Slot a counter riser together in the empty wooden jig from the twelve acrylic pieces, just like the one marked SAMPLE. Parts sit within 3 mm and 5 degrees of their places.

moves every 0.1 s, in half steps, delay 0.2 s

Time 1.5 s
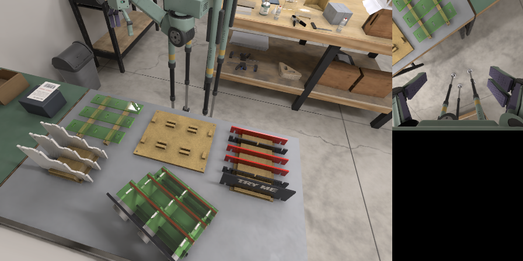C552 R426611473499599487432509572120e414598557

hold
B503502500
B509508499
B518517497
B528525496
B536531495
B541536495
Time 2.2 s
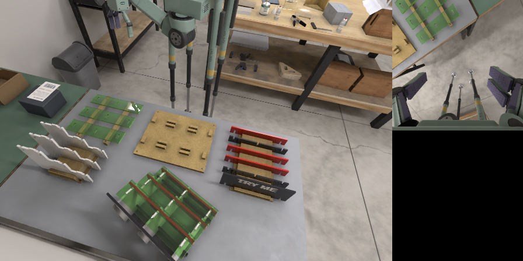C552 R428611468499599486432510573120e416598553

B544539494
B544539494
B544538494
B539535494
B534530495
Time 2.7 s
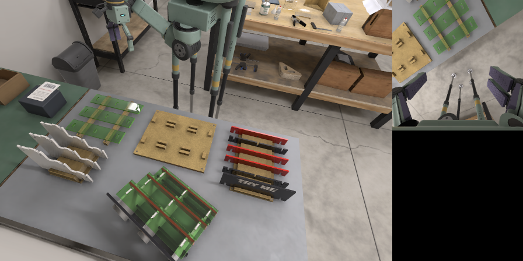C552 R434611441499599487433509574120e423598528

B526523496
B518515498
B508507499
hold
hold
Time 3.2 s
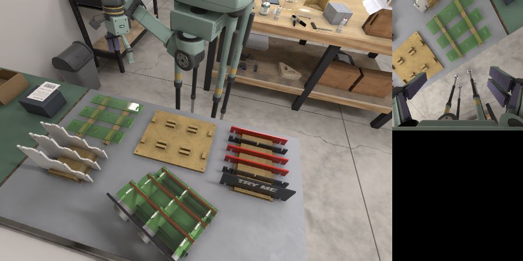C552 R437611423499599487434509575120e429598509

hold
hold
hold
hold
R521502492498490500460e508488503
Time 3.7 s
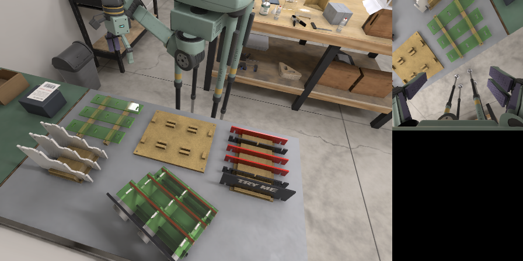C552 R437611424499599487434509575120e429598508

R546504481498480500460e514474502
R570506472496472502460e504476486
R582508465496466502460e487488468
R589510462494460501460e479494455
R591512462496460500460
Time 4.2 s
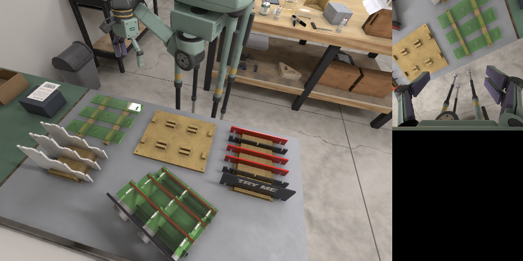C552 R448612420500599485424510564107e430595507

R591510464496460500460
R591510464494460499460e474496429
R593512462494460499460e473498418
R589512462494462499462
R589512464494462499500
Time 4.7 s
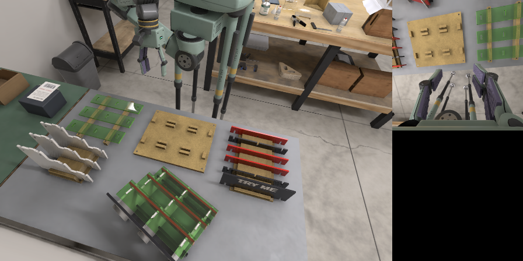C552 R471615410505598482406511532061e425592493

R591512464494460499500e494484413
R593514462494460499500e490494392
R591514462494460499500e491510368
R589514464496462500500e501512369
R591516462496460500500e512518360
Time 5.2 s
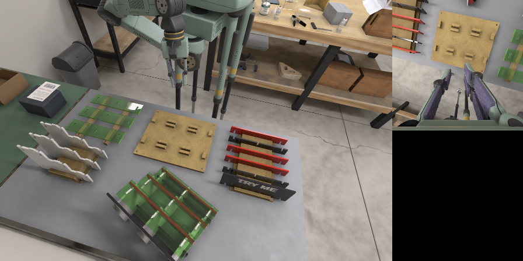C552 R495618400511597480401511498028e422588469

R589516462494462499500e523514372
R589516464494462499500e531524369
R588518466494462499500e540518382
R591520464494460499500e548512393
R589518462494460499500e557524392
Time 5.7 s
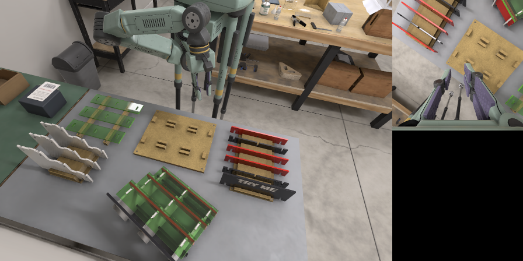C552 R518623391517597482408509463028e426591435

R589520464494462499500e560530396
R587522464494462499500e562520414
R587524464494462499500e564508429
R589526464494462499500e566510435
R587526464494462499500e567514439
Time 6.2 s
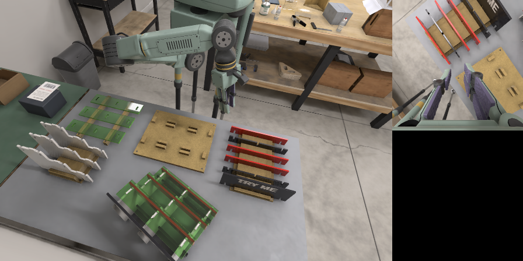C552 R541628381522596485426507433028e441596407

R584528465494462499500e569518443
R584530465494462499500e570520448
R585534463494460499500e572520452
R580536465494462499500e567524457
R568532471494468499500e556524466
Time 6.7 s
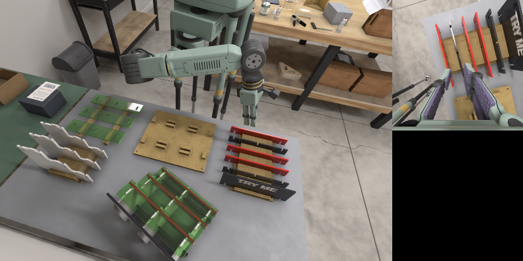C552 R564636373526596490454503411028e459600391

R553526478494476499500e545522475
R528514485496486500500
hold
R498500498
hold
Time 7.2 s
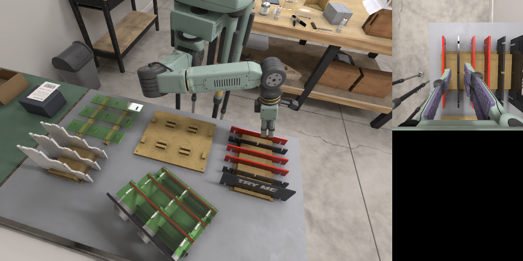C552 R578642367528596493475500403028e474605383

R500504498
R496522498
R494546499
R492562499
R494566499500502500489
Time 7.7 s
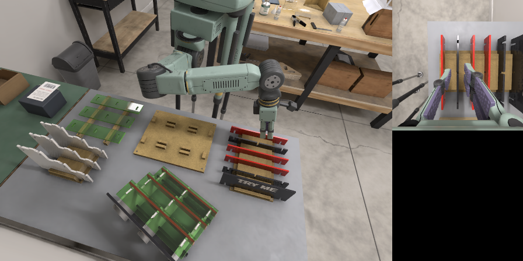C552 R577645367528596492475500403028e473606383

R496560502
R498550502500500500500
R500538500
R500532500
R500516500
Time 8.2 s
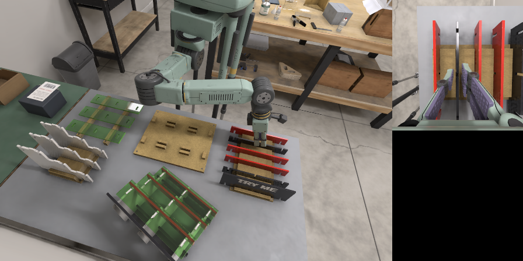C552 R576660367528596492474500403017e470613382

R500506500
R500500500
R500500500500500500483
hold
hold
hold
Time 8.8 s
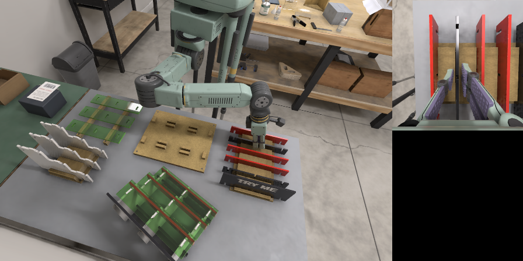C552 R576663367528596492474500403016e470615382

hold
hold
hold
hold
hold
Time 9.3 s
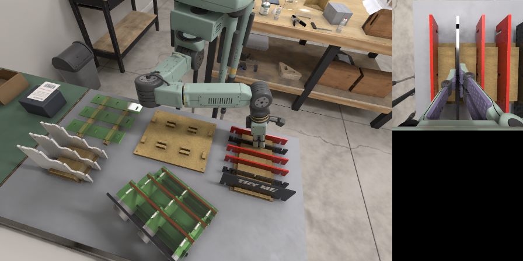C552 R576663367528596492474500403005e470615382

hold
R500480500
R494460501
R467456508
R438464517
R413476524
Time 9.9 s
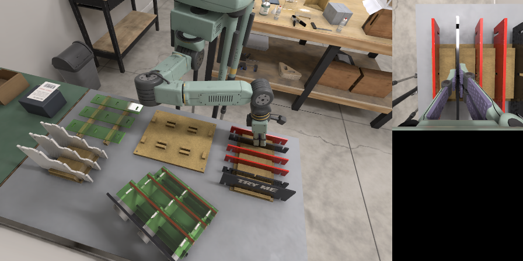C552 R575659367528596492474500403005e470613382

R400488527
R392496528e405522556
R392498528e406528562
R394500528e412528569
R394502530500500502500e415528577
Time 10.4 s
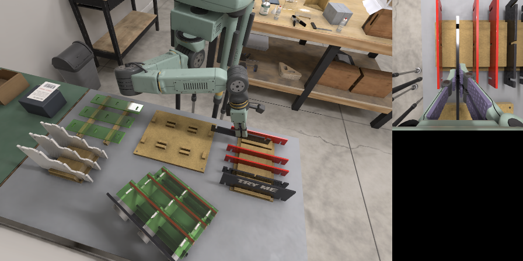C552 R553654373528595492474499403005e449613394

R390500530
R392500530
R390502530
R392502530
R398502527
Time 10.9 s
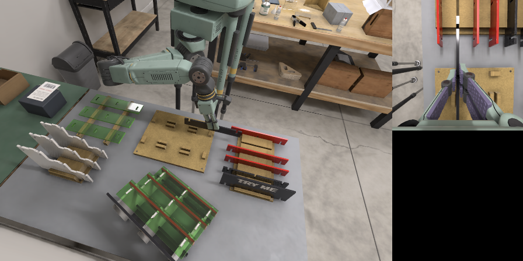C552 R526654381528595491474499403005e427621415

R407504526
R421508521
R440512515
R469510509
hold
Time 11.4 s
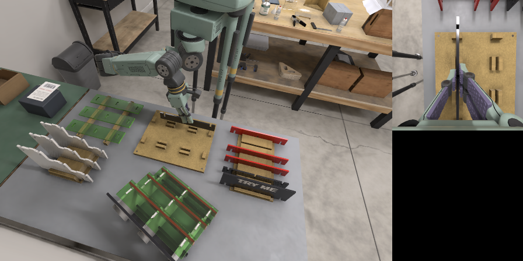C552 R500654388528595491474499403005e414631440

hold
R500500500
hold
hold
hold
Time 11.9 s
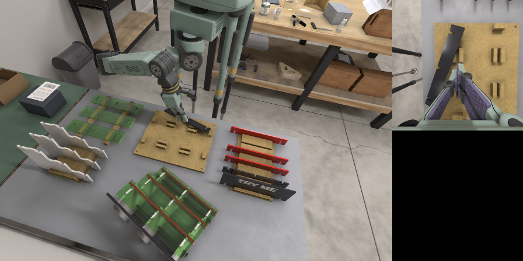C552 R497656389528596492474499403000e413633444

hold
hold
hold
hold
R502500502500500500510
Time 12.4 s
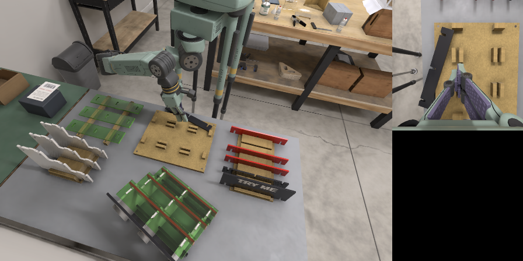C552 R496656389528596492474499403000e413633444

R505502509502506504509
R510506517505512511521
R517512526508518517500
R522516535510524521525
R524516537510526521500
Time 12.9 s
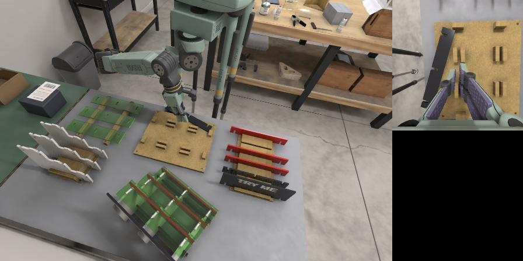C552 R498656391524597492470499405009e414631443

R524516539512526521521
R520516534510524519500
R515512526508520515500
R510506517505512509500
hold
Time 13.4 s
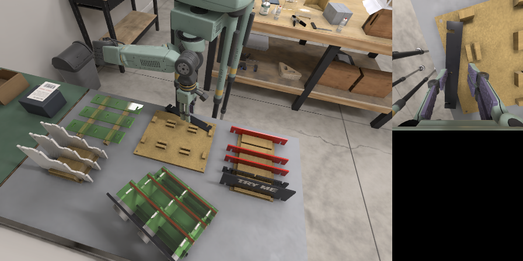C552 R503660400504600498450500413044e418614434

hold
hold
R500514500
R500528500
R500530500
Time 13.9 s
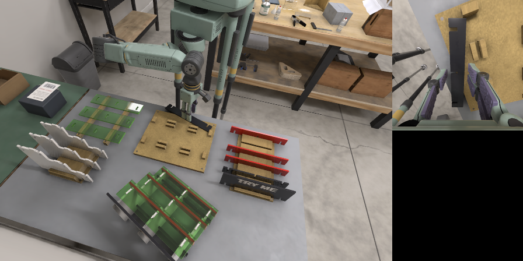C552 R505661402500600500445500416044e420610432

R500524498
hold
R500504498
hold
R500500500502500500480
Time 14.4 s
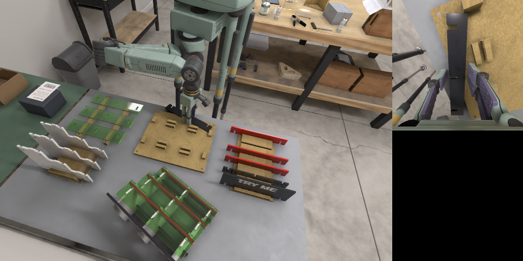C552 R505667402500600500445500416044e419612431

hold
hold
hold
hold
hold
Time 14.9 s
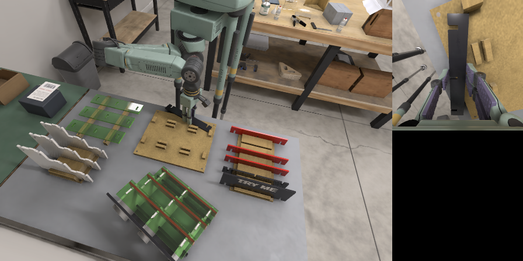C552 R505667402500600501445501416036e419612431

hold
hold
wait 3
R500478502
R504452500498498500500
R523434493498488500500
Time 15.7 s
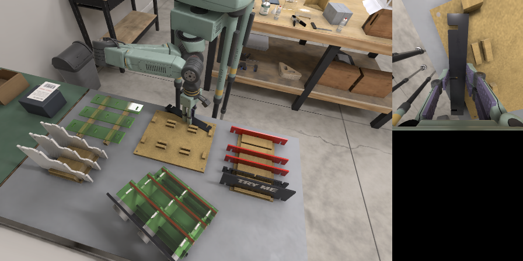C552 R505667402500600501445501416035e419612431

R544436483500478500500
R566452471502468502500
R578474467502464500500
R586490465500460500500
R584500465500460500500
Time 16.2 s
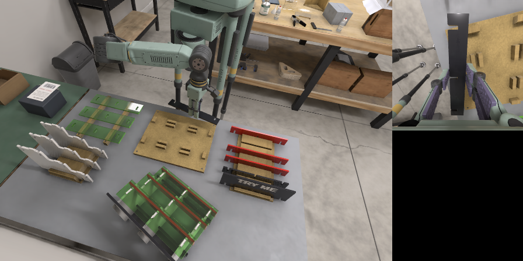C552 R513653398500600500458500409035e426604422

R584504465500458500500e576504416
R584504465500460498500
R585504463498460498500
R585504463498460498500
R582506465498460498500
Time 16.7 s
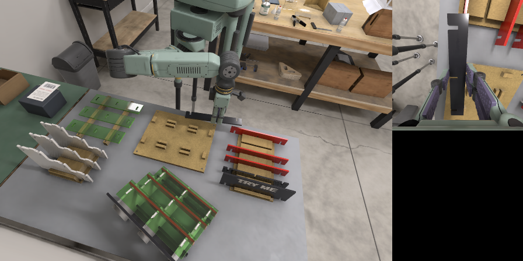C552 R535653389499600501493501400035e446603399

R584506465500460498500
R584506465500460500500
R585504463498460500500
R582504465498460498500
R582506465498460498500
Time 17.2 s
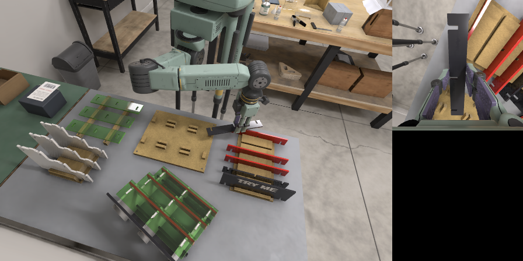C552 R557654380499600501529502404035e468604385

R584506465500460498500
R580506465500462500500
R576504468498464500500
R563504473498468498500
R540502482498480498500
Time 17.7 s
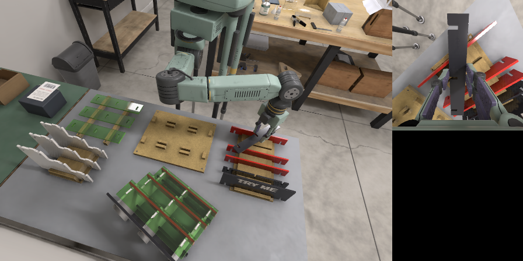C552 R579655371499600502561502421035e491607378

hold
hold
hold
hold
hold
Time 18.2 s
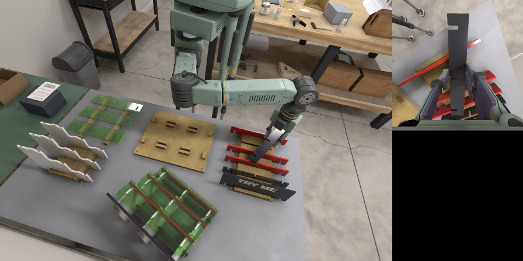C552 R587655367499600500572501430035e499608378

hold
R500502500
hold
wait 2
R500506500
R500510500
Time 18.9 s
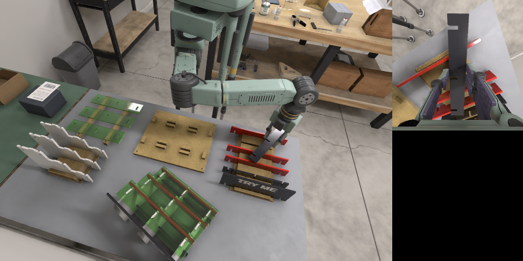C552 R587656367499600500572501430035e499608378

R500512500
R500512500500500500513
hold
hold
hold
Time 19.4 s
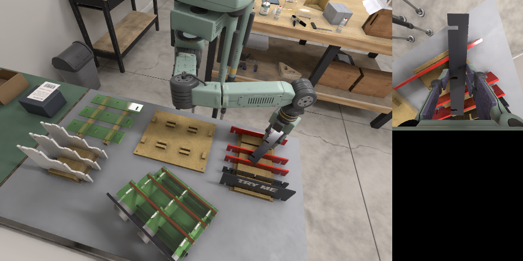C552 R587658367499600500572501430038e499609377

hold
hold
R498496500497498494500
R496490500493498487500
R492488501488498479500
R490490503485496472500
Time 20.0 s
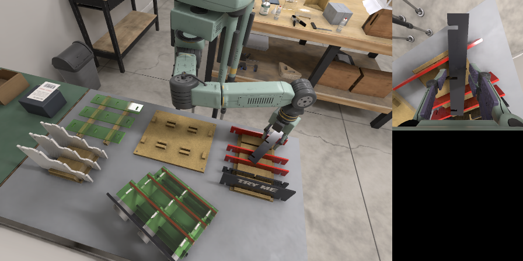C552 R587658367501600500572499431048e498610377

R487492505482496468500
R488496503482496468500e420532509
R490498503482494468500
R490500503482494466495
R487500505482496466500
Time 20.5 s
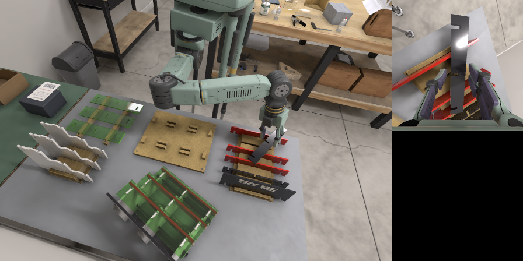C552 R585656368525596486571472435048e481613379

R487502505482496466491
R488502503480494466500
R488504503480494466487
R487502505482496466500
R487502505482496468487
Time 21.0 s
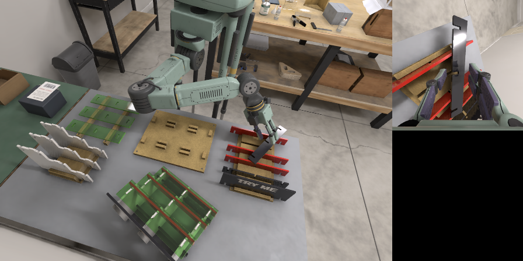C552 R582656369553580472560441446048e461626384

R489502505483496472500
R492502503487496476500
R494502501492498485500
R498500500
hold
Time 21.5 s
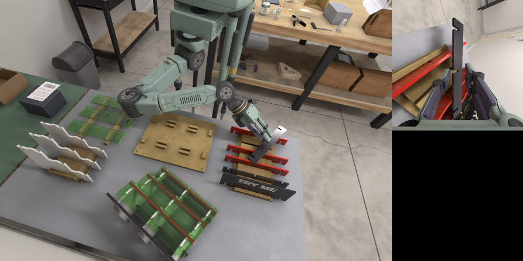C552 R579656370573558463543420459032e447644394

hold
R506506497
R515512494
R521516492
R519514492502500498500
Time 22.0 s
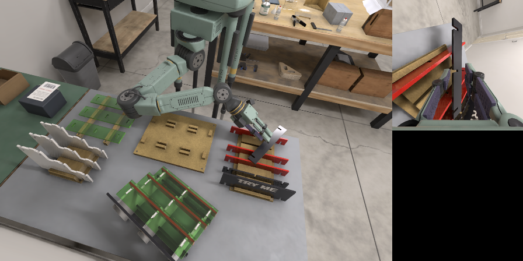C552 R579657370574555463541418460032e446646395

R515510494
R511508495500500500496
R506498499
R502490498500500500489
R500484500
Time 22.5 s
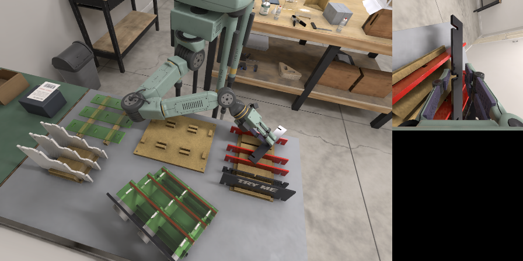C552 R583660368575555463541418459032e450648393

R500484500
hold
hold
hold
R500500500500500500479
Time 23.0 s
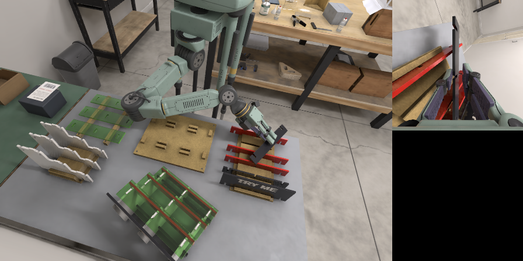C552 R583657368575555463541418460021e450646392

hold
hold
hold
hold
hold
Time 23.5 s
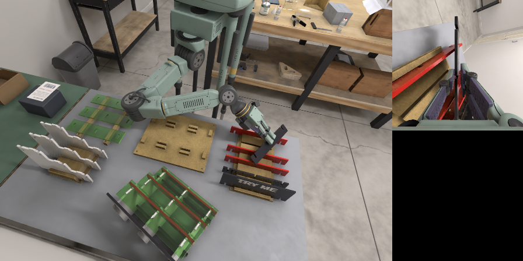C552 R583657368575555463541418459008e450646392

hold
hold
hold
hold
R500480500
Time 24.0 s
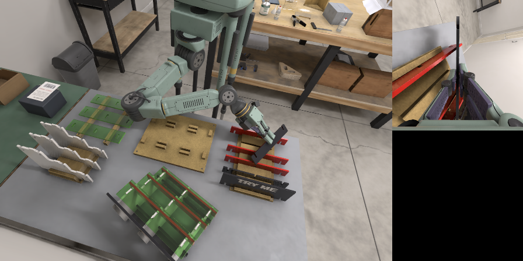C552 R583657368575555463541418460005e450646392

R494460501502502500500
R467456506510510503500
R438470513519518506500
R420482517525524507500e460476530
R415494519527528507500
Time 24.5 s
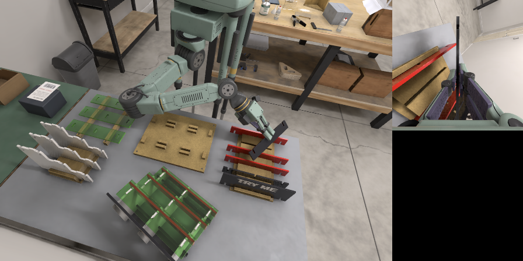C552 R579650369572558462540421454005e449641392

R415502519527528507500
R411506520529528509500
R411508520529528509500
R411508518529528509500
R411508520529528507500
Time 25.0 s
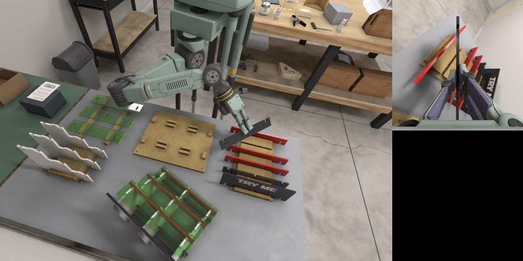C552 R557649374559571462530437428005e437636402

R411508520529528507500
R411508520529528509500
R411506520529528509500e464492554
R411506520529528509500e468498553
R409508520529528509500e469494557
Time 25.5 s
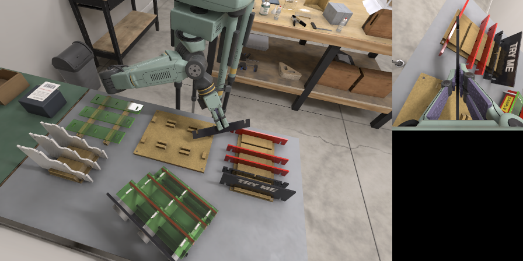C552 R534651379545584469513460409005e426633416

R411508520529528509500e471490557
R413506520529528507500
R413508520529528507500
R413510520529528509500
R426514518525524509500
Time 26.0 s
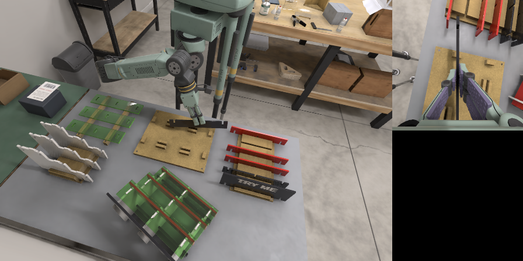C552 R511653385533593482490484402005e418633431

R442516514519518506500
R467512508510510503500
hold
hold
hold
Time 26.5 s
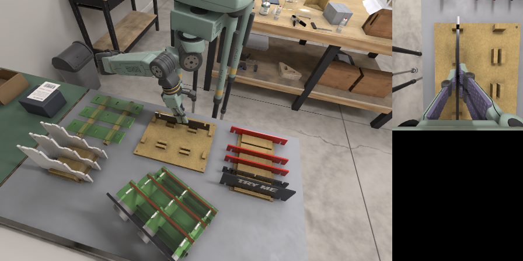C552 R497656389527596493475500403005e414632442

R500510498502500500500
R500520498
R500524500
R500522500
R500520500
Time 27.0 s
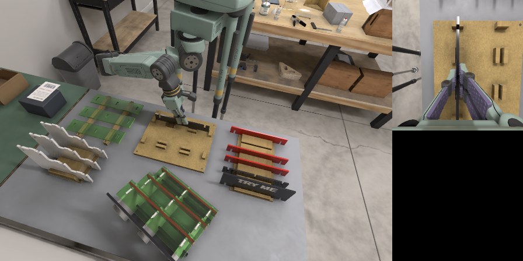C552 R497659388527596494475501403005e414633442

R502504500
hold
hold
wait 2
R498504500
R498508500
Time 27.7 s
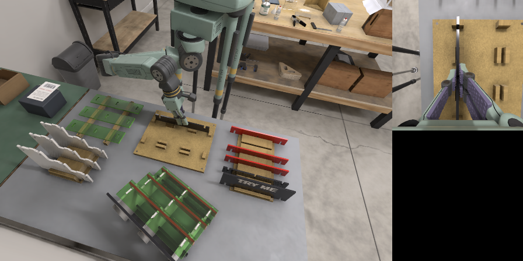C552 R497659388527596494475500403005e414634443

R500512500
R500512500
R500512500
R500510500
R500506500
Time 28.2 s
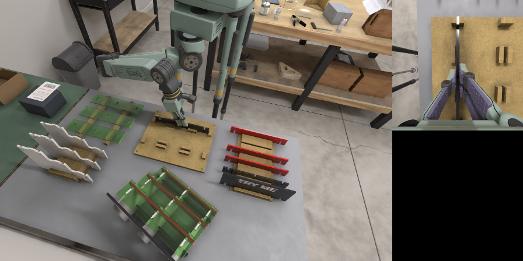C552 R497662388526596494475500403005e414635443

hold
hold
R500504500500500500514
hold
R500502500
hold
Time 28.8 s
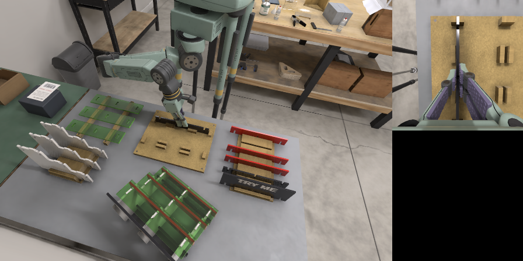C552 R497662388527596493475500403005e413636444

hold
R500500500
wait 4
R500498500
hold
hold
hold
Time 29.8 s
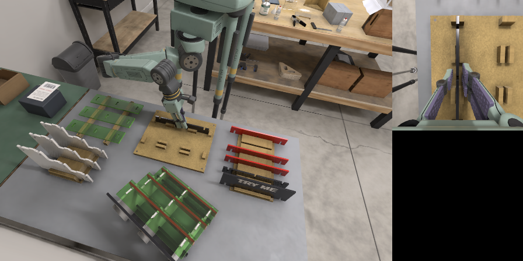C552 R497662388527596493475500403020e413636444

R502474498
R511448493
R538446470
R564464447500500500503
R582480433
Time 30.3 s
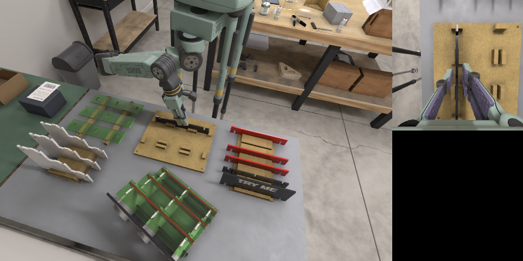C552 R498655387527596493475500403020e414632442

R586488429500500498505
R587494427
R589496426
R587498427
R589498428496500498503
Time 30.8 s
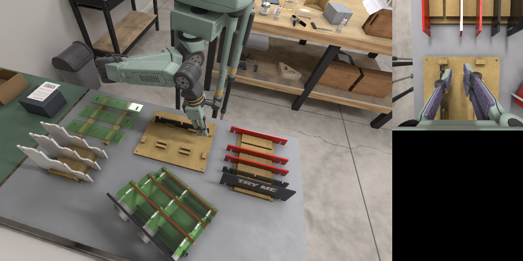C552 R519651370527596494475501403025e426621416

R589498428
R587498427e576496432
R589498426498502498500
R587500427
R587498427
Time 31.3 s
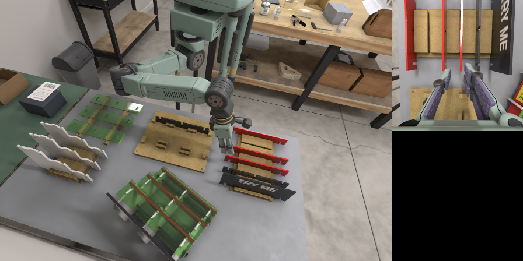C552 R542650351528596494475501403028e446616395

R585498429496500498500
R576500436
R562500447
R536500468
hold
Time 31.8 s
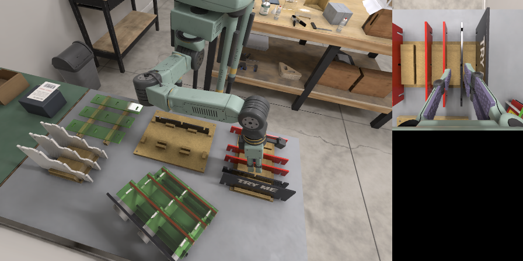C552 R564650333529595493475501403028e469614383

hold
hold
hold
hold
R500522500
R500544498500500500489
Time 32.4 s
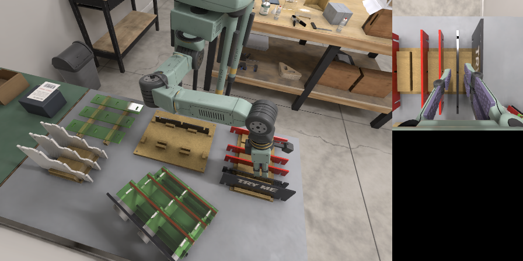C552 R567649331529595492475500403028e474613381

R498554498
R500548500
R500538502
R500530500
R500518500
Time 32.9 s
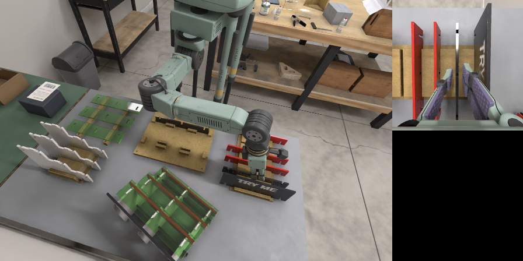C552 R566659330529595492475500403018e472618380

hold
R500500500
R500500500500500500483
hold
hold
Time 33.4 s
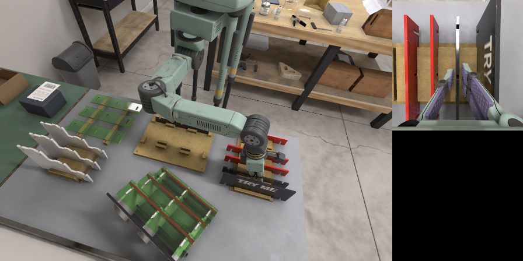C552 R567663330529595492475500403017e472620380

hold
hold
hold
hold
hold
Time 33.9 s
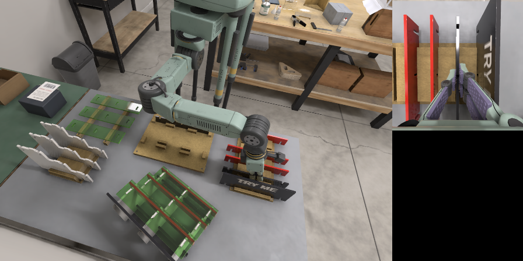C552 R567663330529595492475500403006e472620380

R498478500
R494460501
R468454513
R439464523
R412476532
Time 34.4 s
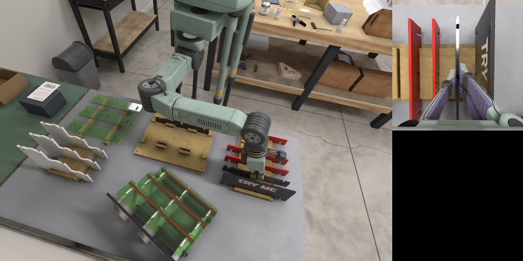C552 R566659330529595492475500403005e472618381

R399488539
R395496542e408518550
R397498541e416520553
R395502540e417514561
R395502540e420512567
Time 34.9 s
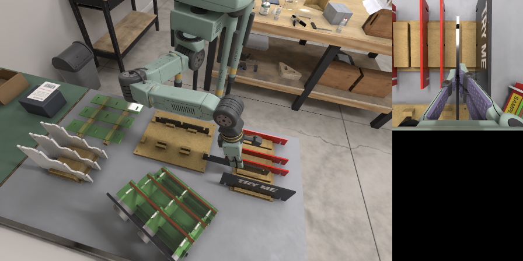C552 R545654339530595491475499403005e452617390

R395500540e426514570
R393500540e429518575
R395502540e435520577
R397502541e441520580
R401502539e449524577
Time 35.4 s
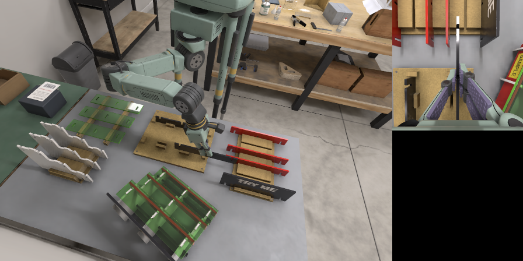C552 R517654350529595492475499403005e432622408

R405504536
R424510530
R443512522
R468510513
hold
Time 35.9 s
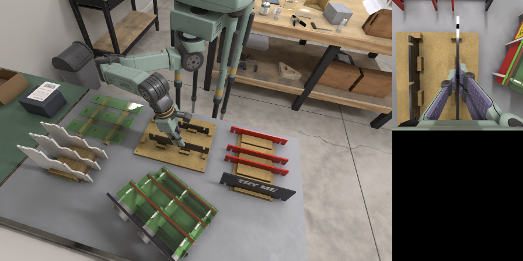C552 R493655359530595492475499403005e419628428

hold
hold
R500508498
R500518498
R502524500
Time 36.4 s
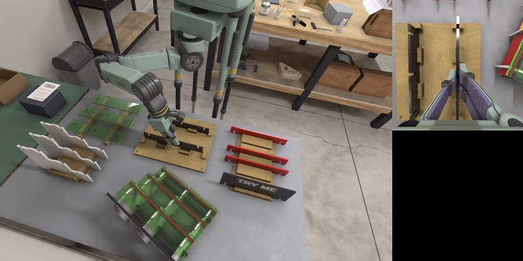C552 R489656361529595492475500403005e417629431

R500524500498500502500
R500522500
R502520500
R500510500
hold
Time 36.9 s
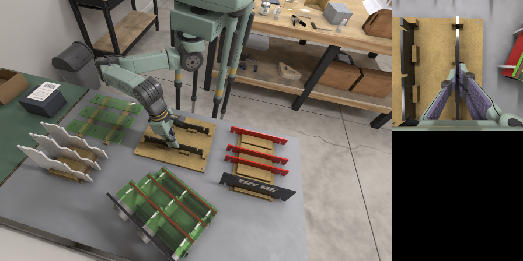C552 R489661361529595491475499403005e417632432

hold
R500504500502500498514
R500502500
hold
hold
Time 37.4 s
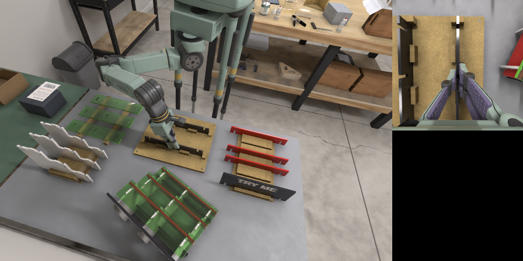C552 R489663361528596492475499403007e417632432

hold
hold
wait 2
R500474500
R496448500500500502500
R478430498501500506500
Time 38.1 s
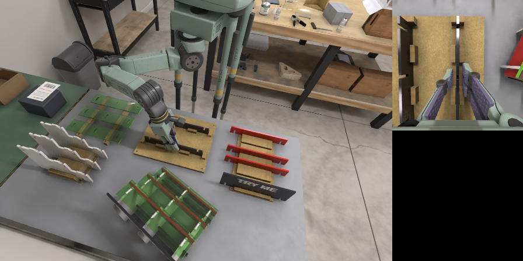C552 R489663361529595492475500403020e417632432

R456428497503500510500
R430434494504500515500e500432516
R412448492504500519503e501416530
R400464491506500521500e504410539
R396472492506500521504e506428533
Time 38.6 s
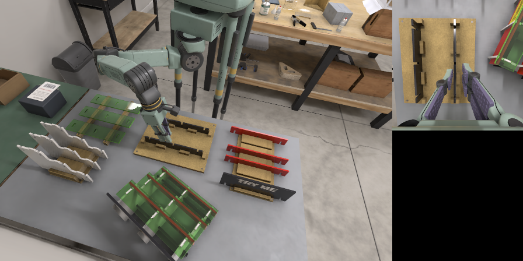C552 R481647360522597494475499403020e418620432

R396478492505500523500e508450521
R394478492505500523500e507466511
R394478492505500523500
R396480490505500523500
R394480490505500525500
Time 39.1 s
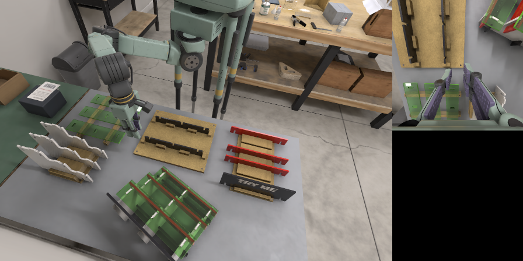C552 R454639358504600499475500403025e419604439

R398480491505500525503
R396478490505500525500
R396478492505500523500
R394478490505500523500
R400480491505500523500
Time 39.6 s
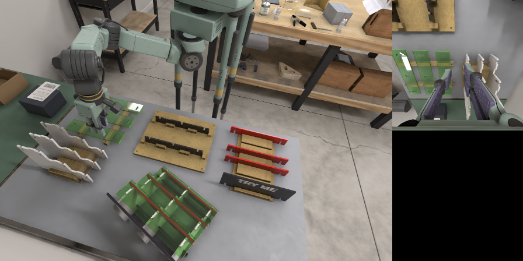C552 R427633356484599504475500403028e421597439

R412484492503500523500
R428486494504500519500
R456492495
R484498496499498506500
hold
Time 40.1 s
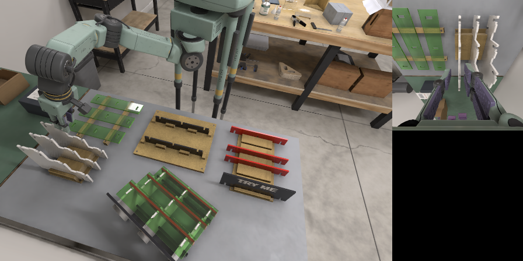C552 R403628354468594509475500403028e424593436

hold
R502524498
R502550498
R502568498
R502572500500500500489
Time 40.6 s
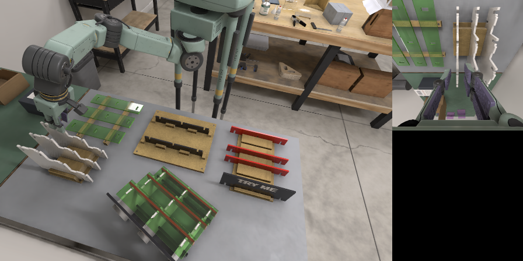C552 R401629354465593508476499403028e424594436

R502564500
R500554500
R500542500
R500532500
R500518500
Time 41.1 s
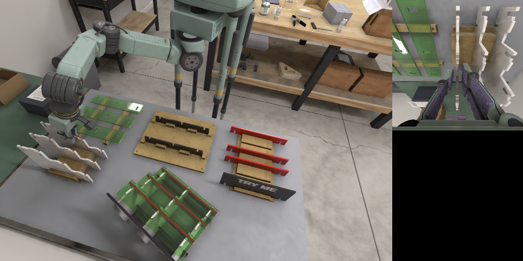C552 R401645354465593508476500403017e420601438

hold
hold
R500500500500500500483
hold
hold
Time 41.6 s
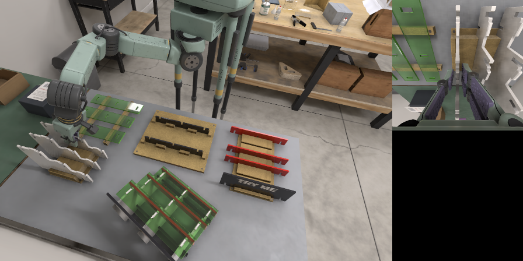C552 R401650354465593508476499403017e420603438

hold
hold
hold
hold
hold
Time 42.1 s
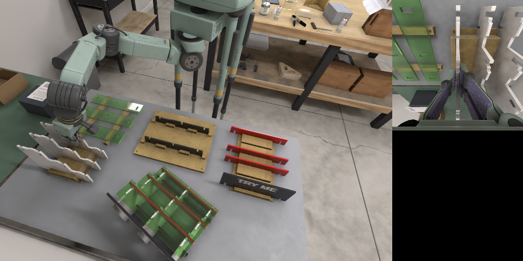C552 R401650354465593508476499403006e420603438

hold
hold
R500480500
R502458500
R506434501
R514424502500496500500
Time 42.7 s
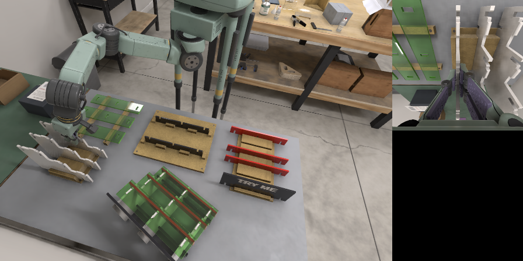C552 R401648353465593508476499403005e420602438

R542430505500484500500
R572446508500470500500e504478519
R587466510500464502500
R594486509500464500500
R598498509500462498500
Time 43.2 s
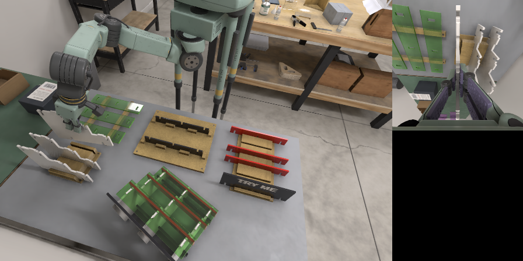C552 R412632355464593503490499401005e422595440

R595502511500462498500
R597504511500462498500
R594504509500464500500
R594506509502464498500
R595506511502462498500
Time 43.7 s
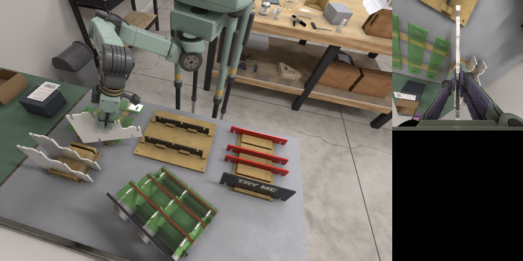C552 R437631357465593490524498403005e422593444

R595504511500462498500
R598504509500462500500
R598504509500462500500
R598504509500462500500
R595504511500462498500
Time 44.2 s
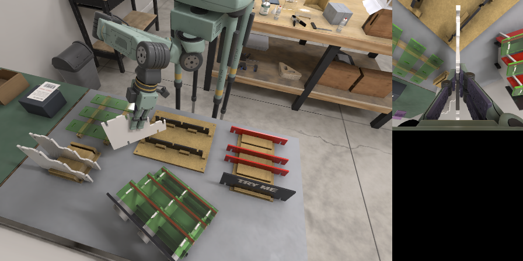C552 R461632360470593479555499416005e423593441

R593504511500462498500
R593504511500464498500
R596504509500464500500
R598504509500462500500e522504450
R597504511500462500500
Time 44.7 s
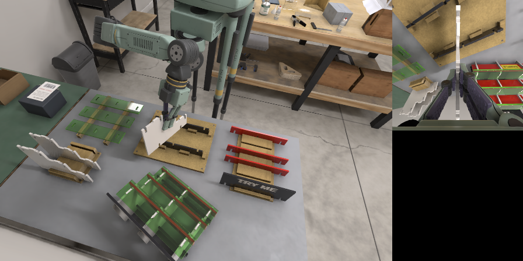C552 R486634362479593471579499439005e426593432

R593506511500464498500
R585506510500466498500
R572510508500470498500
R554514506500478500500
R532510504498488500500
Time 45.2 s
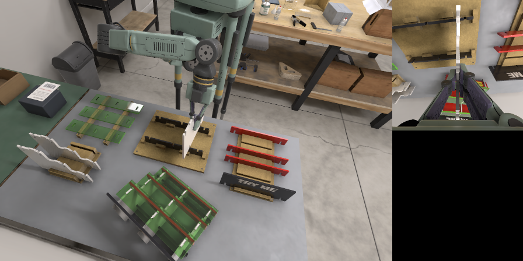C552 R510635365489593466595499468005e433593420

hold
hold
hold
R500508500502500500500
R502518500
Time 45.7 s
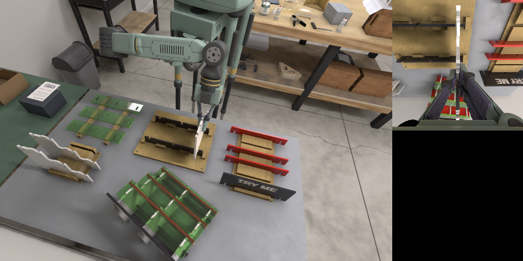C552 R516637366492593464597499475005e436593416

R502526500
R500528500500498500500
R500528500
R500526500
R500524500
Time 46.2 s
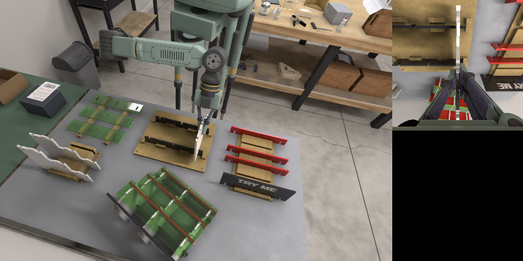C552 R516643365492593465597499476005e435595415

R500522502
R500518500
R500514500
R500510500
hold
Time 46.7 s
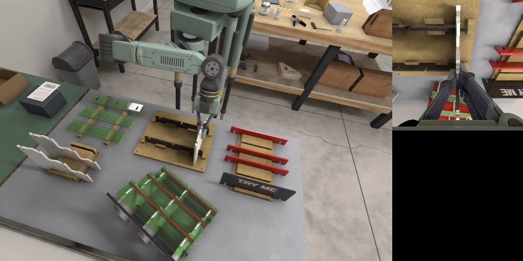C552 R516649365492593465597499476005e435597414

hold
R500502500500500500514
hold
hold
hold
hold
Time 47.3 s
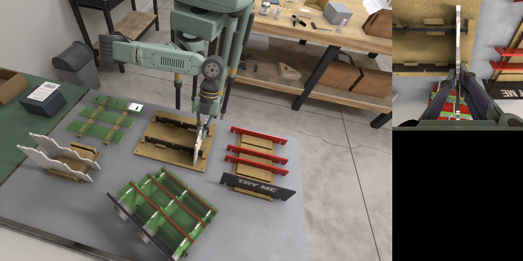C552 R516649365492593465597499476011e435598414

hold
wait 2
R500472500
R500444500
R500418500
R496408500500502500500
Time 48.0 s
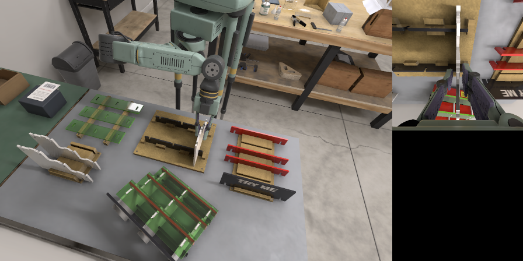C552 R516648365492593465597499476020e435597414

R472410495500510500500
R447420488500520502500
R421448483500530502500
R408474479502536500503
R402494479500538500503
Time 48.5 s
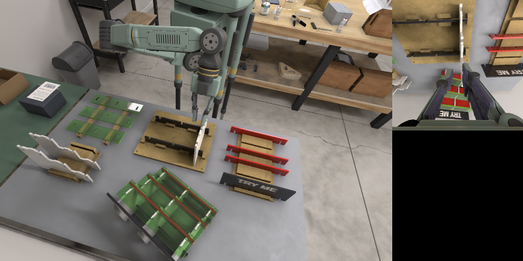C552 R510625364490593465595499469020e436589419

R400502479500538502500
R400506479500538502500
R400506479500538502500
R400506481500540500500
R402506481500538500504
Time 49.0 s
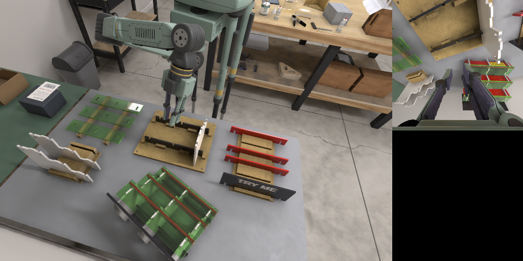C552 R486622359479593471580499440023e429589430

R402506481500538502500
R402506479500538502500
R400506479500538502500
R402506481500538502500e494508503
R402506481500538502500
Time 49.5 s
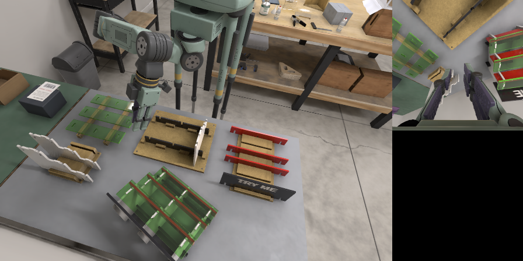C552 R459624354471594480554500416027e426590436

R402506479498538502500
R402506479498538502500
R404506481500538502500
R402506481500538502500
R400506479500538502500
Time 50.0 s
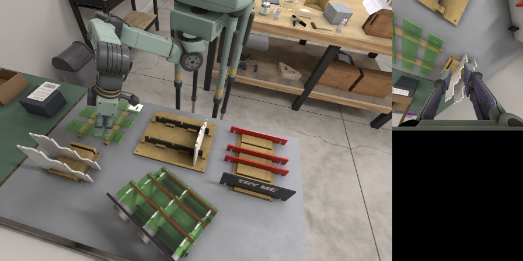C552 R433626349465593491523499403027e425592436

R404506479500538502500
R408504479500536502500
R414504480498532502500
R427504484498528502500
R459502489500516502500
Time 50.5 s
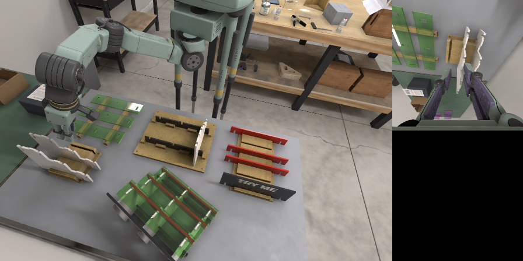C552 R408627344465593505488501401027e428593428

R487500494
hold
hold
R502524498498500502500
R502550498
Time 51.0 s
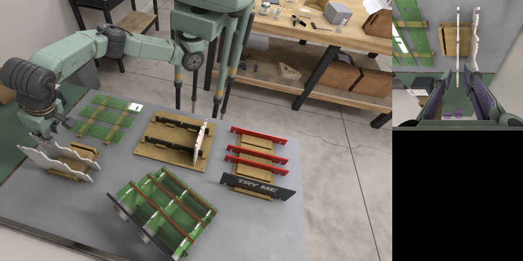C552 R398628342465593509475500403027e430595422

R500568498
R500570498500500500490
R500566498
R500554500
R500540500
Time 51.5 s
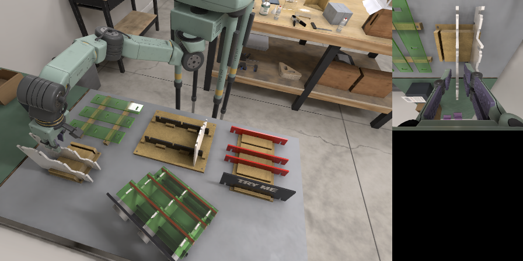C552 R398640341464593508475499403027e427600424

R500530500
R500518500
hold
hold
R500500500500498500483
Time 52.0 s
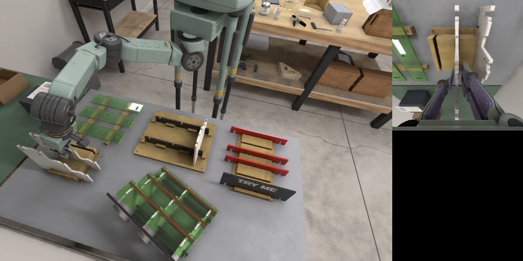C552 R398650341464593509475499403017e424604425

R500500500
hold
hold
hold
hold
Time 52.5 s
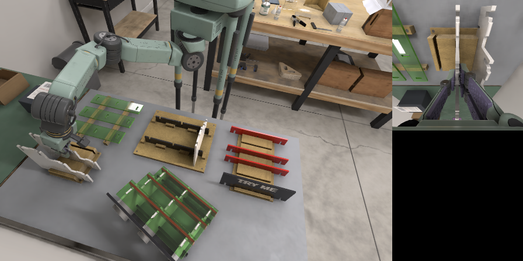C552 R398650341464593508476499403006e424604426

hold
hold
hold
hold
R500480500
R502458500
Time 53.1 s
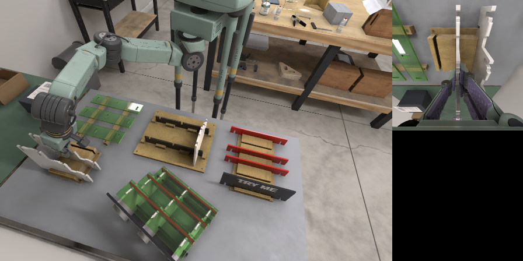C552 R398650341464593508476499403006e424604426

R506434501
R513426506500494502500
R535430512500482502500
R558446521500472500500e494476536
R574466524500466500500
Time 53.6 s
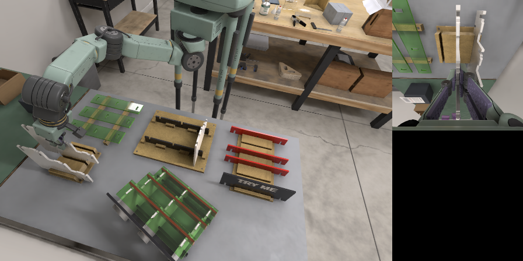C552 R400637342464593507479499402006e426599426

R576482525500462500500
R576494525502462498500
R579498527502462498500
R576502525500464498500
R578502525500462498500
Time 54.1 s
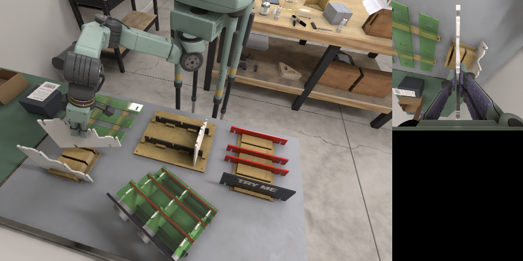C552 R419630348463593495511499401005e424594436

R578504525502462498500
R578502525502464498500
R580502525500464498500
R578502525500462498500
R578504525500462500500
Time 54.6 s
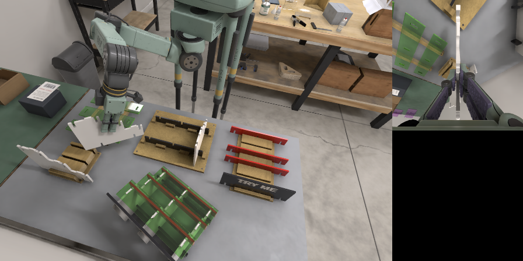C552 R439631355467593483543499410005e422594444

R580504525500462500500
R580502525500462498500
R578502525500462498500
R578502525500462498500
R578502525502462498500
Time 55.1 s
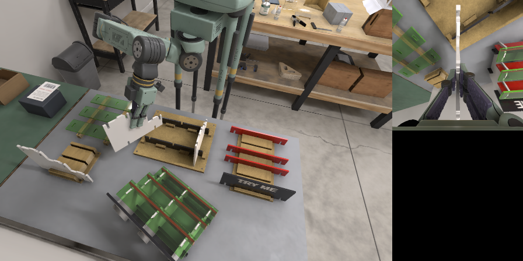C552 R460632361475593473571499430005e420596446

R580502525502462500500
R578506525500464500500
R576508525500464498500
R574514524500464498500
R562522519500470500500
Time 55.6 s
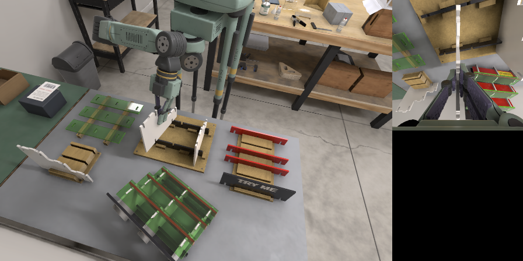C552 R480633368485593466590499457005e420598443

R545526513500478500500e498520478
R521518506
hold
hold
hold
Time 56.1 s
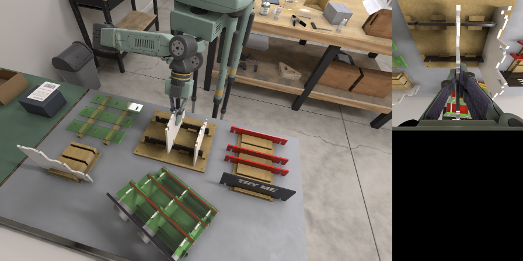C552 R492638371492593464597499476005e420601438

R500508502
R502518502
R502526502
R500528500
R500528500
R500524500
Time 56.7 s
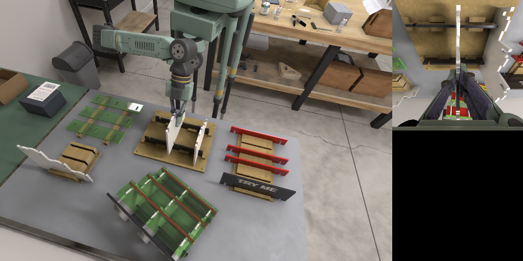C552 R492641372492593464597499476005e420603438

R500522500500498500500
R500520500
R500518500
R500516500
hold
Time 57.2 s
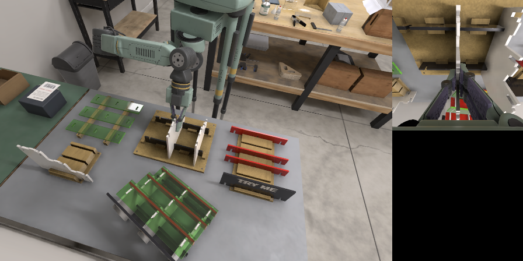C552 R492648372492593464597499476005e419606438

hold
R500504500500500500514
hold
hold
R500500500
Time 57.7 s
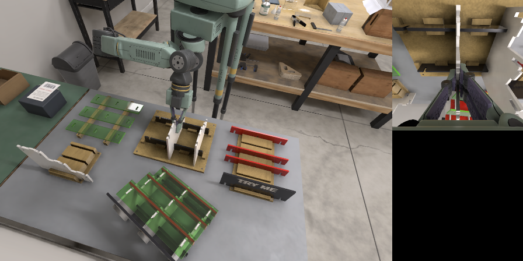C552 R492649372492593464597499476005e419606438

hold
hold
hold
hold
R500474500
R500444500
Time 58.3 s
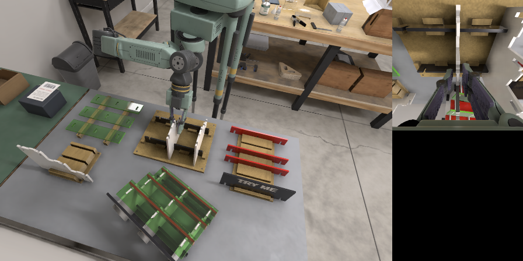C552 R492650372492593464597499476020e419607438

R500418500
R496408500500502500500
R477408489500510500500
R456420479500522500500
R437450471500530500500
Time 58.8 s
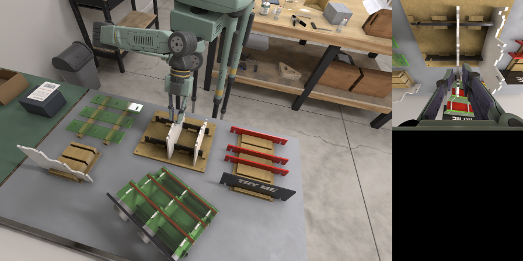C552 R491632372492593464597499475020e421600438

R423472465500536500503
R419492465500538502500
R417500464500538502500
R417504464500538502500
R417506464500538502500
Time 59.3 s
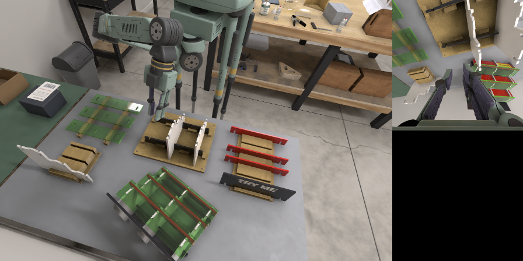C552 R473622363482593468586499448023e422594442

R419506465500538502500
R421506465500538502504
R419506465500538502500
R418506463498538502504
R418506463498538502500
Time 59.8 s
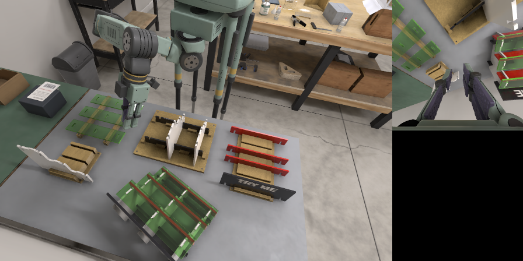C552 R452624354472593477563500423026e423592442

R419506465500538502500
R421508465500538502500
R419508465500538502500
R418508463498538502500
R420506463498538502500
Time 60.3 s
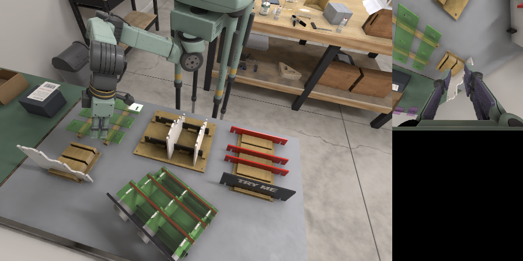C552 R431625345466593488533500406028e425591437

R421506465500538502500
R421506465500536502500
R422508463500536502500
R420508463498538502500
R427508466498534504500
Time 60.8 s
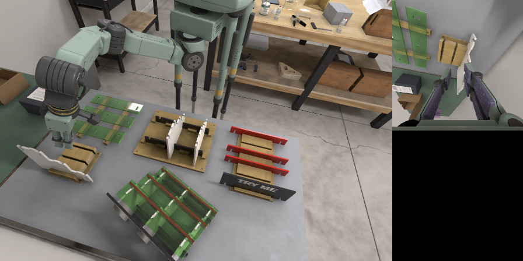C552 R410626336464593500500500400028e430593425

R437506471500530504500
R462504482500518504500
hold
hold
hold
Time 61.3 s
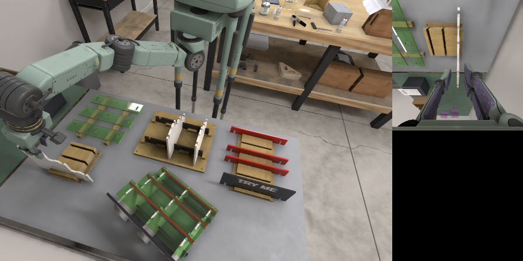C552 R395628329464593509475500403028e441597407

R500524498
R500550498
R498568498
R498570498500500500489
R500562498
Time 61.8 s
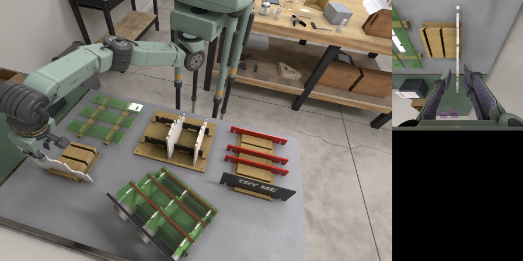C552 R395634329463592509476499403028e438599409

R500554500
R500542500
R500532502
R500518502
hold
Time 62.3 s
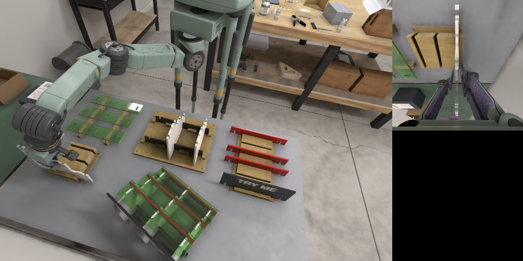C552 R395649329463592509475499403017e433605411

hold
R500500498500500500483
hold
R500500500
hold
hold
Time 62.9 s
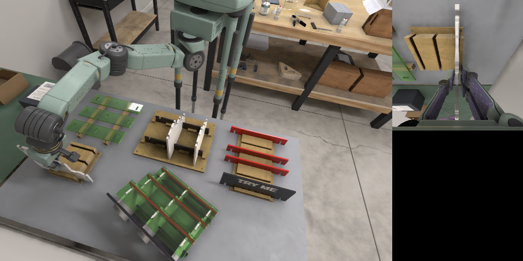C552 R395650329463592509475499403010e433606412

hold
hold
hold
hold
hold
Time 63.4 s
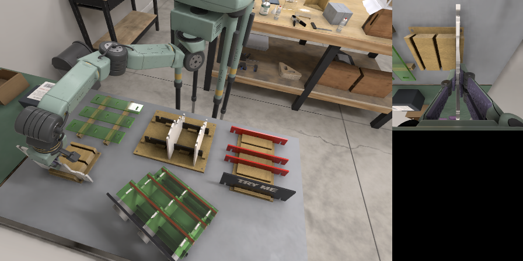C552 R395650329463592509475499403006e432606412

R500478500
R500454500
R504428502500498500500
R509416507500494500500
R530422519500482500500
R551442534500470500500e469466565
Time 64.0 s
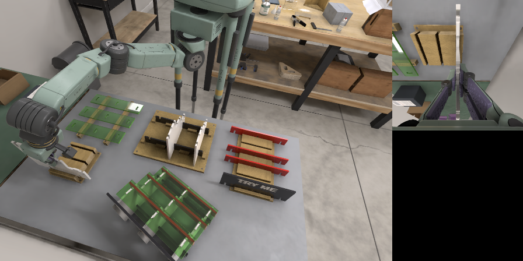C552 R395642329463593509476499403005e435603411

R560466543500462500500
R561484545500460500500
R564498543500460498500
R564504543500460498500
R564506543502460498500
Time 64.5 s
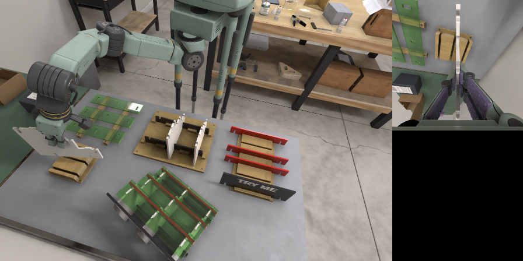C552 R407629338461592498502499400005e428594427

R564508543502460498500
R564508543502460498500
R564508543500460498500
R567508546500460498500
R567508544500460498500
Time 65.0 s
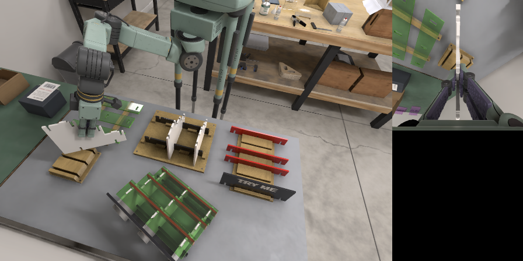C552 R423630349464592484538499407005e422594443

R566508544500460498500
R566508544500458498500
R565508546500458498500e486528533
R566508544502460498500e487528527
R566508544502460500500e487528525
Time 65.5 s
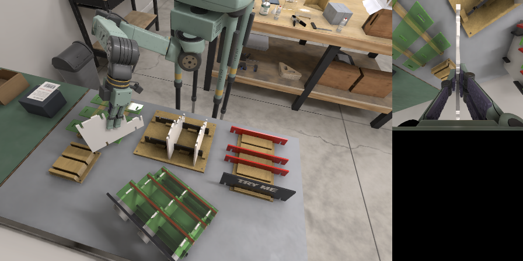C552 R441632360473592472568498427005e418597455

R566508544500458500500e489528523
R564508543500460498500
R566512544500460498500
R556514539500466498500
R547516533500470498500
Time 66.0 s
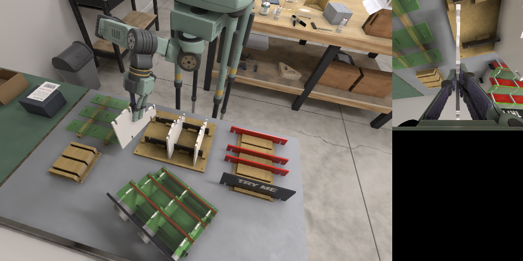C552 R458634372484592465590499457005e415604462

R526510517502482498500
R511504505502494500500
R502500500
hold
R500502500
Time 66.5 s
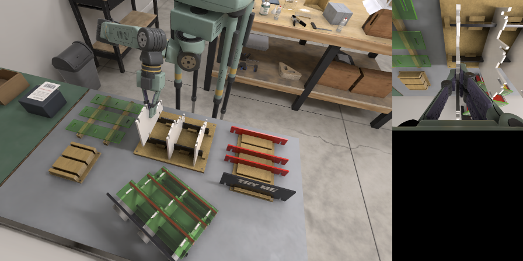C552 R467637378492592463597499476005e413609464

R500510498
R500518498
R500524498
R500528500
R502528500
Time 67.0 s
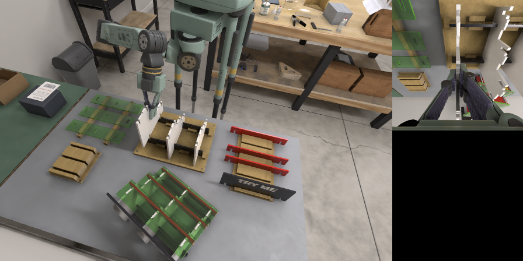C552 R467639378492592463597499476005e413610464

R502526500
R500522500
R500522502
R500520502
R500516500
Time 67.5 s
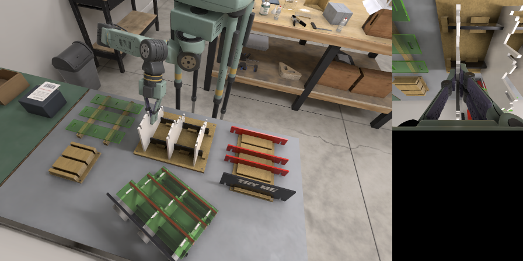C552 R467646378492592463597499476005e413613464

hold
hold
R500504500500500500514
hold
R500500500
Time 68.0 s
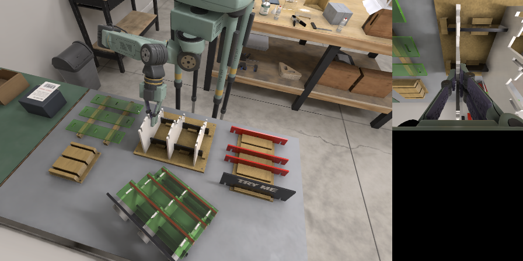C552 R467649378492592463597499476005e412615464

hold
hold
hold
R500474500
R500444500
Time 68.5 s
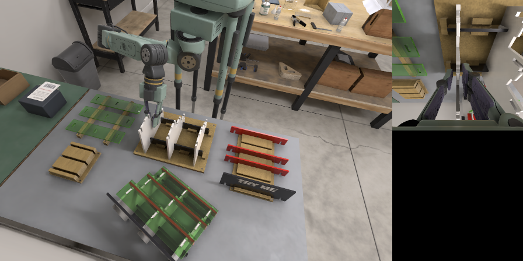C552 R467650378492592463597499476020e412615465

R500418500
R502406500
R516402500502506498500
R534412500505512494500
R561442499507522491500
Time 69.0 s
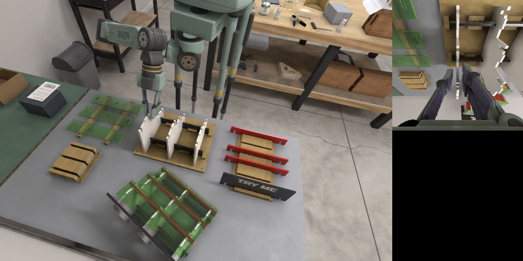C552 R467634378492592462597499476020e414607463

R581476499508530487500
R591506500508534485500
R593518500510534485503e528470429
R593524500510532485500e524496408
R595526499510532483503e525506402
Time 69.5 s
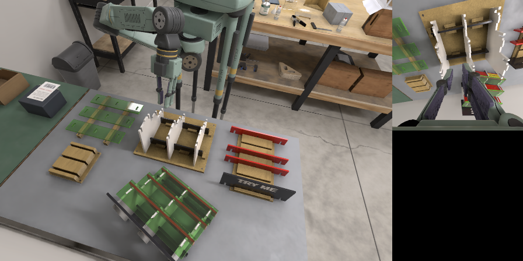C552 R484622378493595469589492456020e422590452

R595528499510534483500e529512403
R593526500510534483500e536506413
R591526500508534485500e540510416
R593524498508534483503e544516414
R593526498508532483500e546526413
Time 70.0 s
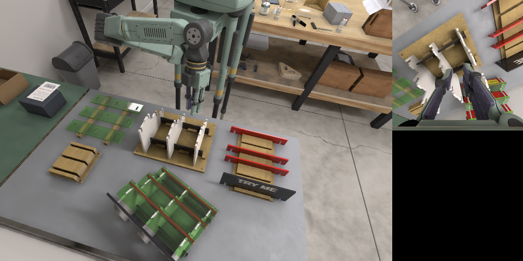C552 R508629378499598479571486430024e430590428

R593526498510534483500e549524421
R595526501510534483500e554514432
R595526501510534483500e556522432
R593524500508534485500e555518440
R593526500508534483500e557526442
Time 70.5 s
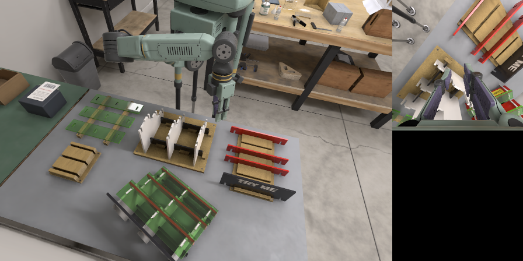C552 R533635378507599487544485411027e443594407

R593524498508534483500e559530444
R595524499508534483500e558524450
R595526499508534483500e559508462
R593526498508534483500
R591524498510532483500
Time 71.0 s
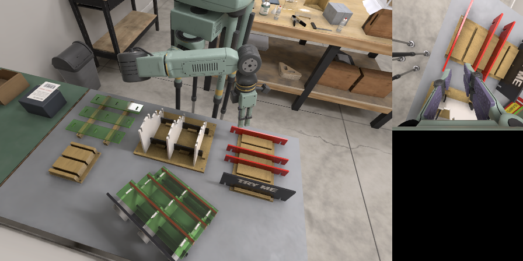C552 R557642378517598491513489401027e459600392

R591522498508532483500
R587522500508532485500
R571518498506526487500
R542510499503516490500
R512502497500506496500
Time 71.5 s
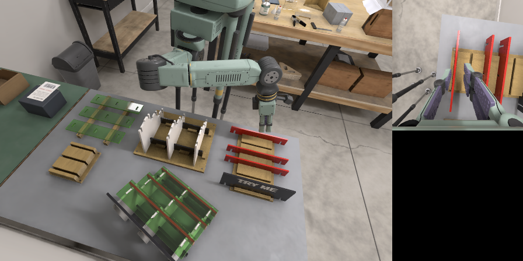C552 R581648377528596493482498402027e474600385

hold
hold
R500500500
hold
R500512500
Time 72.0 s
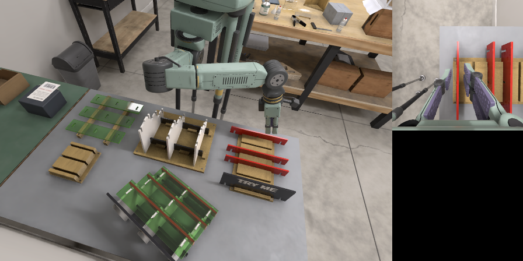C552 R586650377531595492475500403027e478600383

R498534500498500500500
R498550500498500500490
R500550500
R500544500
R500536500
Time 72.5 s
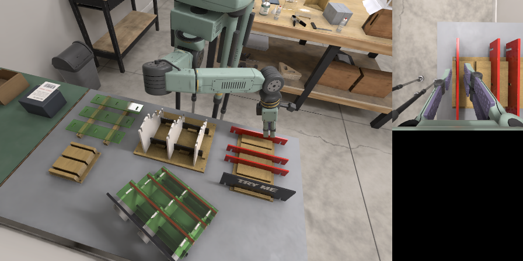C552 R586657377531595491475499403026e477602383

R500522500
R500512500
hold
hold
R500498500500500500483
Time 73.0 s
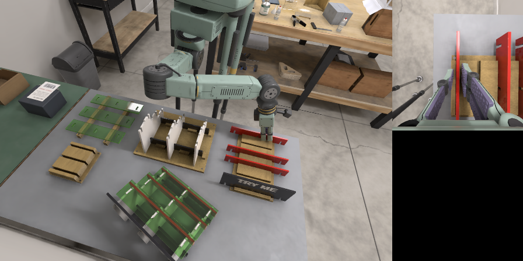C552 R586664377531595491475499403017e477605382

hold
hold
hold
hold
hold
hold
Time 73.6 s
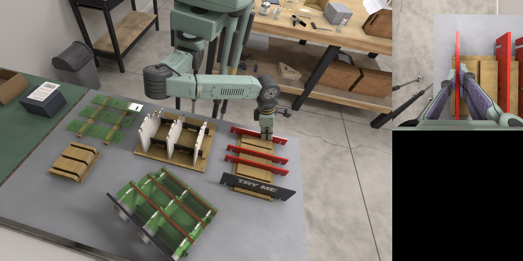C552 R586664377531595491475499403006e477605382

hold
hold
hold
R500480500
R498460500
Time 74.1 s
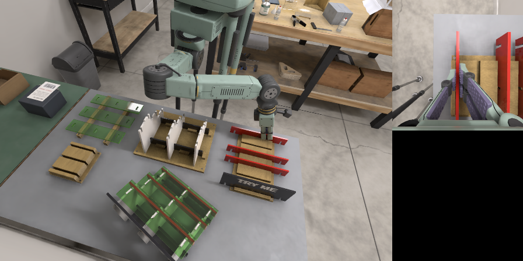C552 R586664377531595491475499403005e477605382

R492438501
R479432504
R451434509
R420450515
R403470517
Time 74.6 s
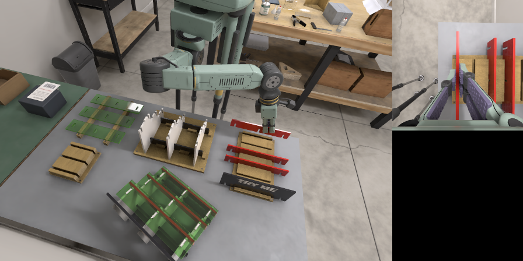C552 R583651378531595491475499403005e475601384

R397484519e404518544
R395494520e404528548
R395498520
R393498520
R393498520
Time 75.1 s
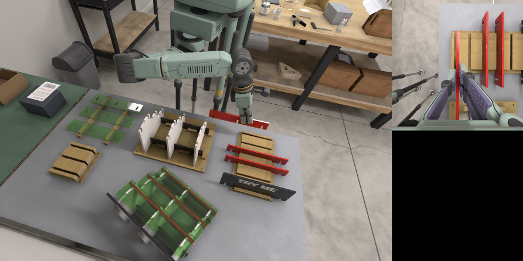C552 R558644383532594491475499403005e453602395

R397498519504500500500
R395498518
R395500520
R393500520
R401502519
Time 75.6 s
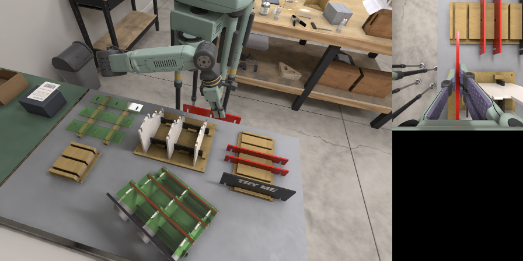C552 R531644388532594492475500403005e430612413

R407504518
R426508514
R445510510
R471508505
R490504503
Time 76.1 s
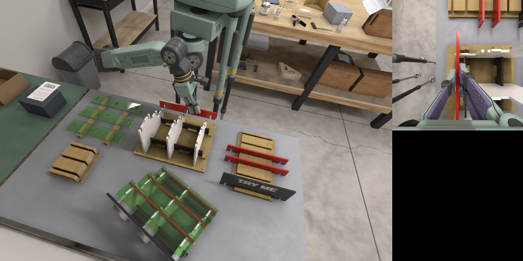C552 R508645392532594492475500403005e416624435

hold
R500500500
hold
R500510498
R500520500
R500530500
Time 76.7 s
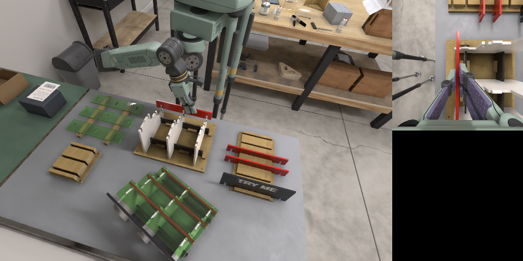C552 R505645393531595492475500403005e415626438

R500532500e500526500
R500530500
R500530500
R500526500
R500524500
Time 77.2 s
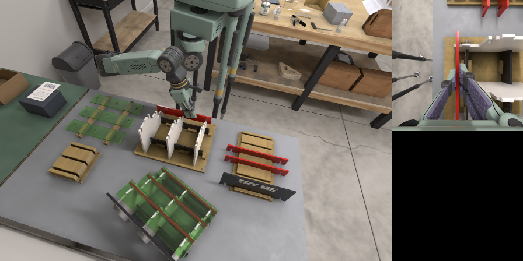C552 R505653393532595492475500403005e415632439

R500520500
R500518500
R500510500
hold
R500502500
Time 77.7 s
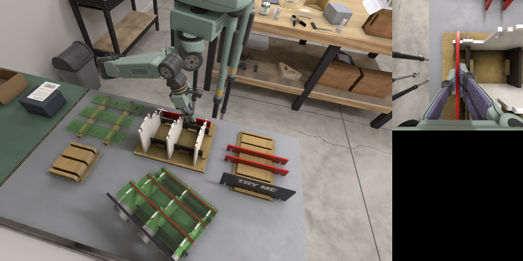C552 R505659393531595492475500403005e414636440

hold
R500502500500500500510
R500502500500500500509
R500500500
R500498500
hold
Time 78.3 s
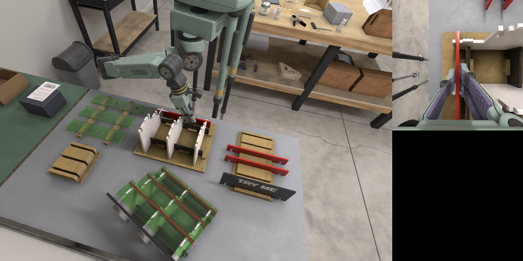C552 R505659393531595492475500403013e414636440

hold
R500474500
R498444500
R492418499502500502500
R482412500501500506506
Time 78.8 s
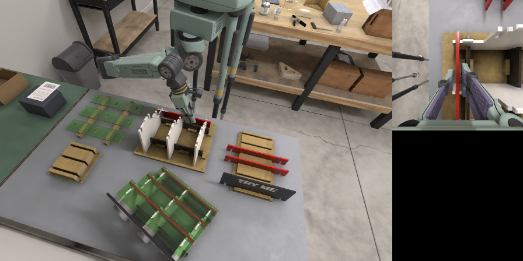C552 R505657393532595492475500403015e414635440

R452424501503500512500e500428520
R419446501506500521524e495406564
R397470500507500525500e498400590
R391486500507500527537e502418587
R389498500507500527500e510434576
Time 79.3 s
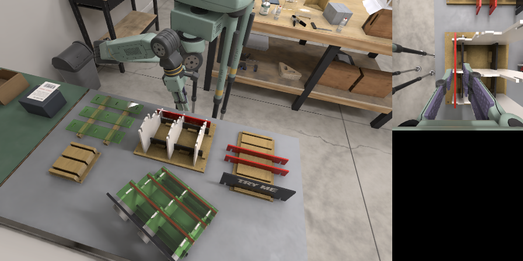C552 R496638393523597494475500403024e414617444

R388502497507500529532e513442564
R387504499507500529500e511462548
R389504500507500529500
R389506500507500529500e510472533
R390508498507500531500e518456536
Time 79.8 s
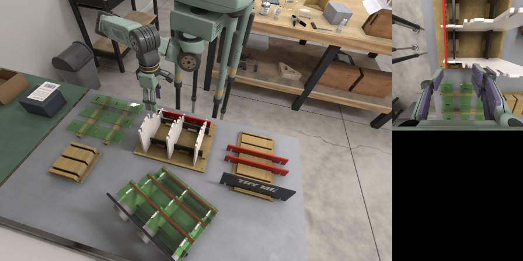C552 R467637392499600500475500403066e416600463

R391516500505500531500e513472532
R400530499505500527500e504494521
R422546499504500521500e497510512
R452552499502500514500
R480536498
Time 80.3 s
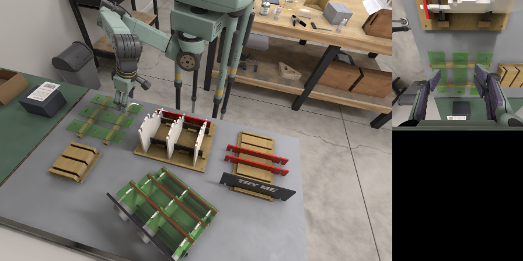C552 R439641392476597506475500403072e418595471

hold
hold
R500500500
R496504502
R479516504
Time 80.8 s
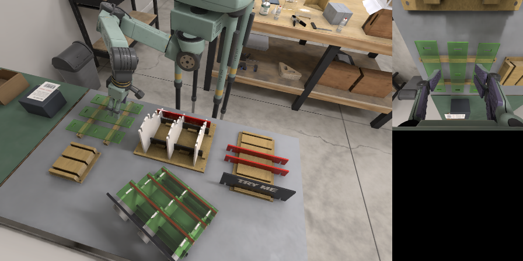C552 R433648392470595508475500403072e418597471

R463530508
R450546512
R450556512
R463556510
R477550505500498502500
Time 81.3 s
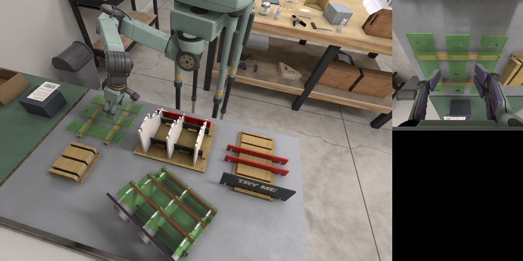C552 R426654394470595507475500403072e416601475

R492540503
R498532500
R500520500
hold
hold
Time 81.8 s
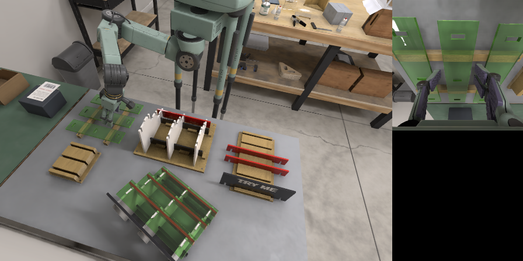C552 R420666395469595507476500403072e415607478

R500498500500500500468
hold
hold
hold
hold
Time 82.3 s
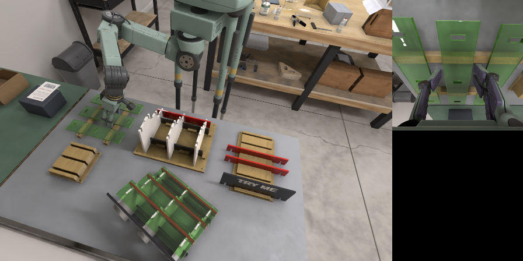C552 R420667395469595507476500403065e415607478

hold
hold
hold
hold
hold
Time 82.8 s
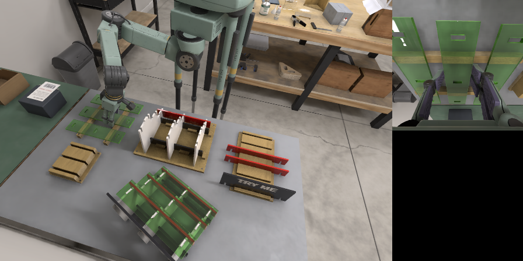C552 R420667395469595507476500403055e415607478

R500480500
R500458500
R504434500
R512422499
R537422496
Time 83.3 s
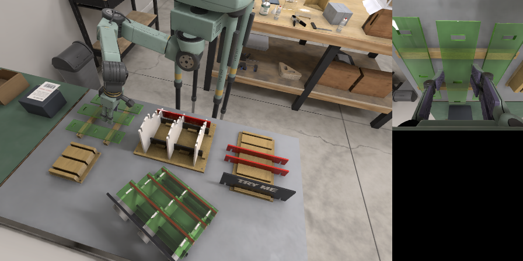C552 R420661395469595507476500403055e415606478

R563426493
R583440493
R595452493
R599460493
R602460491
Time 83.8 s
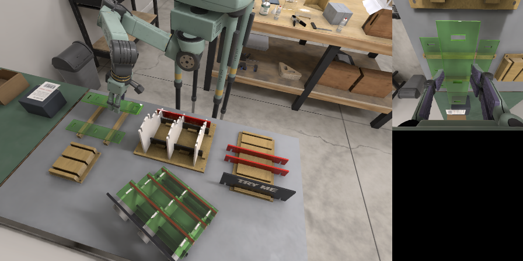C552 R435642394469595507476499403055e419595474

R604460492
R604460492
R604460490e524472430
R602460489e521484422
R602462491e531476423
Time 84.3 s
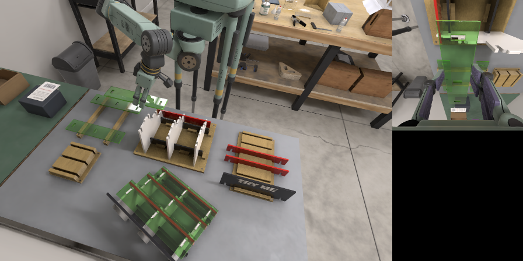C552 R461632392468595507476499403055e425583460

R602460491e537472422
R602460491e538486412
R600466491e539498404
R594492490e540502410
R579524493e537506426
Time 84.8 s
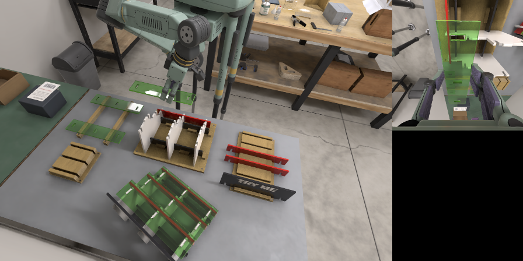C552 R488621390469595507476499403055e433577440

R557564496e518534432
R530592497e497558439
R512602497e489556456
R506596499
R504576500
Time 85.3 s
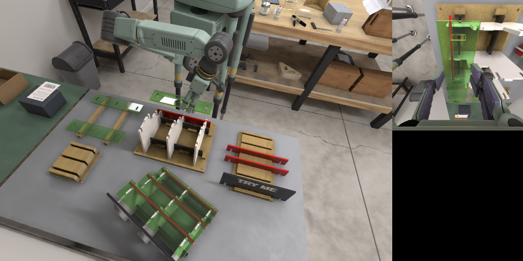C552 R503635388469595508476500403055e440583420

R502558500
R500536498
R500512500
hold
hold
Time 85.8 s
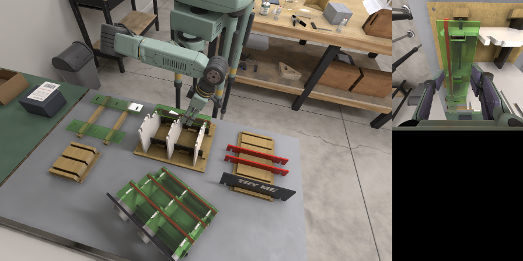C552 R503650388469595508476500403055e438591415

R500506500
R500514500
R500516500
R500514500
R500514500
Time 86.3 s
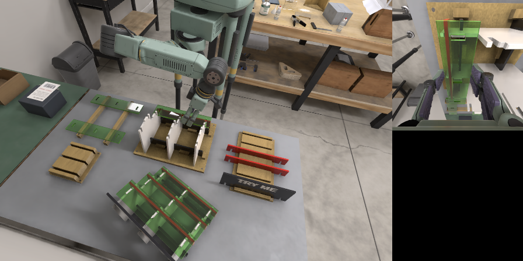C552 R504652388469595508476500403055e438591415

R500512500
R500506500
R500502500
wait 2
R500502500500500500513
R500500500
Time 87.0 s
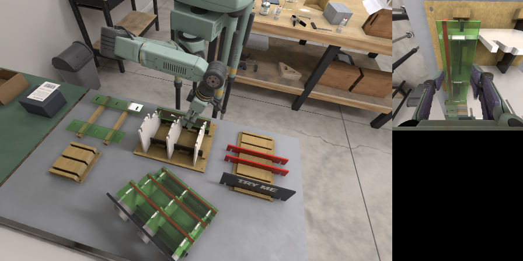C552 R504655388469595507476500403055e438592414

hold
hold
hold
hold
hold
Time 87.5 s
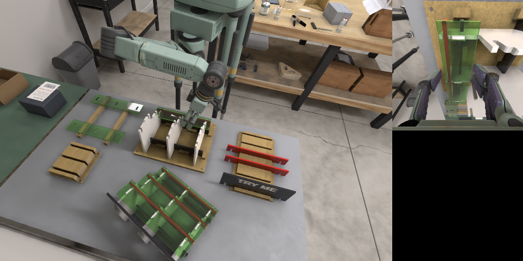C552 R504655388469595507476500403068e438592414

hold
R500476500
R502448498
R511424495498500498500
R523418491498500496497
R549430479497500490500
R572452468496500483487
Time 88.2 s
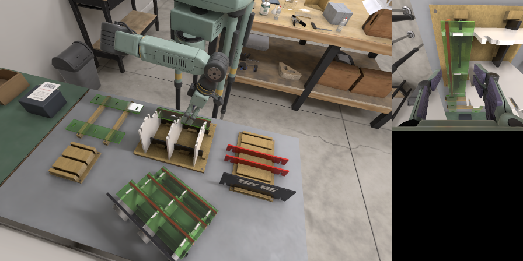C552 R505645388470595507476499403068e439589416

R589478458496500479500
R594502456495500477480e540516448
R594518456493500477500e538546434
R593524458493500477484e538554434
R595528458495500475500
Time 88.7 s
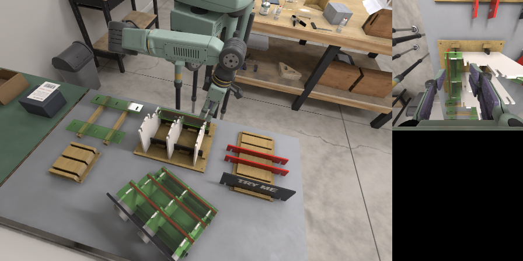C552 R523635379484599503475499403047e448586407

R595526458495500475489
R593526458493500477500
R594526456493500477500
R594526456493498475500
R596526456493498475500
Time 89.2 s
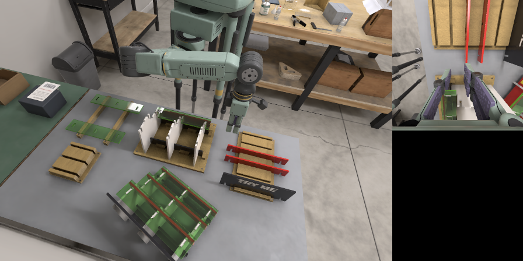C552 R547641368504600499475500403028e459596393

R593526458493500477500
R589524460493500477500
R581522463492500479500
R566518469494500481500
R538512482
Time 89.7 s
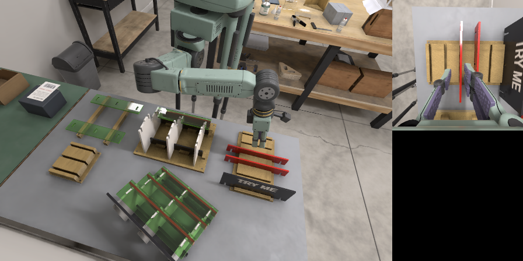C552 R571647357524597494476499403028e471603385

hold
hold
hold
hold
R500522500
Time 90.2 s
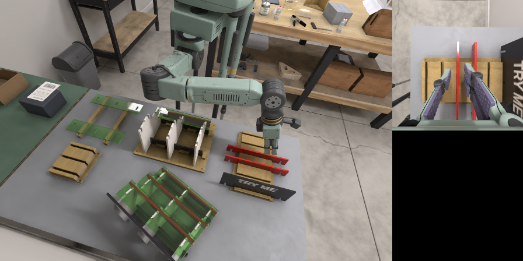C552 R580650353531595491476499403028e475607382

R500544498500502498489
R500556498
R500548498
R500538502
R500530502
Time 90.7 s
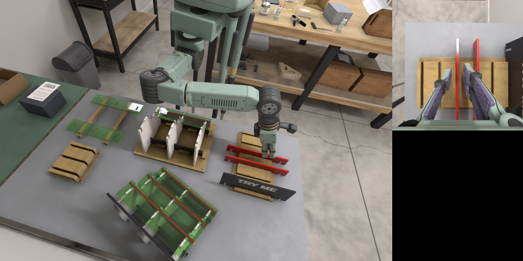C552 R580657353532594491475499403023e474610381

R500518500
hold
R500500500
R500500500500500500483
R500500500
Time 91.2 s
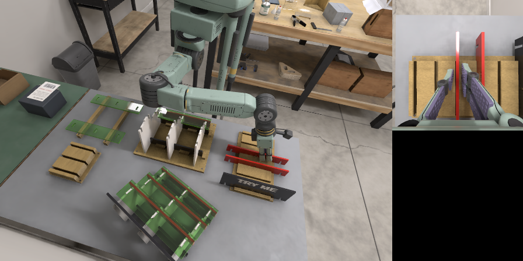C552 R580663353532594491475499403017e473613381

hold
hold
hold
hold
hold
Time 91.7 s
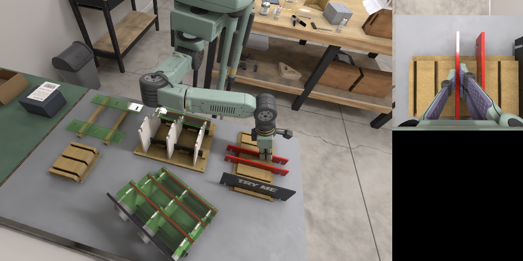C552 R580664353532594491475499403006e473613381

hold
hold
hold
R500480500
R500458500
R500436500
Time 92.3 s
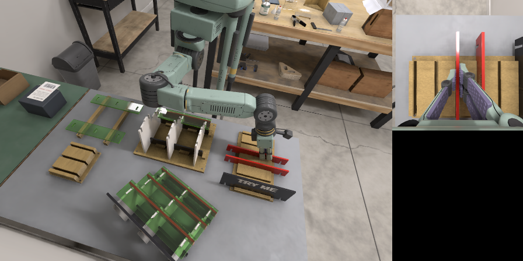C552 R580664353532594491475499403005e473613381

R498422502
R487410505
R473404507
R450416516
R429436522e445484528
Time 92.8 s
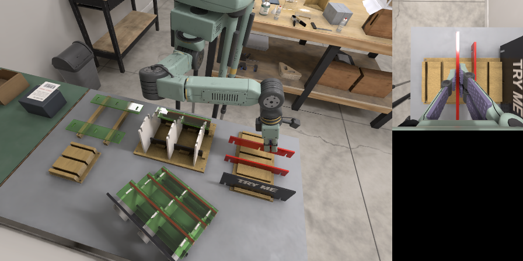C552 R579647353532594491475499403005e474605383

R412460526
R404480529
R400494533
R398500533
R396502532
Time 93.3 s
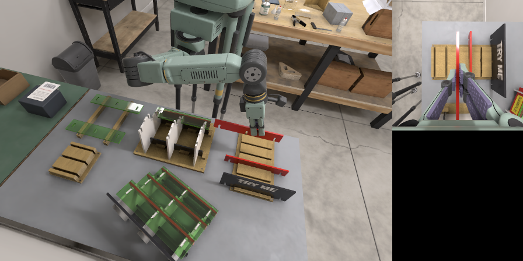C552 R561632359533594490475499403005e459601391

R396502532
R396502532
R395502534
R400504533
R398504533
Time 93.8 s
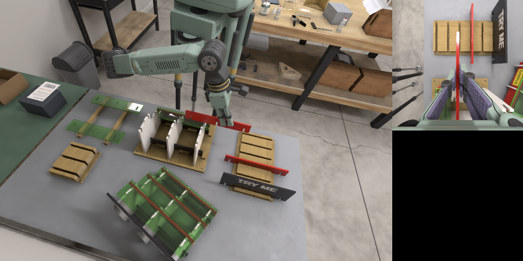C552 R534632368533594490475499403005e437607406

R404504529e448542565
R412506528
R429512522
R448514516
R471510509
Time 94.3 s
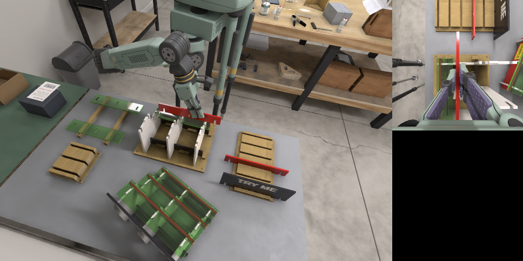C552 R509632376533594490475499403005e422617424

hold
hold
hold
R500510500
R500522498
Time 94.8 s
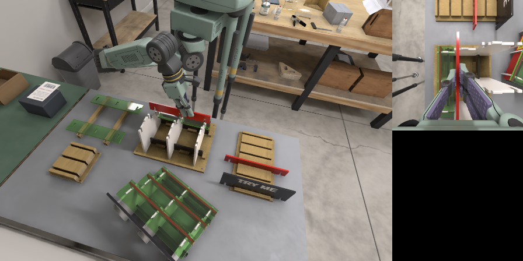C552 R502634378532594491475499403005e418621430

R500530498
R500532500
R500530500
R500530500
R500526500
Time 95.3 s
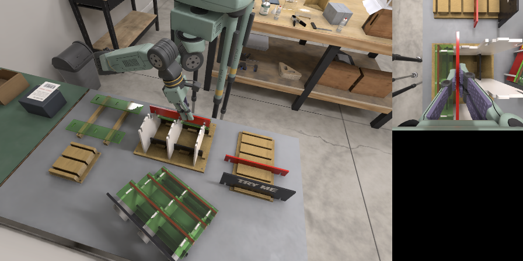C552 R502640378532594491475499403005e418624431

R500524500
R500522500
R500518500
R500510500
hold
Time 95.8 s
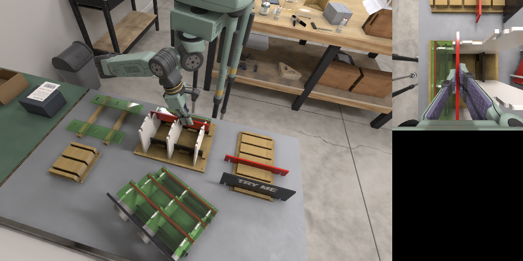C552 R502647378532594491475499403005e417629432

hold
R500504500500500500510
R500502500500500500509
hold
hold
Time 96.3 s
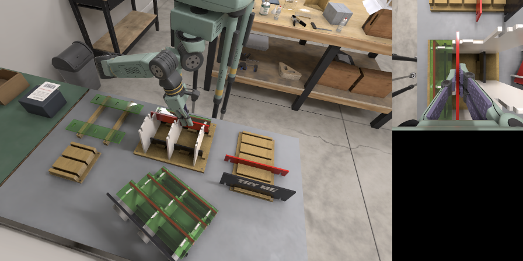C552 R502648378532594491475499403008e417629432

hold
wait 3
R500474500
R498444500
R494416499500500502500
R486408500502500504500e510420501
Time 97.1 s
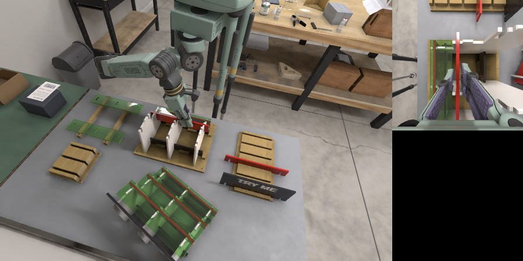C552 R502646378532594491475499403015e417629432

R462408498503500510500e507394529
R434424495504500517521e507394547
R410454492505500523500e507420547
R396484490507500525540e506436551
R388504489509500527500e503454547
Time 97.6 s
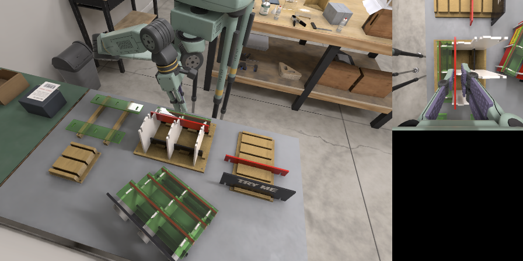C552 R494624378525596492475499403016e419607436

R386514491507500529540
R390518490507500529535
R388520489507500531500e508466533
R390520490507500531500e513460532
R390520492507500531500e506478521
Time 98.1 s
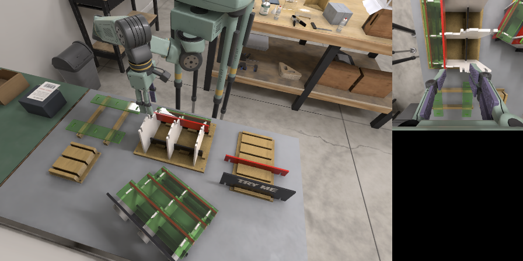C552 R466624375502600499475500403055e419598446

R390528490507500529500e499496510
R394540490507500527500
R408558492505500525500
R426574492504500521500
R452580495502498514500
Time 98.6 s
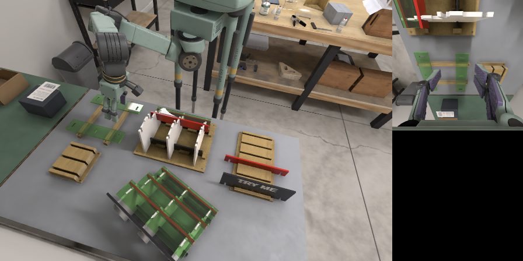C552 R438631373478597506475500403072e420593451

R476572495
R492548499500500504500
hold
hold
hold
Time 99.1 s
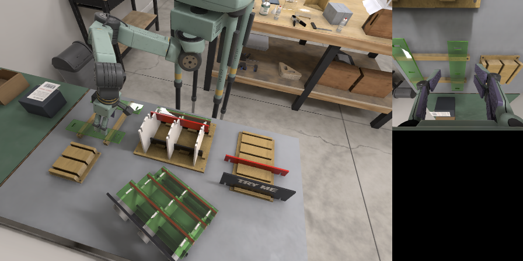C552 R426648372468594508475500403072e418599452

R481516504
R461532508498498500500
R450548512
R452554513
R465558508
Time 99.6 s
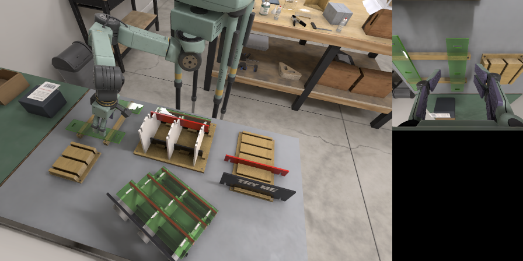C552 R423651372468594508475499403072e417601454

R479550506
R492542503
R498532502
R500518500
hold
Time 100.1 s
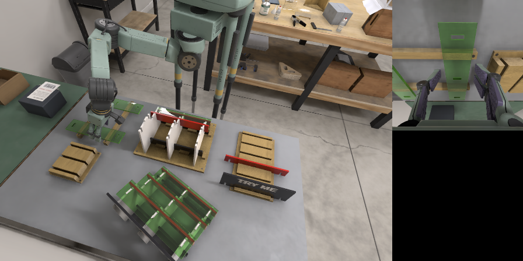C552 R415664375468594507476499403072e414608458

R500500500
R500500500500500500468
hold
hold
hold
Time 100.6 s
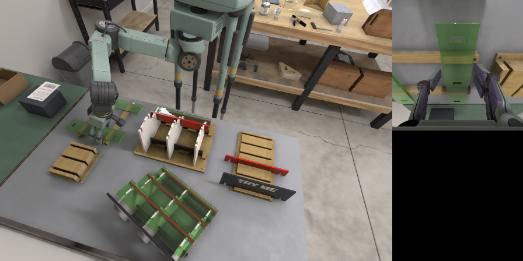C552 R415667375468594507476499403068e414609458

hold
hold
hold
hold
hold
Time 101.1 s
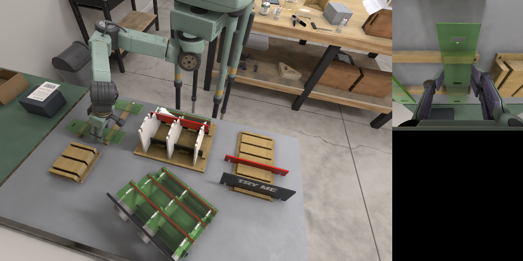C552 R415667375468594507476499403055e414609458

hold
R502480500
R507460505
R520442516
R535434528
R552432542e509468525
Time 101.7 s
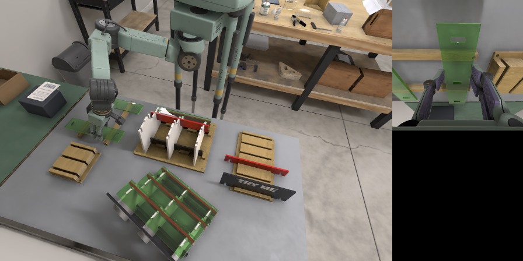C552 R415663375468594507476499403055e414607458

R565436552
R570442556
R574444555
R581448551
R585452546
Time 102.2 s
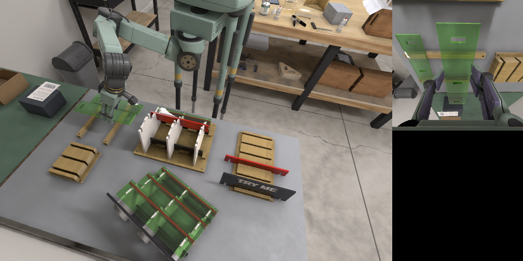C552 R429646386467594506476498403055e417598466

R595458535
R602464524
R606476506
R610486492
R611496480e528470411
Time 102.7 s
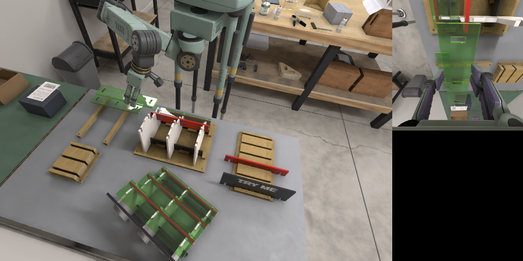C552 R452635396467594507476498403055e421588466

R607500476e528486398
R606500472e531498387
R608500470e539496386
R610500470e548502383
R602504467e555506389
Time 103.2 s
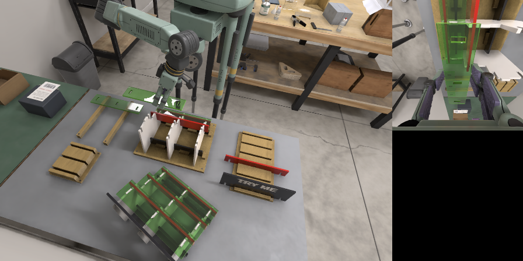C552 R479633392467594507475499403055e429581443

R576516452e551510409
R541526436
R513528437
R496526445
R493516469
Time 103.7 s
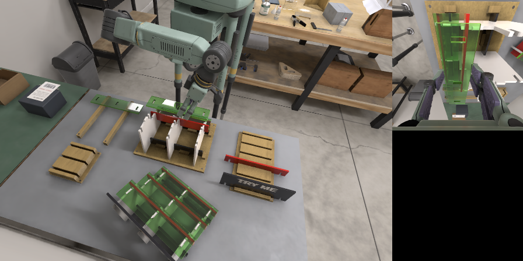C552 R501635381467594508475500403055e441582418

R495506489
hold
hold
R500506500
R500514500
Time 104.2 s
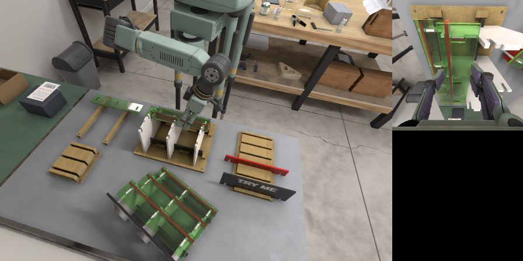C552 R501639374468594507476499403055e442585414

R500518500
R498516500
R500514500
R500512500
R500508500
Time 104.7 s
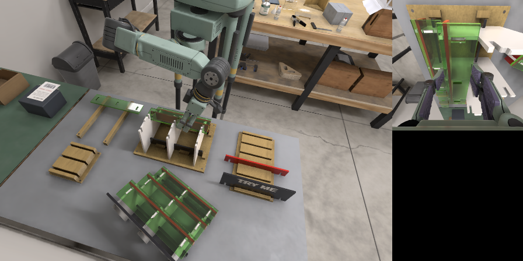C552 R500642373468594507476499403055e442586414

hold
hold
R500502500500500500513
hold
hold
hold
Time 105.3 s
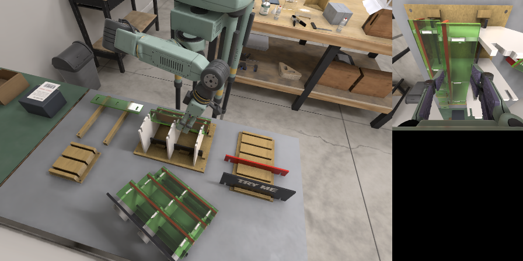C552 R500644373468594507476499403055e442586414

R500498500
hold
hold
hold
R500474500
R502446498
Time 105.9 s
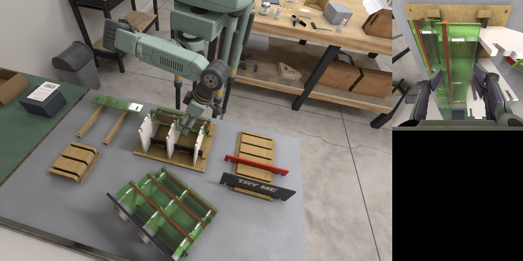C552 R500644373468594507476499403068e442586414

R513422495498500498500
R527416489499500494495
R555434476497500488500
R580460465496500481485e539504456
R595492460495500477500e538522446
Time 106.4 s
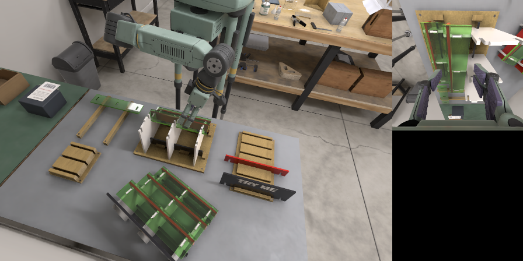C552 R503630372470595506476499403067e445581415

R599516459495500475481
R597528459493500475500
R597532459493500475484
R597534459493500475500e532546447
R597536459493500475490e533562441
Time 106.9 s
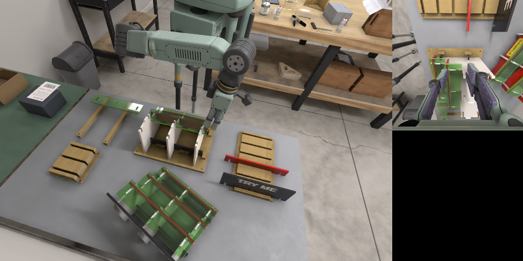C552 R526628363488599502475499403041e455585403

R595534458493500475500e534556449
R597534461493500475500
R597534461493500473500
R595536460493500475500
R595538458493500475500
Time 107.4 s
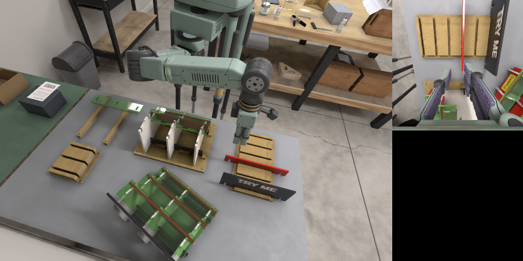C552 R551636352510599497475500403028e465597389

R589542462493500477500
R572548468494500479500
R553548478496500485500
R528532487495500491500
R511510495496500496500
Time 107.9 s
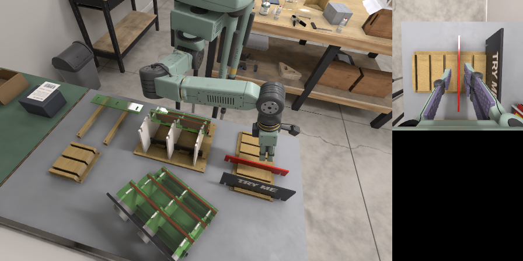C552 R574646342529595493475500403028e475607382

hold
hold
R498524502
R498546502500500500489
R498554500
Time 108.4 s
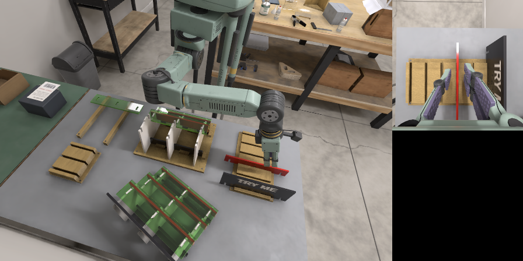C552 R578650341533594491475499403028e476609381

R500546500
R500538500
R498528500
R498516500
R500508500
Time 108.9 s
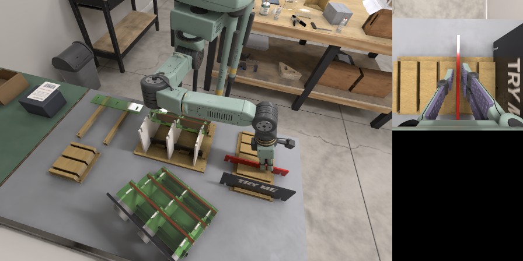C552 R577661341533594491475499403017e474615380

hold
R500500500500500500483
hold
hold
hold
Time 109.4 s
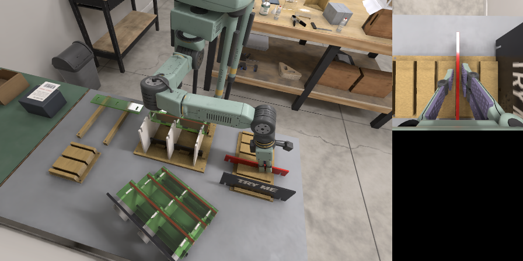C552 R577664341533594491475499403015e474616380

hold
hold
hold
hold
R500480500
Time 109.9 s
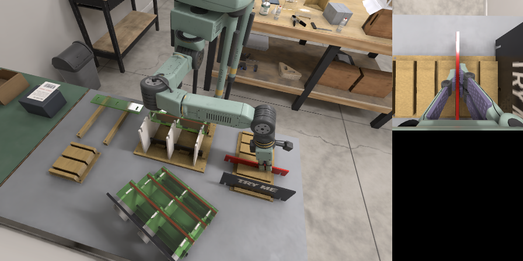C552 R577664341533594491475499403005e474616380

R500458500
R500436500
R500424500
R500406500
R498398500
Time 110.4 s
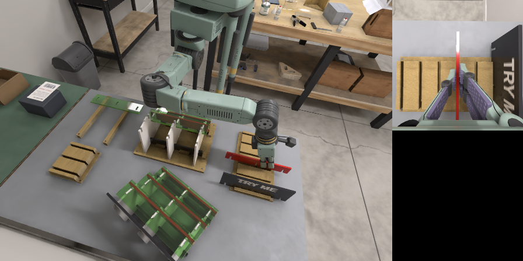C552 R577656341533594491475499403005e475612381

R490396503
R475400507
R450416514
R427434520
R411458524
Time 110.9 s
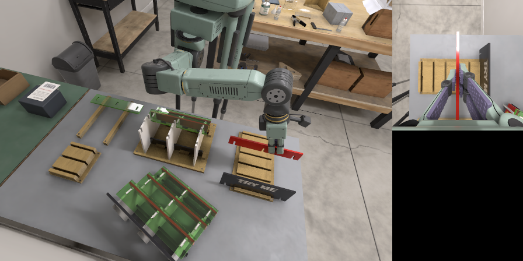C552 R575631341533594491475499403005e477600384

R404480527e420510533
R398494531502500500500
R396500530
R394502528
R394502530
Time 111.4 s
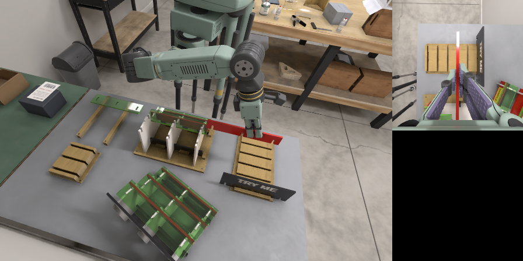C552 R552620348533594490475499403005e459599392

R396504529
R398504529
R396504530
R394502530
R402504527
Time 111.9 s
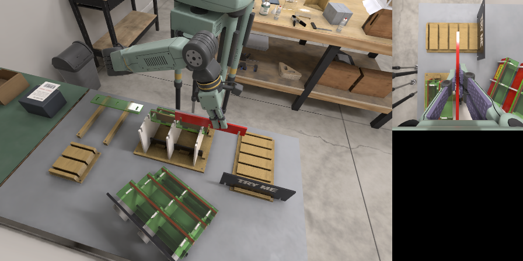C552 R526621356533594491475499403005e438604406

R413506524e452506569
R427512520e463498562
R444512516e473506545
R471510509e486510521
R490504503502500500500
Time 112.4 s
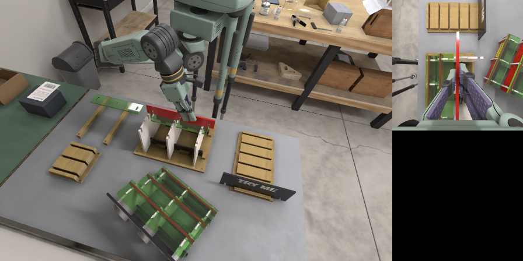C552 R502622363533594491475499403005e425608423

hold
hold
R500512498
R500522498
R500530500
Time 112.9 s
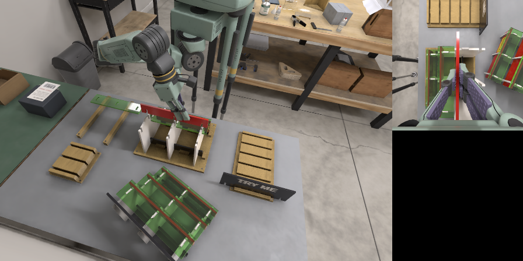C552 R498623364533594492475500403005e423610425

R500530500
R500530500
R500530500
R500528500
R500524500
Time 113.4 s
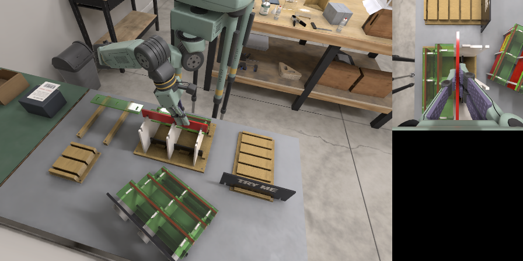C552 R498630364533594492475500403005e421614426

R500522500
R500518500
R500510500
hold
hold
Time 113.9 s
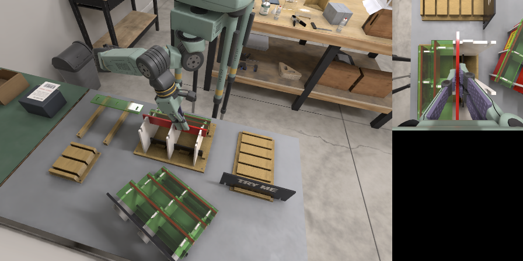C552 R498636364533594492475500403005e420618427

R500504500500500500510
R500502500500500500509
hold
hold
hold
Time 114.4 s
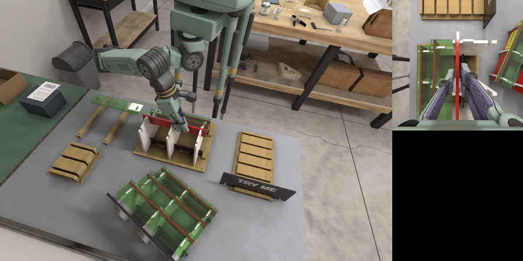C552 R498637363533594491475500403015e420618427

hold
R500474500
R498446502
R487426513502500504500
R469428527503500510511e505438523
R445460544504500517500e495430560
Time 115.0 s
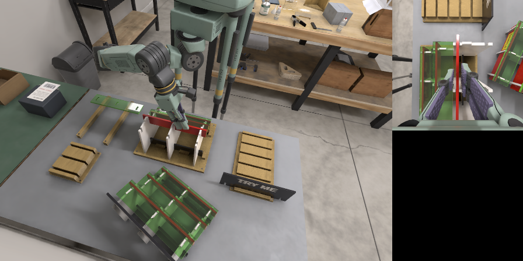C552 R498631364533594491475500403015e421615426

R427496560505500523528e484444585
R418526567507500525500e480472586
R418538565507500525531e481492578
R418544565507500525500e486484591
R420542565507500525524e490484591
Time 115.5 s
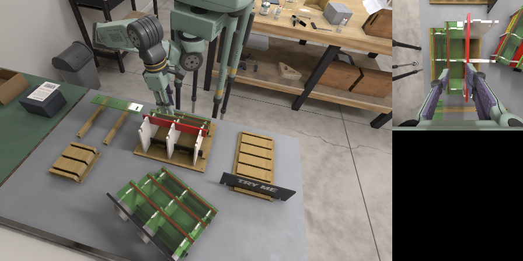C552 R483624376518598495475499403040e419601441

R420542567507498525500e494492586
R422542564507498525500e502484591
R422542564505500525500e508484589
R422540566505500525500e505502583
R422540564507500523500e511498584
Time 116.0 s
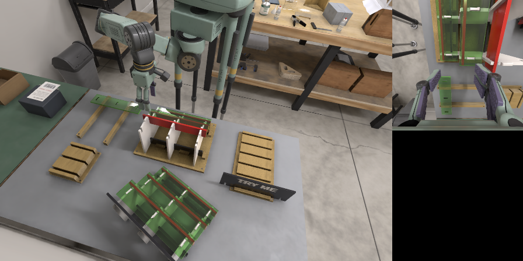C552 R462636393496600501476500403073e417599465

R423540562507500523500e522484587
R431536555505500523500e520490575
R444528546504500519500
R469516525503500510500
hold
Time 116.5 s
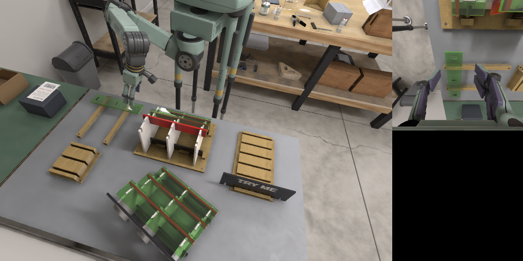C552 R443646409475597506476499403073e420597487

hold
hold
R475508507
R448518514
R428526518e513514548
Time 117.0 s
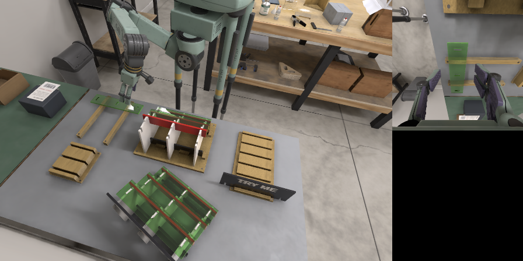C552 R439648412471595507476500403073e421598491

R419532519e520500551
R421538521e517508546
R425544520
R442546514
R463544508
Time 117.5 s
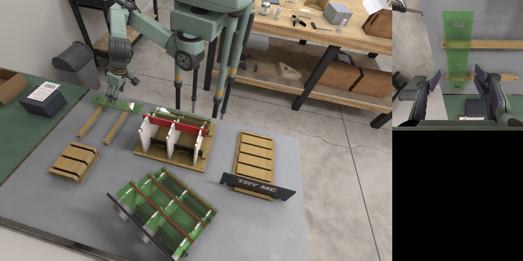C552 R421655417471596507476500403073e424602502

R483538504
R494534501
R500520500
R502506498
hold
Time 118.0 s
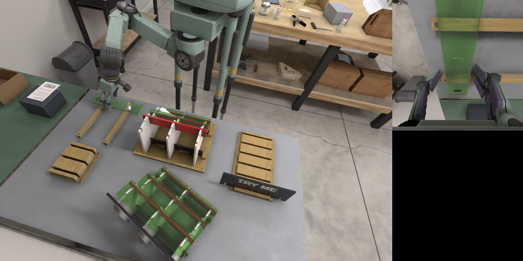C552 R412666419471596507476500403073e423608505

R500500500500502500467
hold
R500500500500500500500
hold
hold
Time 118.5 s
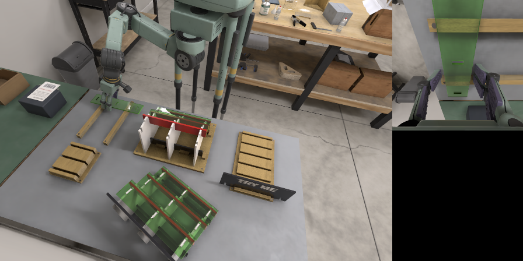C552 R412667419471596507475500403067e423608505

hold
hold
hold
hold
hold
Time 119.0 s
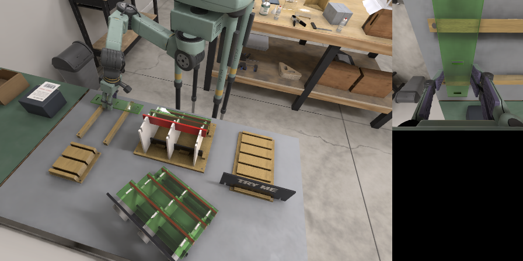C552 R412667419471596507475500403055e423609505

R500478500
R502454500
R506430497
R513418489
R529412475
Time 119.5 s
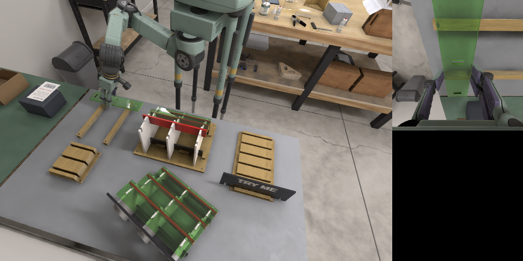C552 R413661419471595507475499403055e424606505

R544414463
R562426449e490460432
R573442442e481474417
R580458435e480478407
R582466433
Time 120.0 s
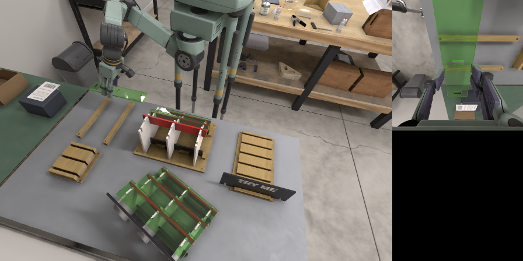C552 R424640410471595507475499403055e424595496

R584470433
R588470431
R588470430
R586470431e512484391
R584472433e514492391
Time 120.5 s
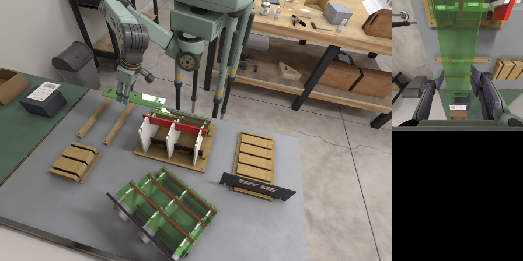C552 R446631393471595507475500403055e423585471

R584472431e526486394
R586472429e533492389
R586476431e538496392
R582490435
R575504440
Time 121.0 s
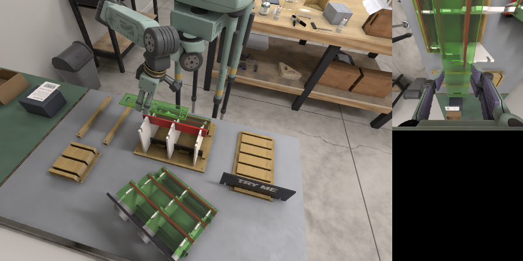C552 R468623375471595507475500403055e430581442

R555524456
R531536473e506524460
R511528489e495526477
hold
hold
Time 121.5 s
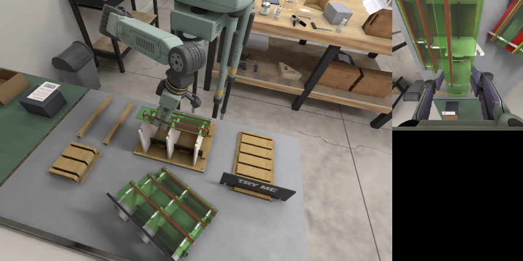C552 R483627363471595507475500403055e439581424

R500500502
R498502500
R498508500
R498512498
R498516500
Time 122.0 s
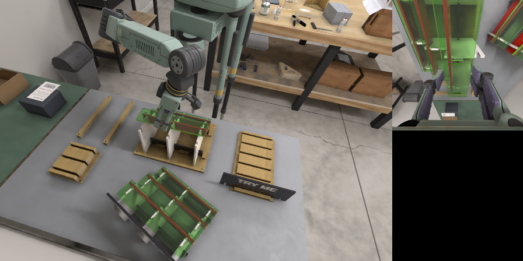C552 R482628363471595507475499403055e438583423

R500516500
R500514500
R500512500
hold
R500502500
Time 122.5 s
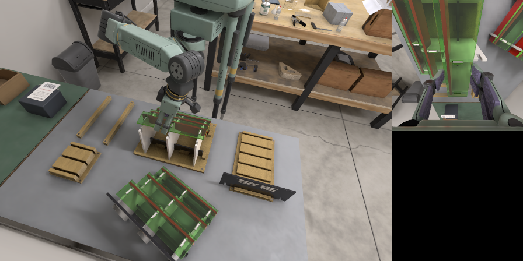C552 R482632363471595507475500403055e437584422

hold
hold
R500502500500502500513
hold
R500500500
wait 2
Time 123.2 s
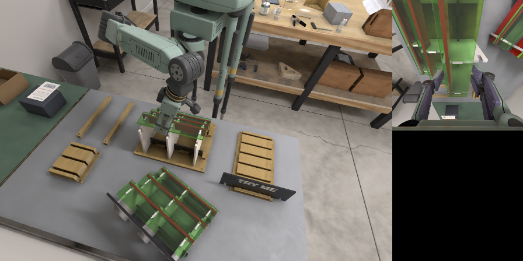C552 R482633363471595507474500403062e437584422

hold
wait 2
R500474500
R504448496500500498500
R534446484499500492500
R566464465496498485491
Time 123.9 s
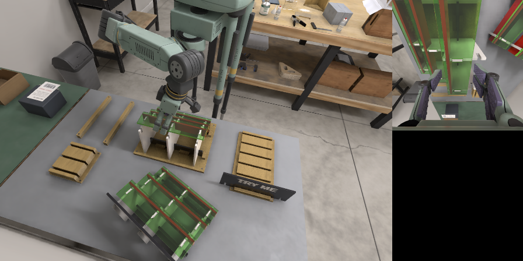C552 R482629363471596507474500403068e437584422

R590486452494498481500
R596504449494500479481
R601514447494500479500
R603516447494500479484
R600518449495500477500
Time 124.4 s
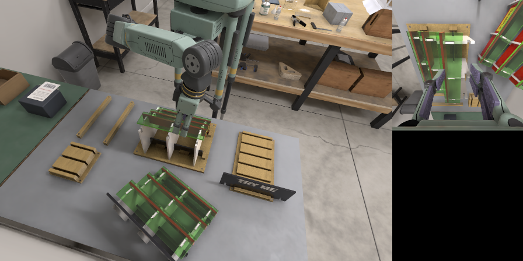C552 R501623352485599504475500403050e446583413

R600518449493500477483e541534444
R601518447493500477500e543538444
R601518447493500477500
R603518447493500477500
R601518447493500477500
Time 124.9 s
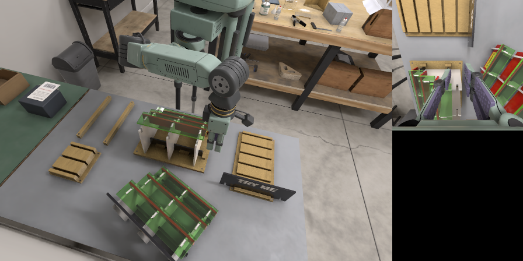C552 R527627339504600499475500403028e458589398

R601518447493500477500
R599518447493500477500
R599522447492500479500
R596528449492500479500
R579536457494500481500
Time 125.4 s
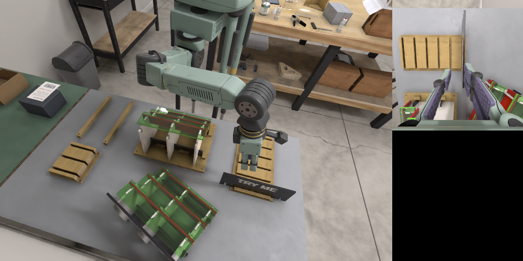C552 R553632325523597494475500403028e472597387

R556538468496502485500
R530526483
R511512493496500496500
hold
hold
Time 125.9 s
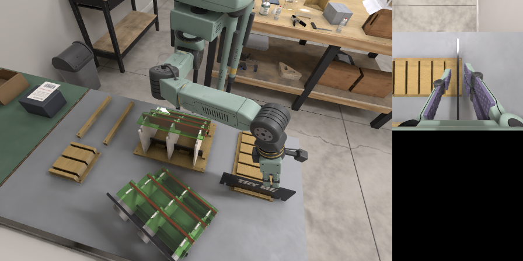C552 R569639317534594491475500403028e482604381

R500526500
R500550500500500500489
R498560500
R498550500
R498542500
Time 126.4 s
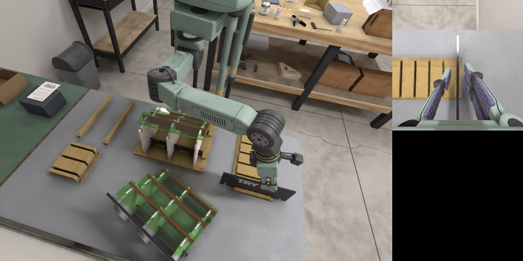C552 R569646317535593490475499403027e481607380

R500534500
R500520500
hold
hold
R500500500500500500483
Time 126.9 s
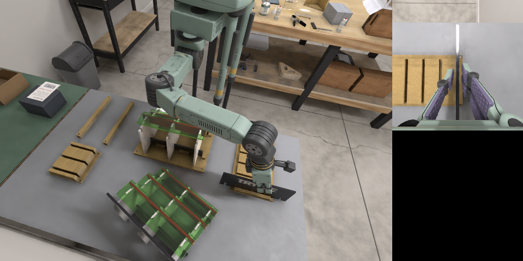C552 R568654317535593490475499403017e478612380

hold
hold
hold
hold
hold
hold
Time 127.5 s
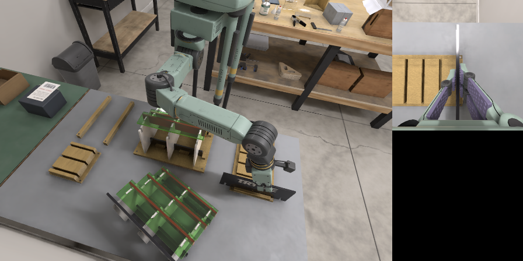C552 R568654317535593490475500403006e478612380

hold
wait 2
R500478500
R500454500
R500428500
R500414502
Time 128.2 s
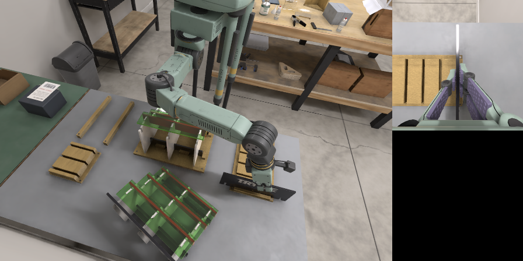C552 R568653317535593491475500403005e478611380

R494400503
R483394508
R460400516
R439416525
R416438533
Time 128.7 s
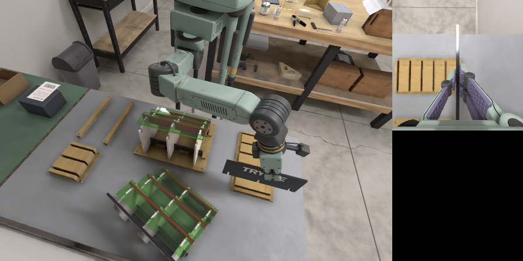C552 R567630318535593490475499403005e482601382

R405458540
R399476543
R397484543
R394486544
R394486544
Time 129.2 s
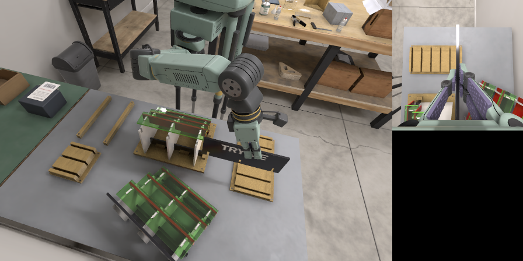C552 R546615326535593490475499403005e465594391

R397488543
R395490542
R392490544500500500500
R396490545
R401494541
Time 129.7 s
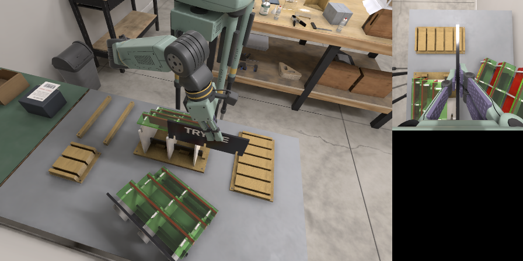C552 R519612338535593490475499403005e444596405

R407500538
R426512530
R447522520
R475518509
hold
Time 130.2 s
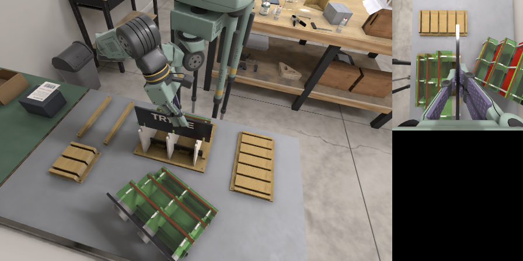C552 R495611348535593489475498403005e430600419

hold
hold
R500510500
R500522500
R500530500
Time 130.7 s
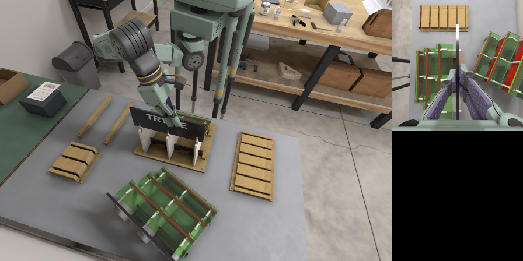C552 R492614349535593490475499403005e428602421

R500530500
R498532500502500502500
R498530500
R500528500
R500524500
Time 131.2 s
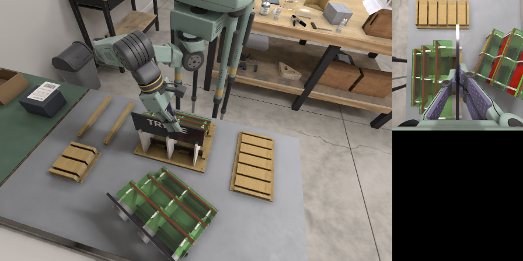C552 R492621349535593490475499403005e426606422

R500520500
R500518500
hold
hold
R500502500500500500500
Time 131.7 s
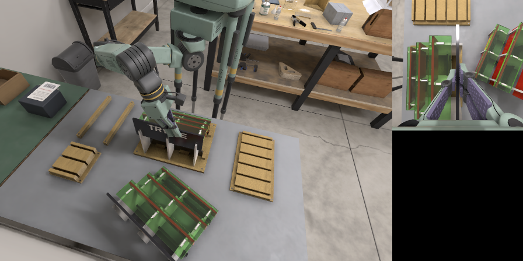C552 R492627349534593490475499403005e425609422

R500504500500500500514
hold
R500500500
hold
hold
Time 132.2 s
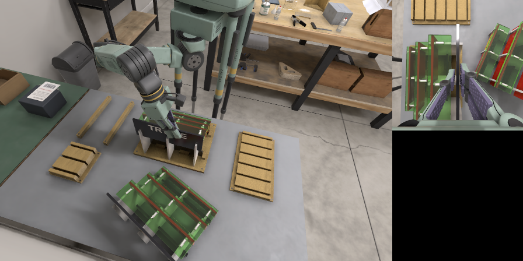C552 R492628349535593490475499403014e424610422

hold
R500476500
R502450500
R501426506
R502418514500500500528
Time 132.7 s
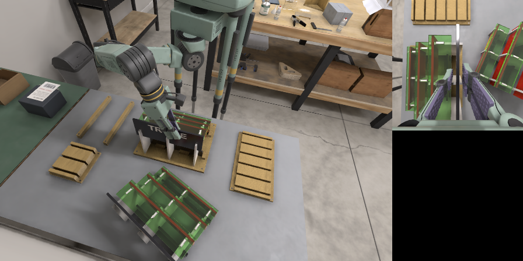C552 R492626349535593490475499403020e425609422

R506424539
R511440564502500500529
R512466576
R510482570
R505496543
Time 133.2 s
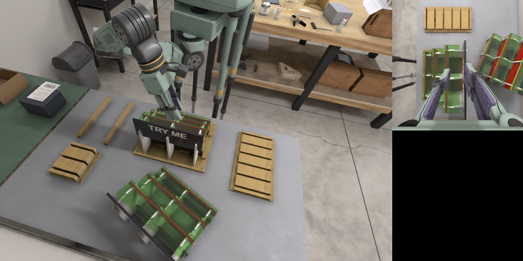C552 R493607357535593490475499403035e427599425

R502500518
hold
hold
hold
hold
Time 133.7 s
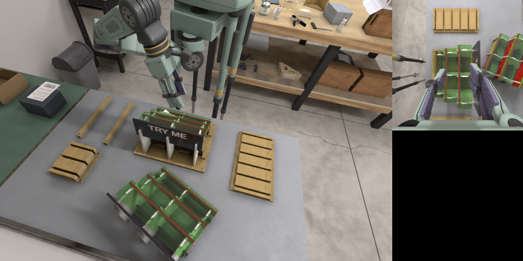C552 R495605366535593490475499403050e425598430

hold
hold
hold
hold
hold
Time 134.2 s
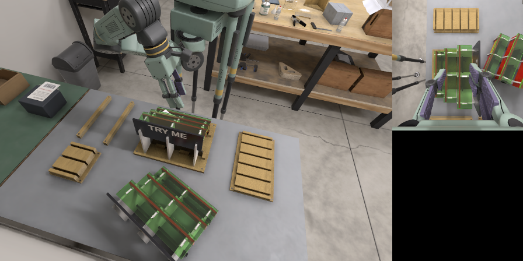C552 R494605366535593491475500403050e425598430

hold
hold
hold
hold
hold
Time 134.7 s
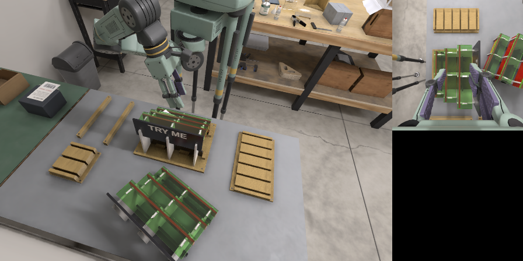C552 R494605366535593491475500403050e425598430

done
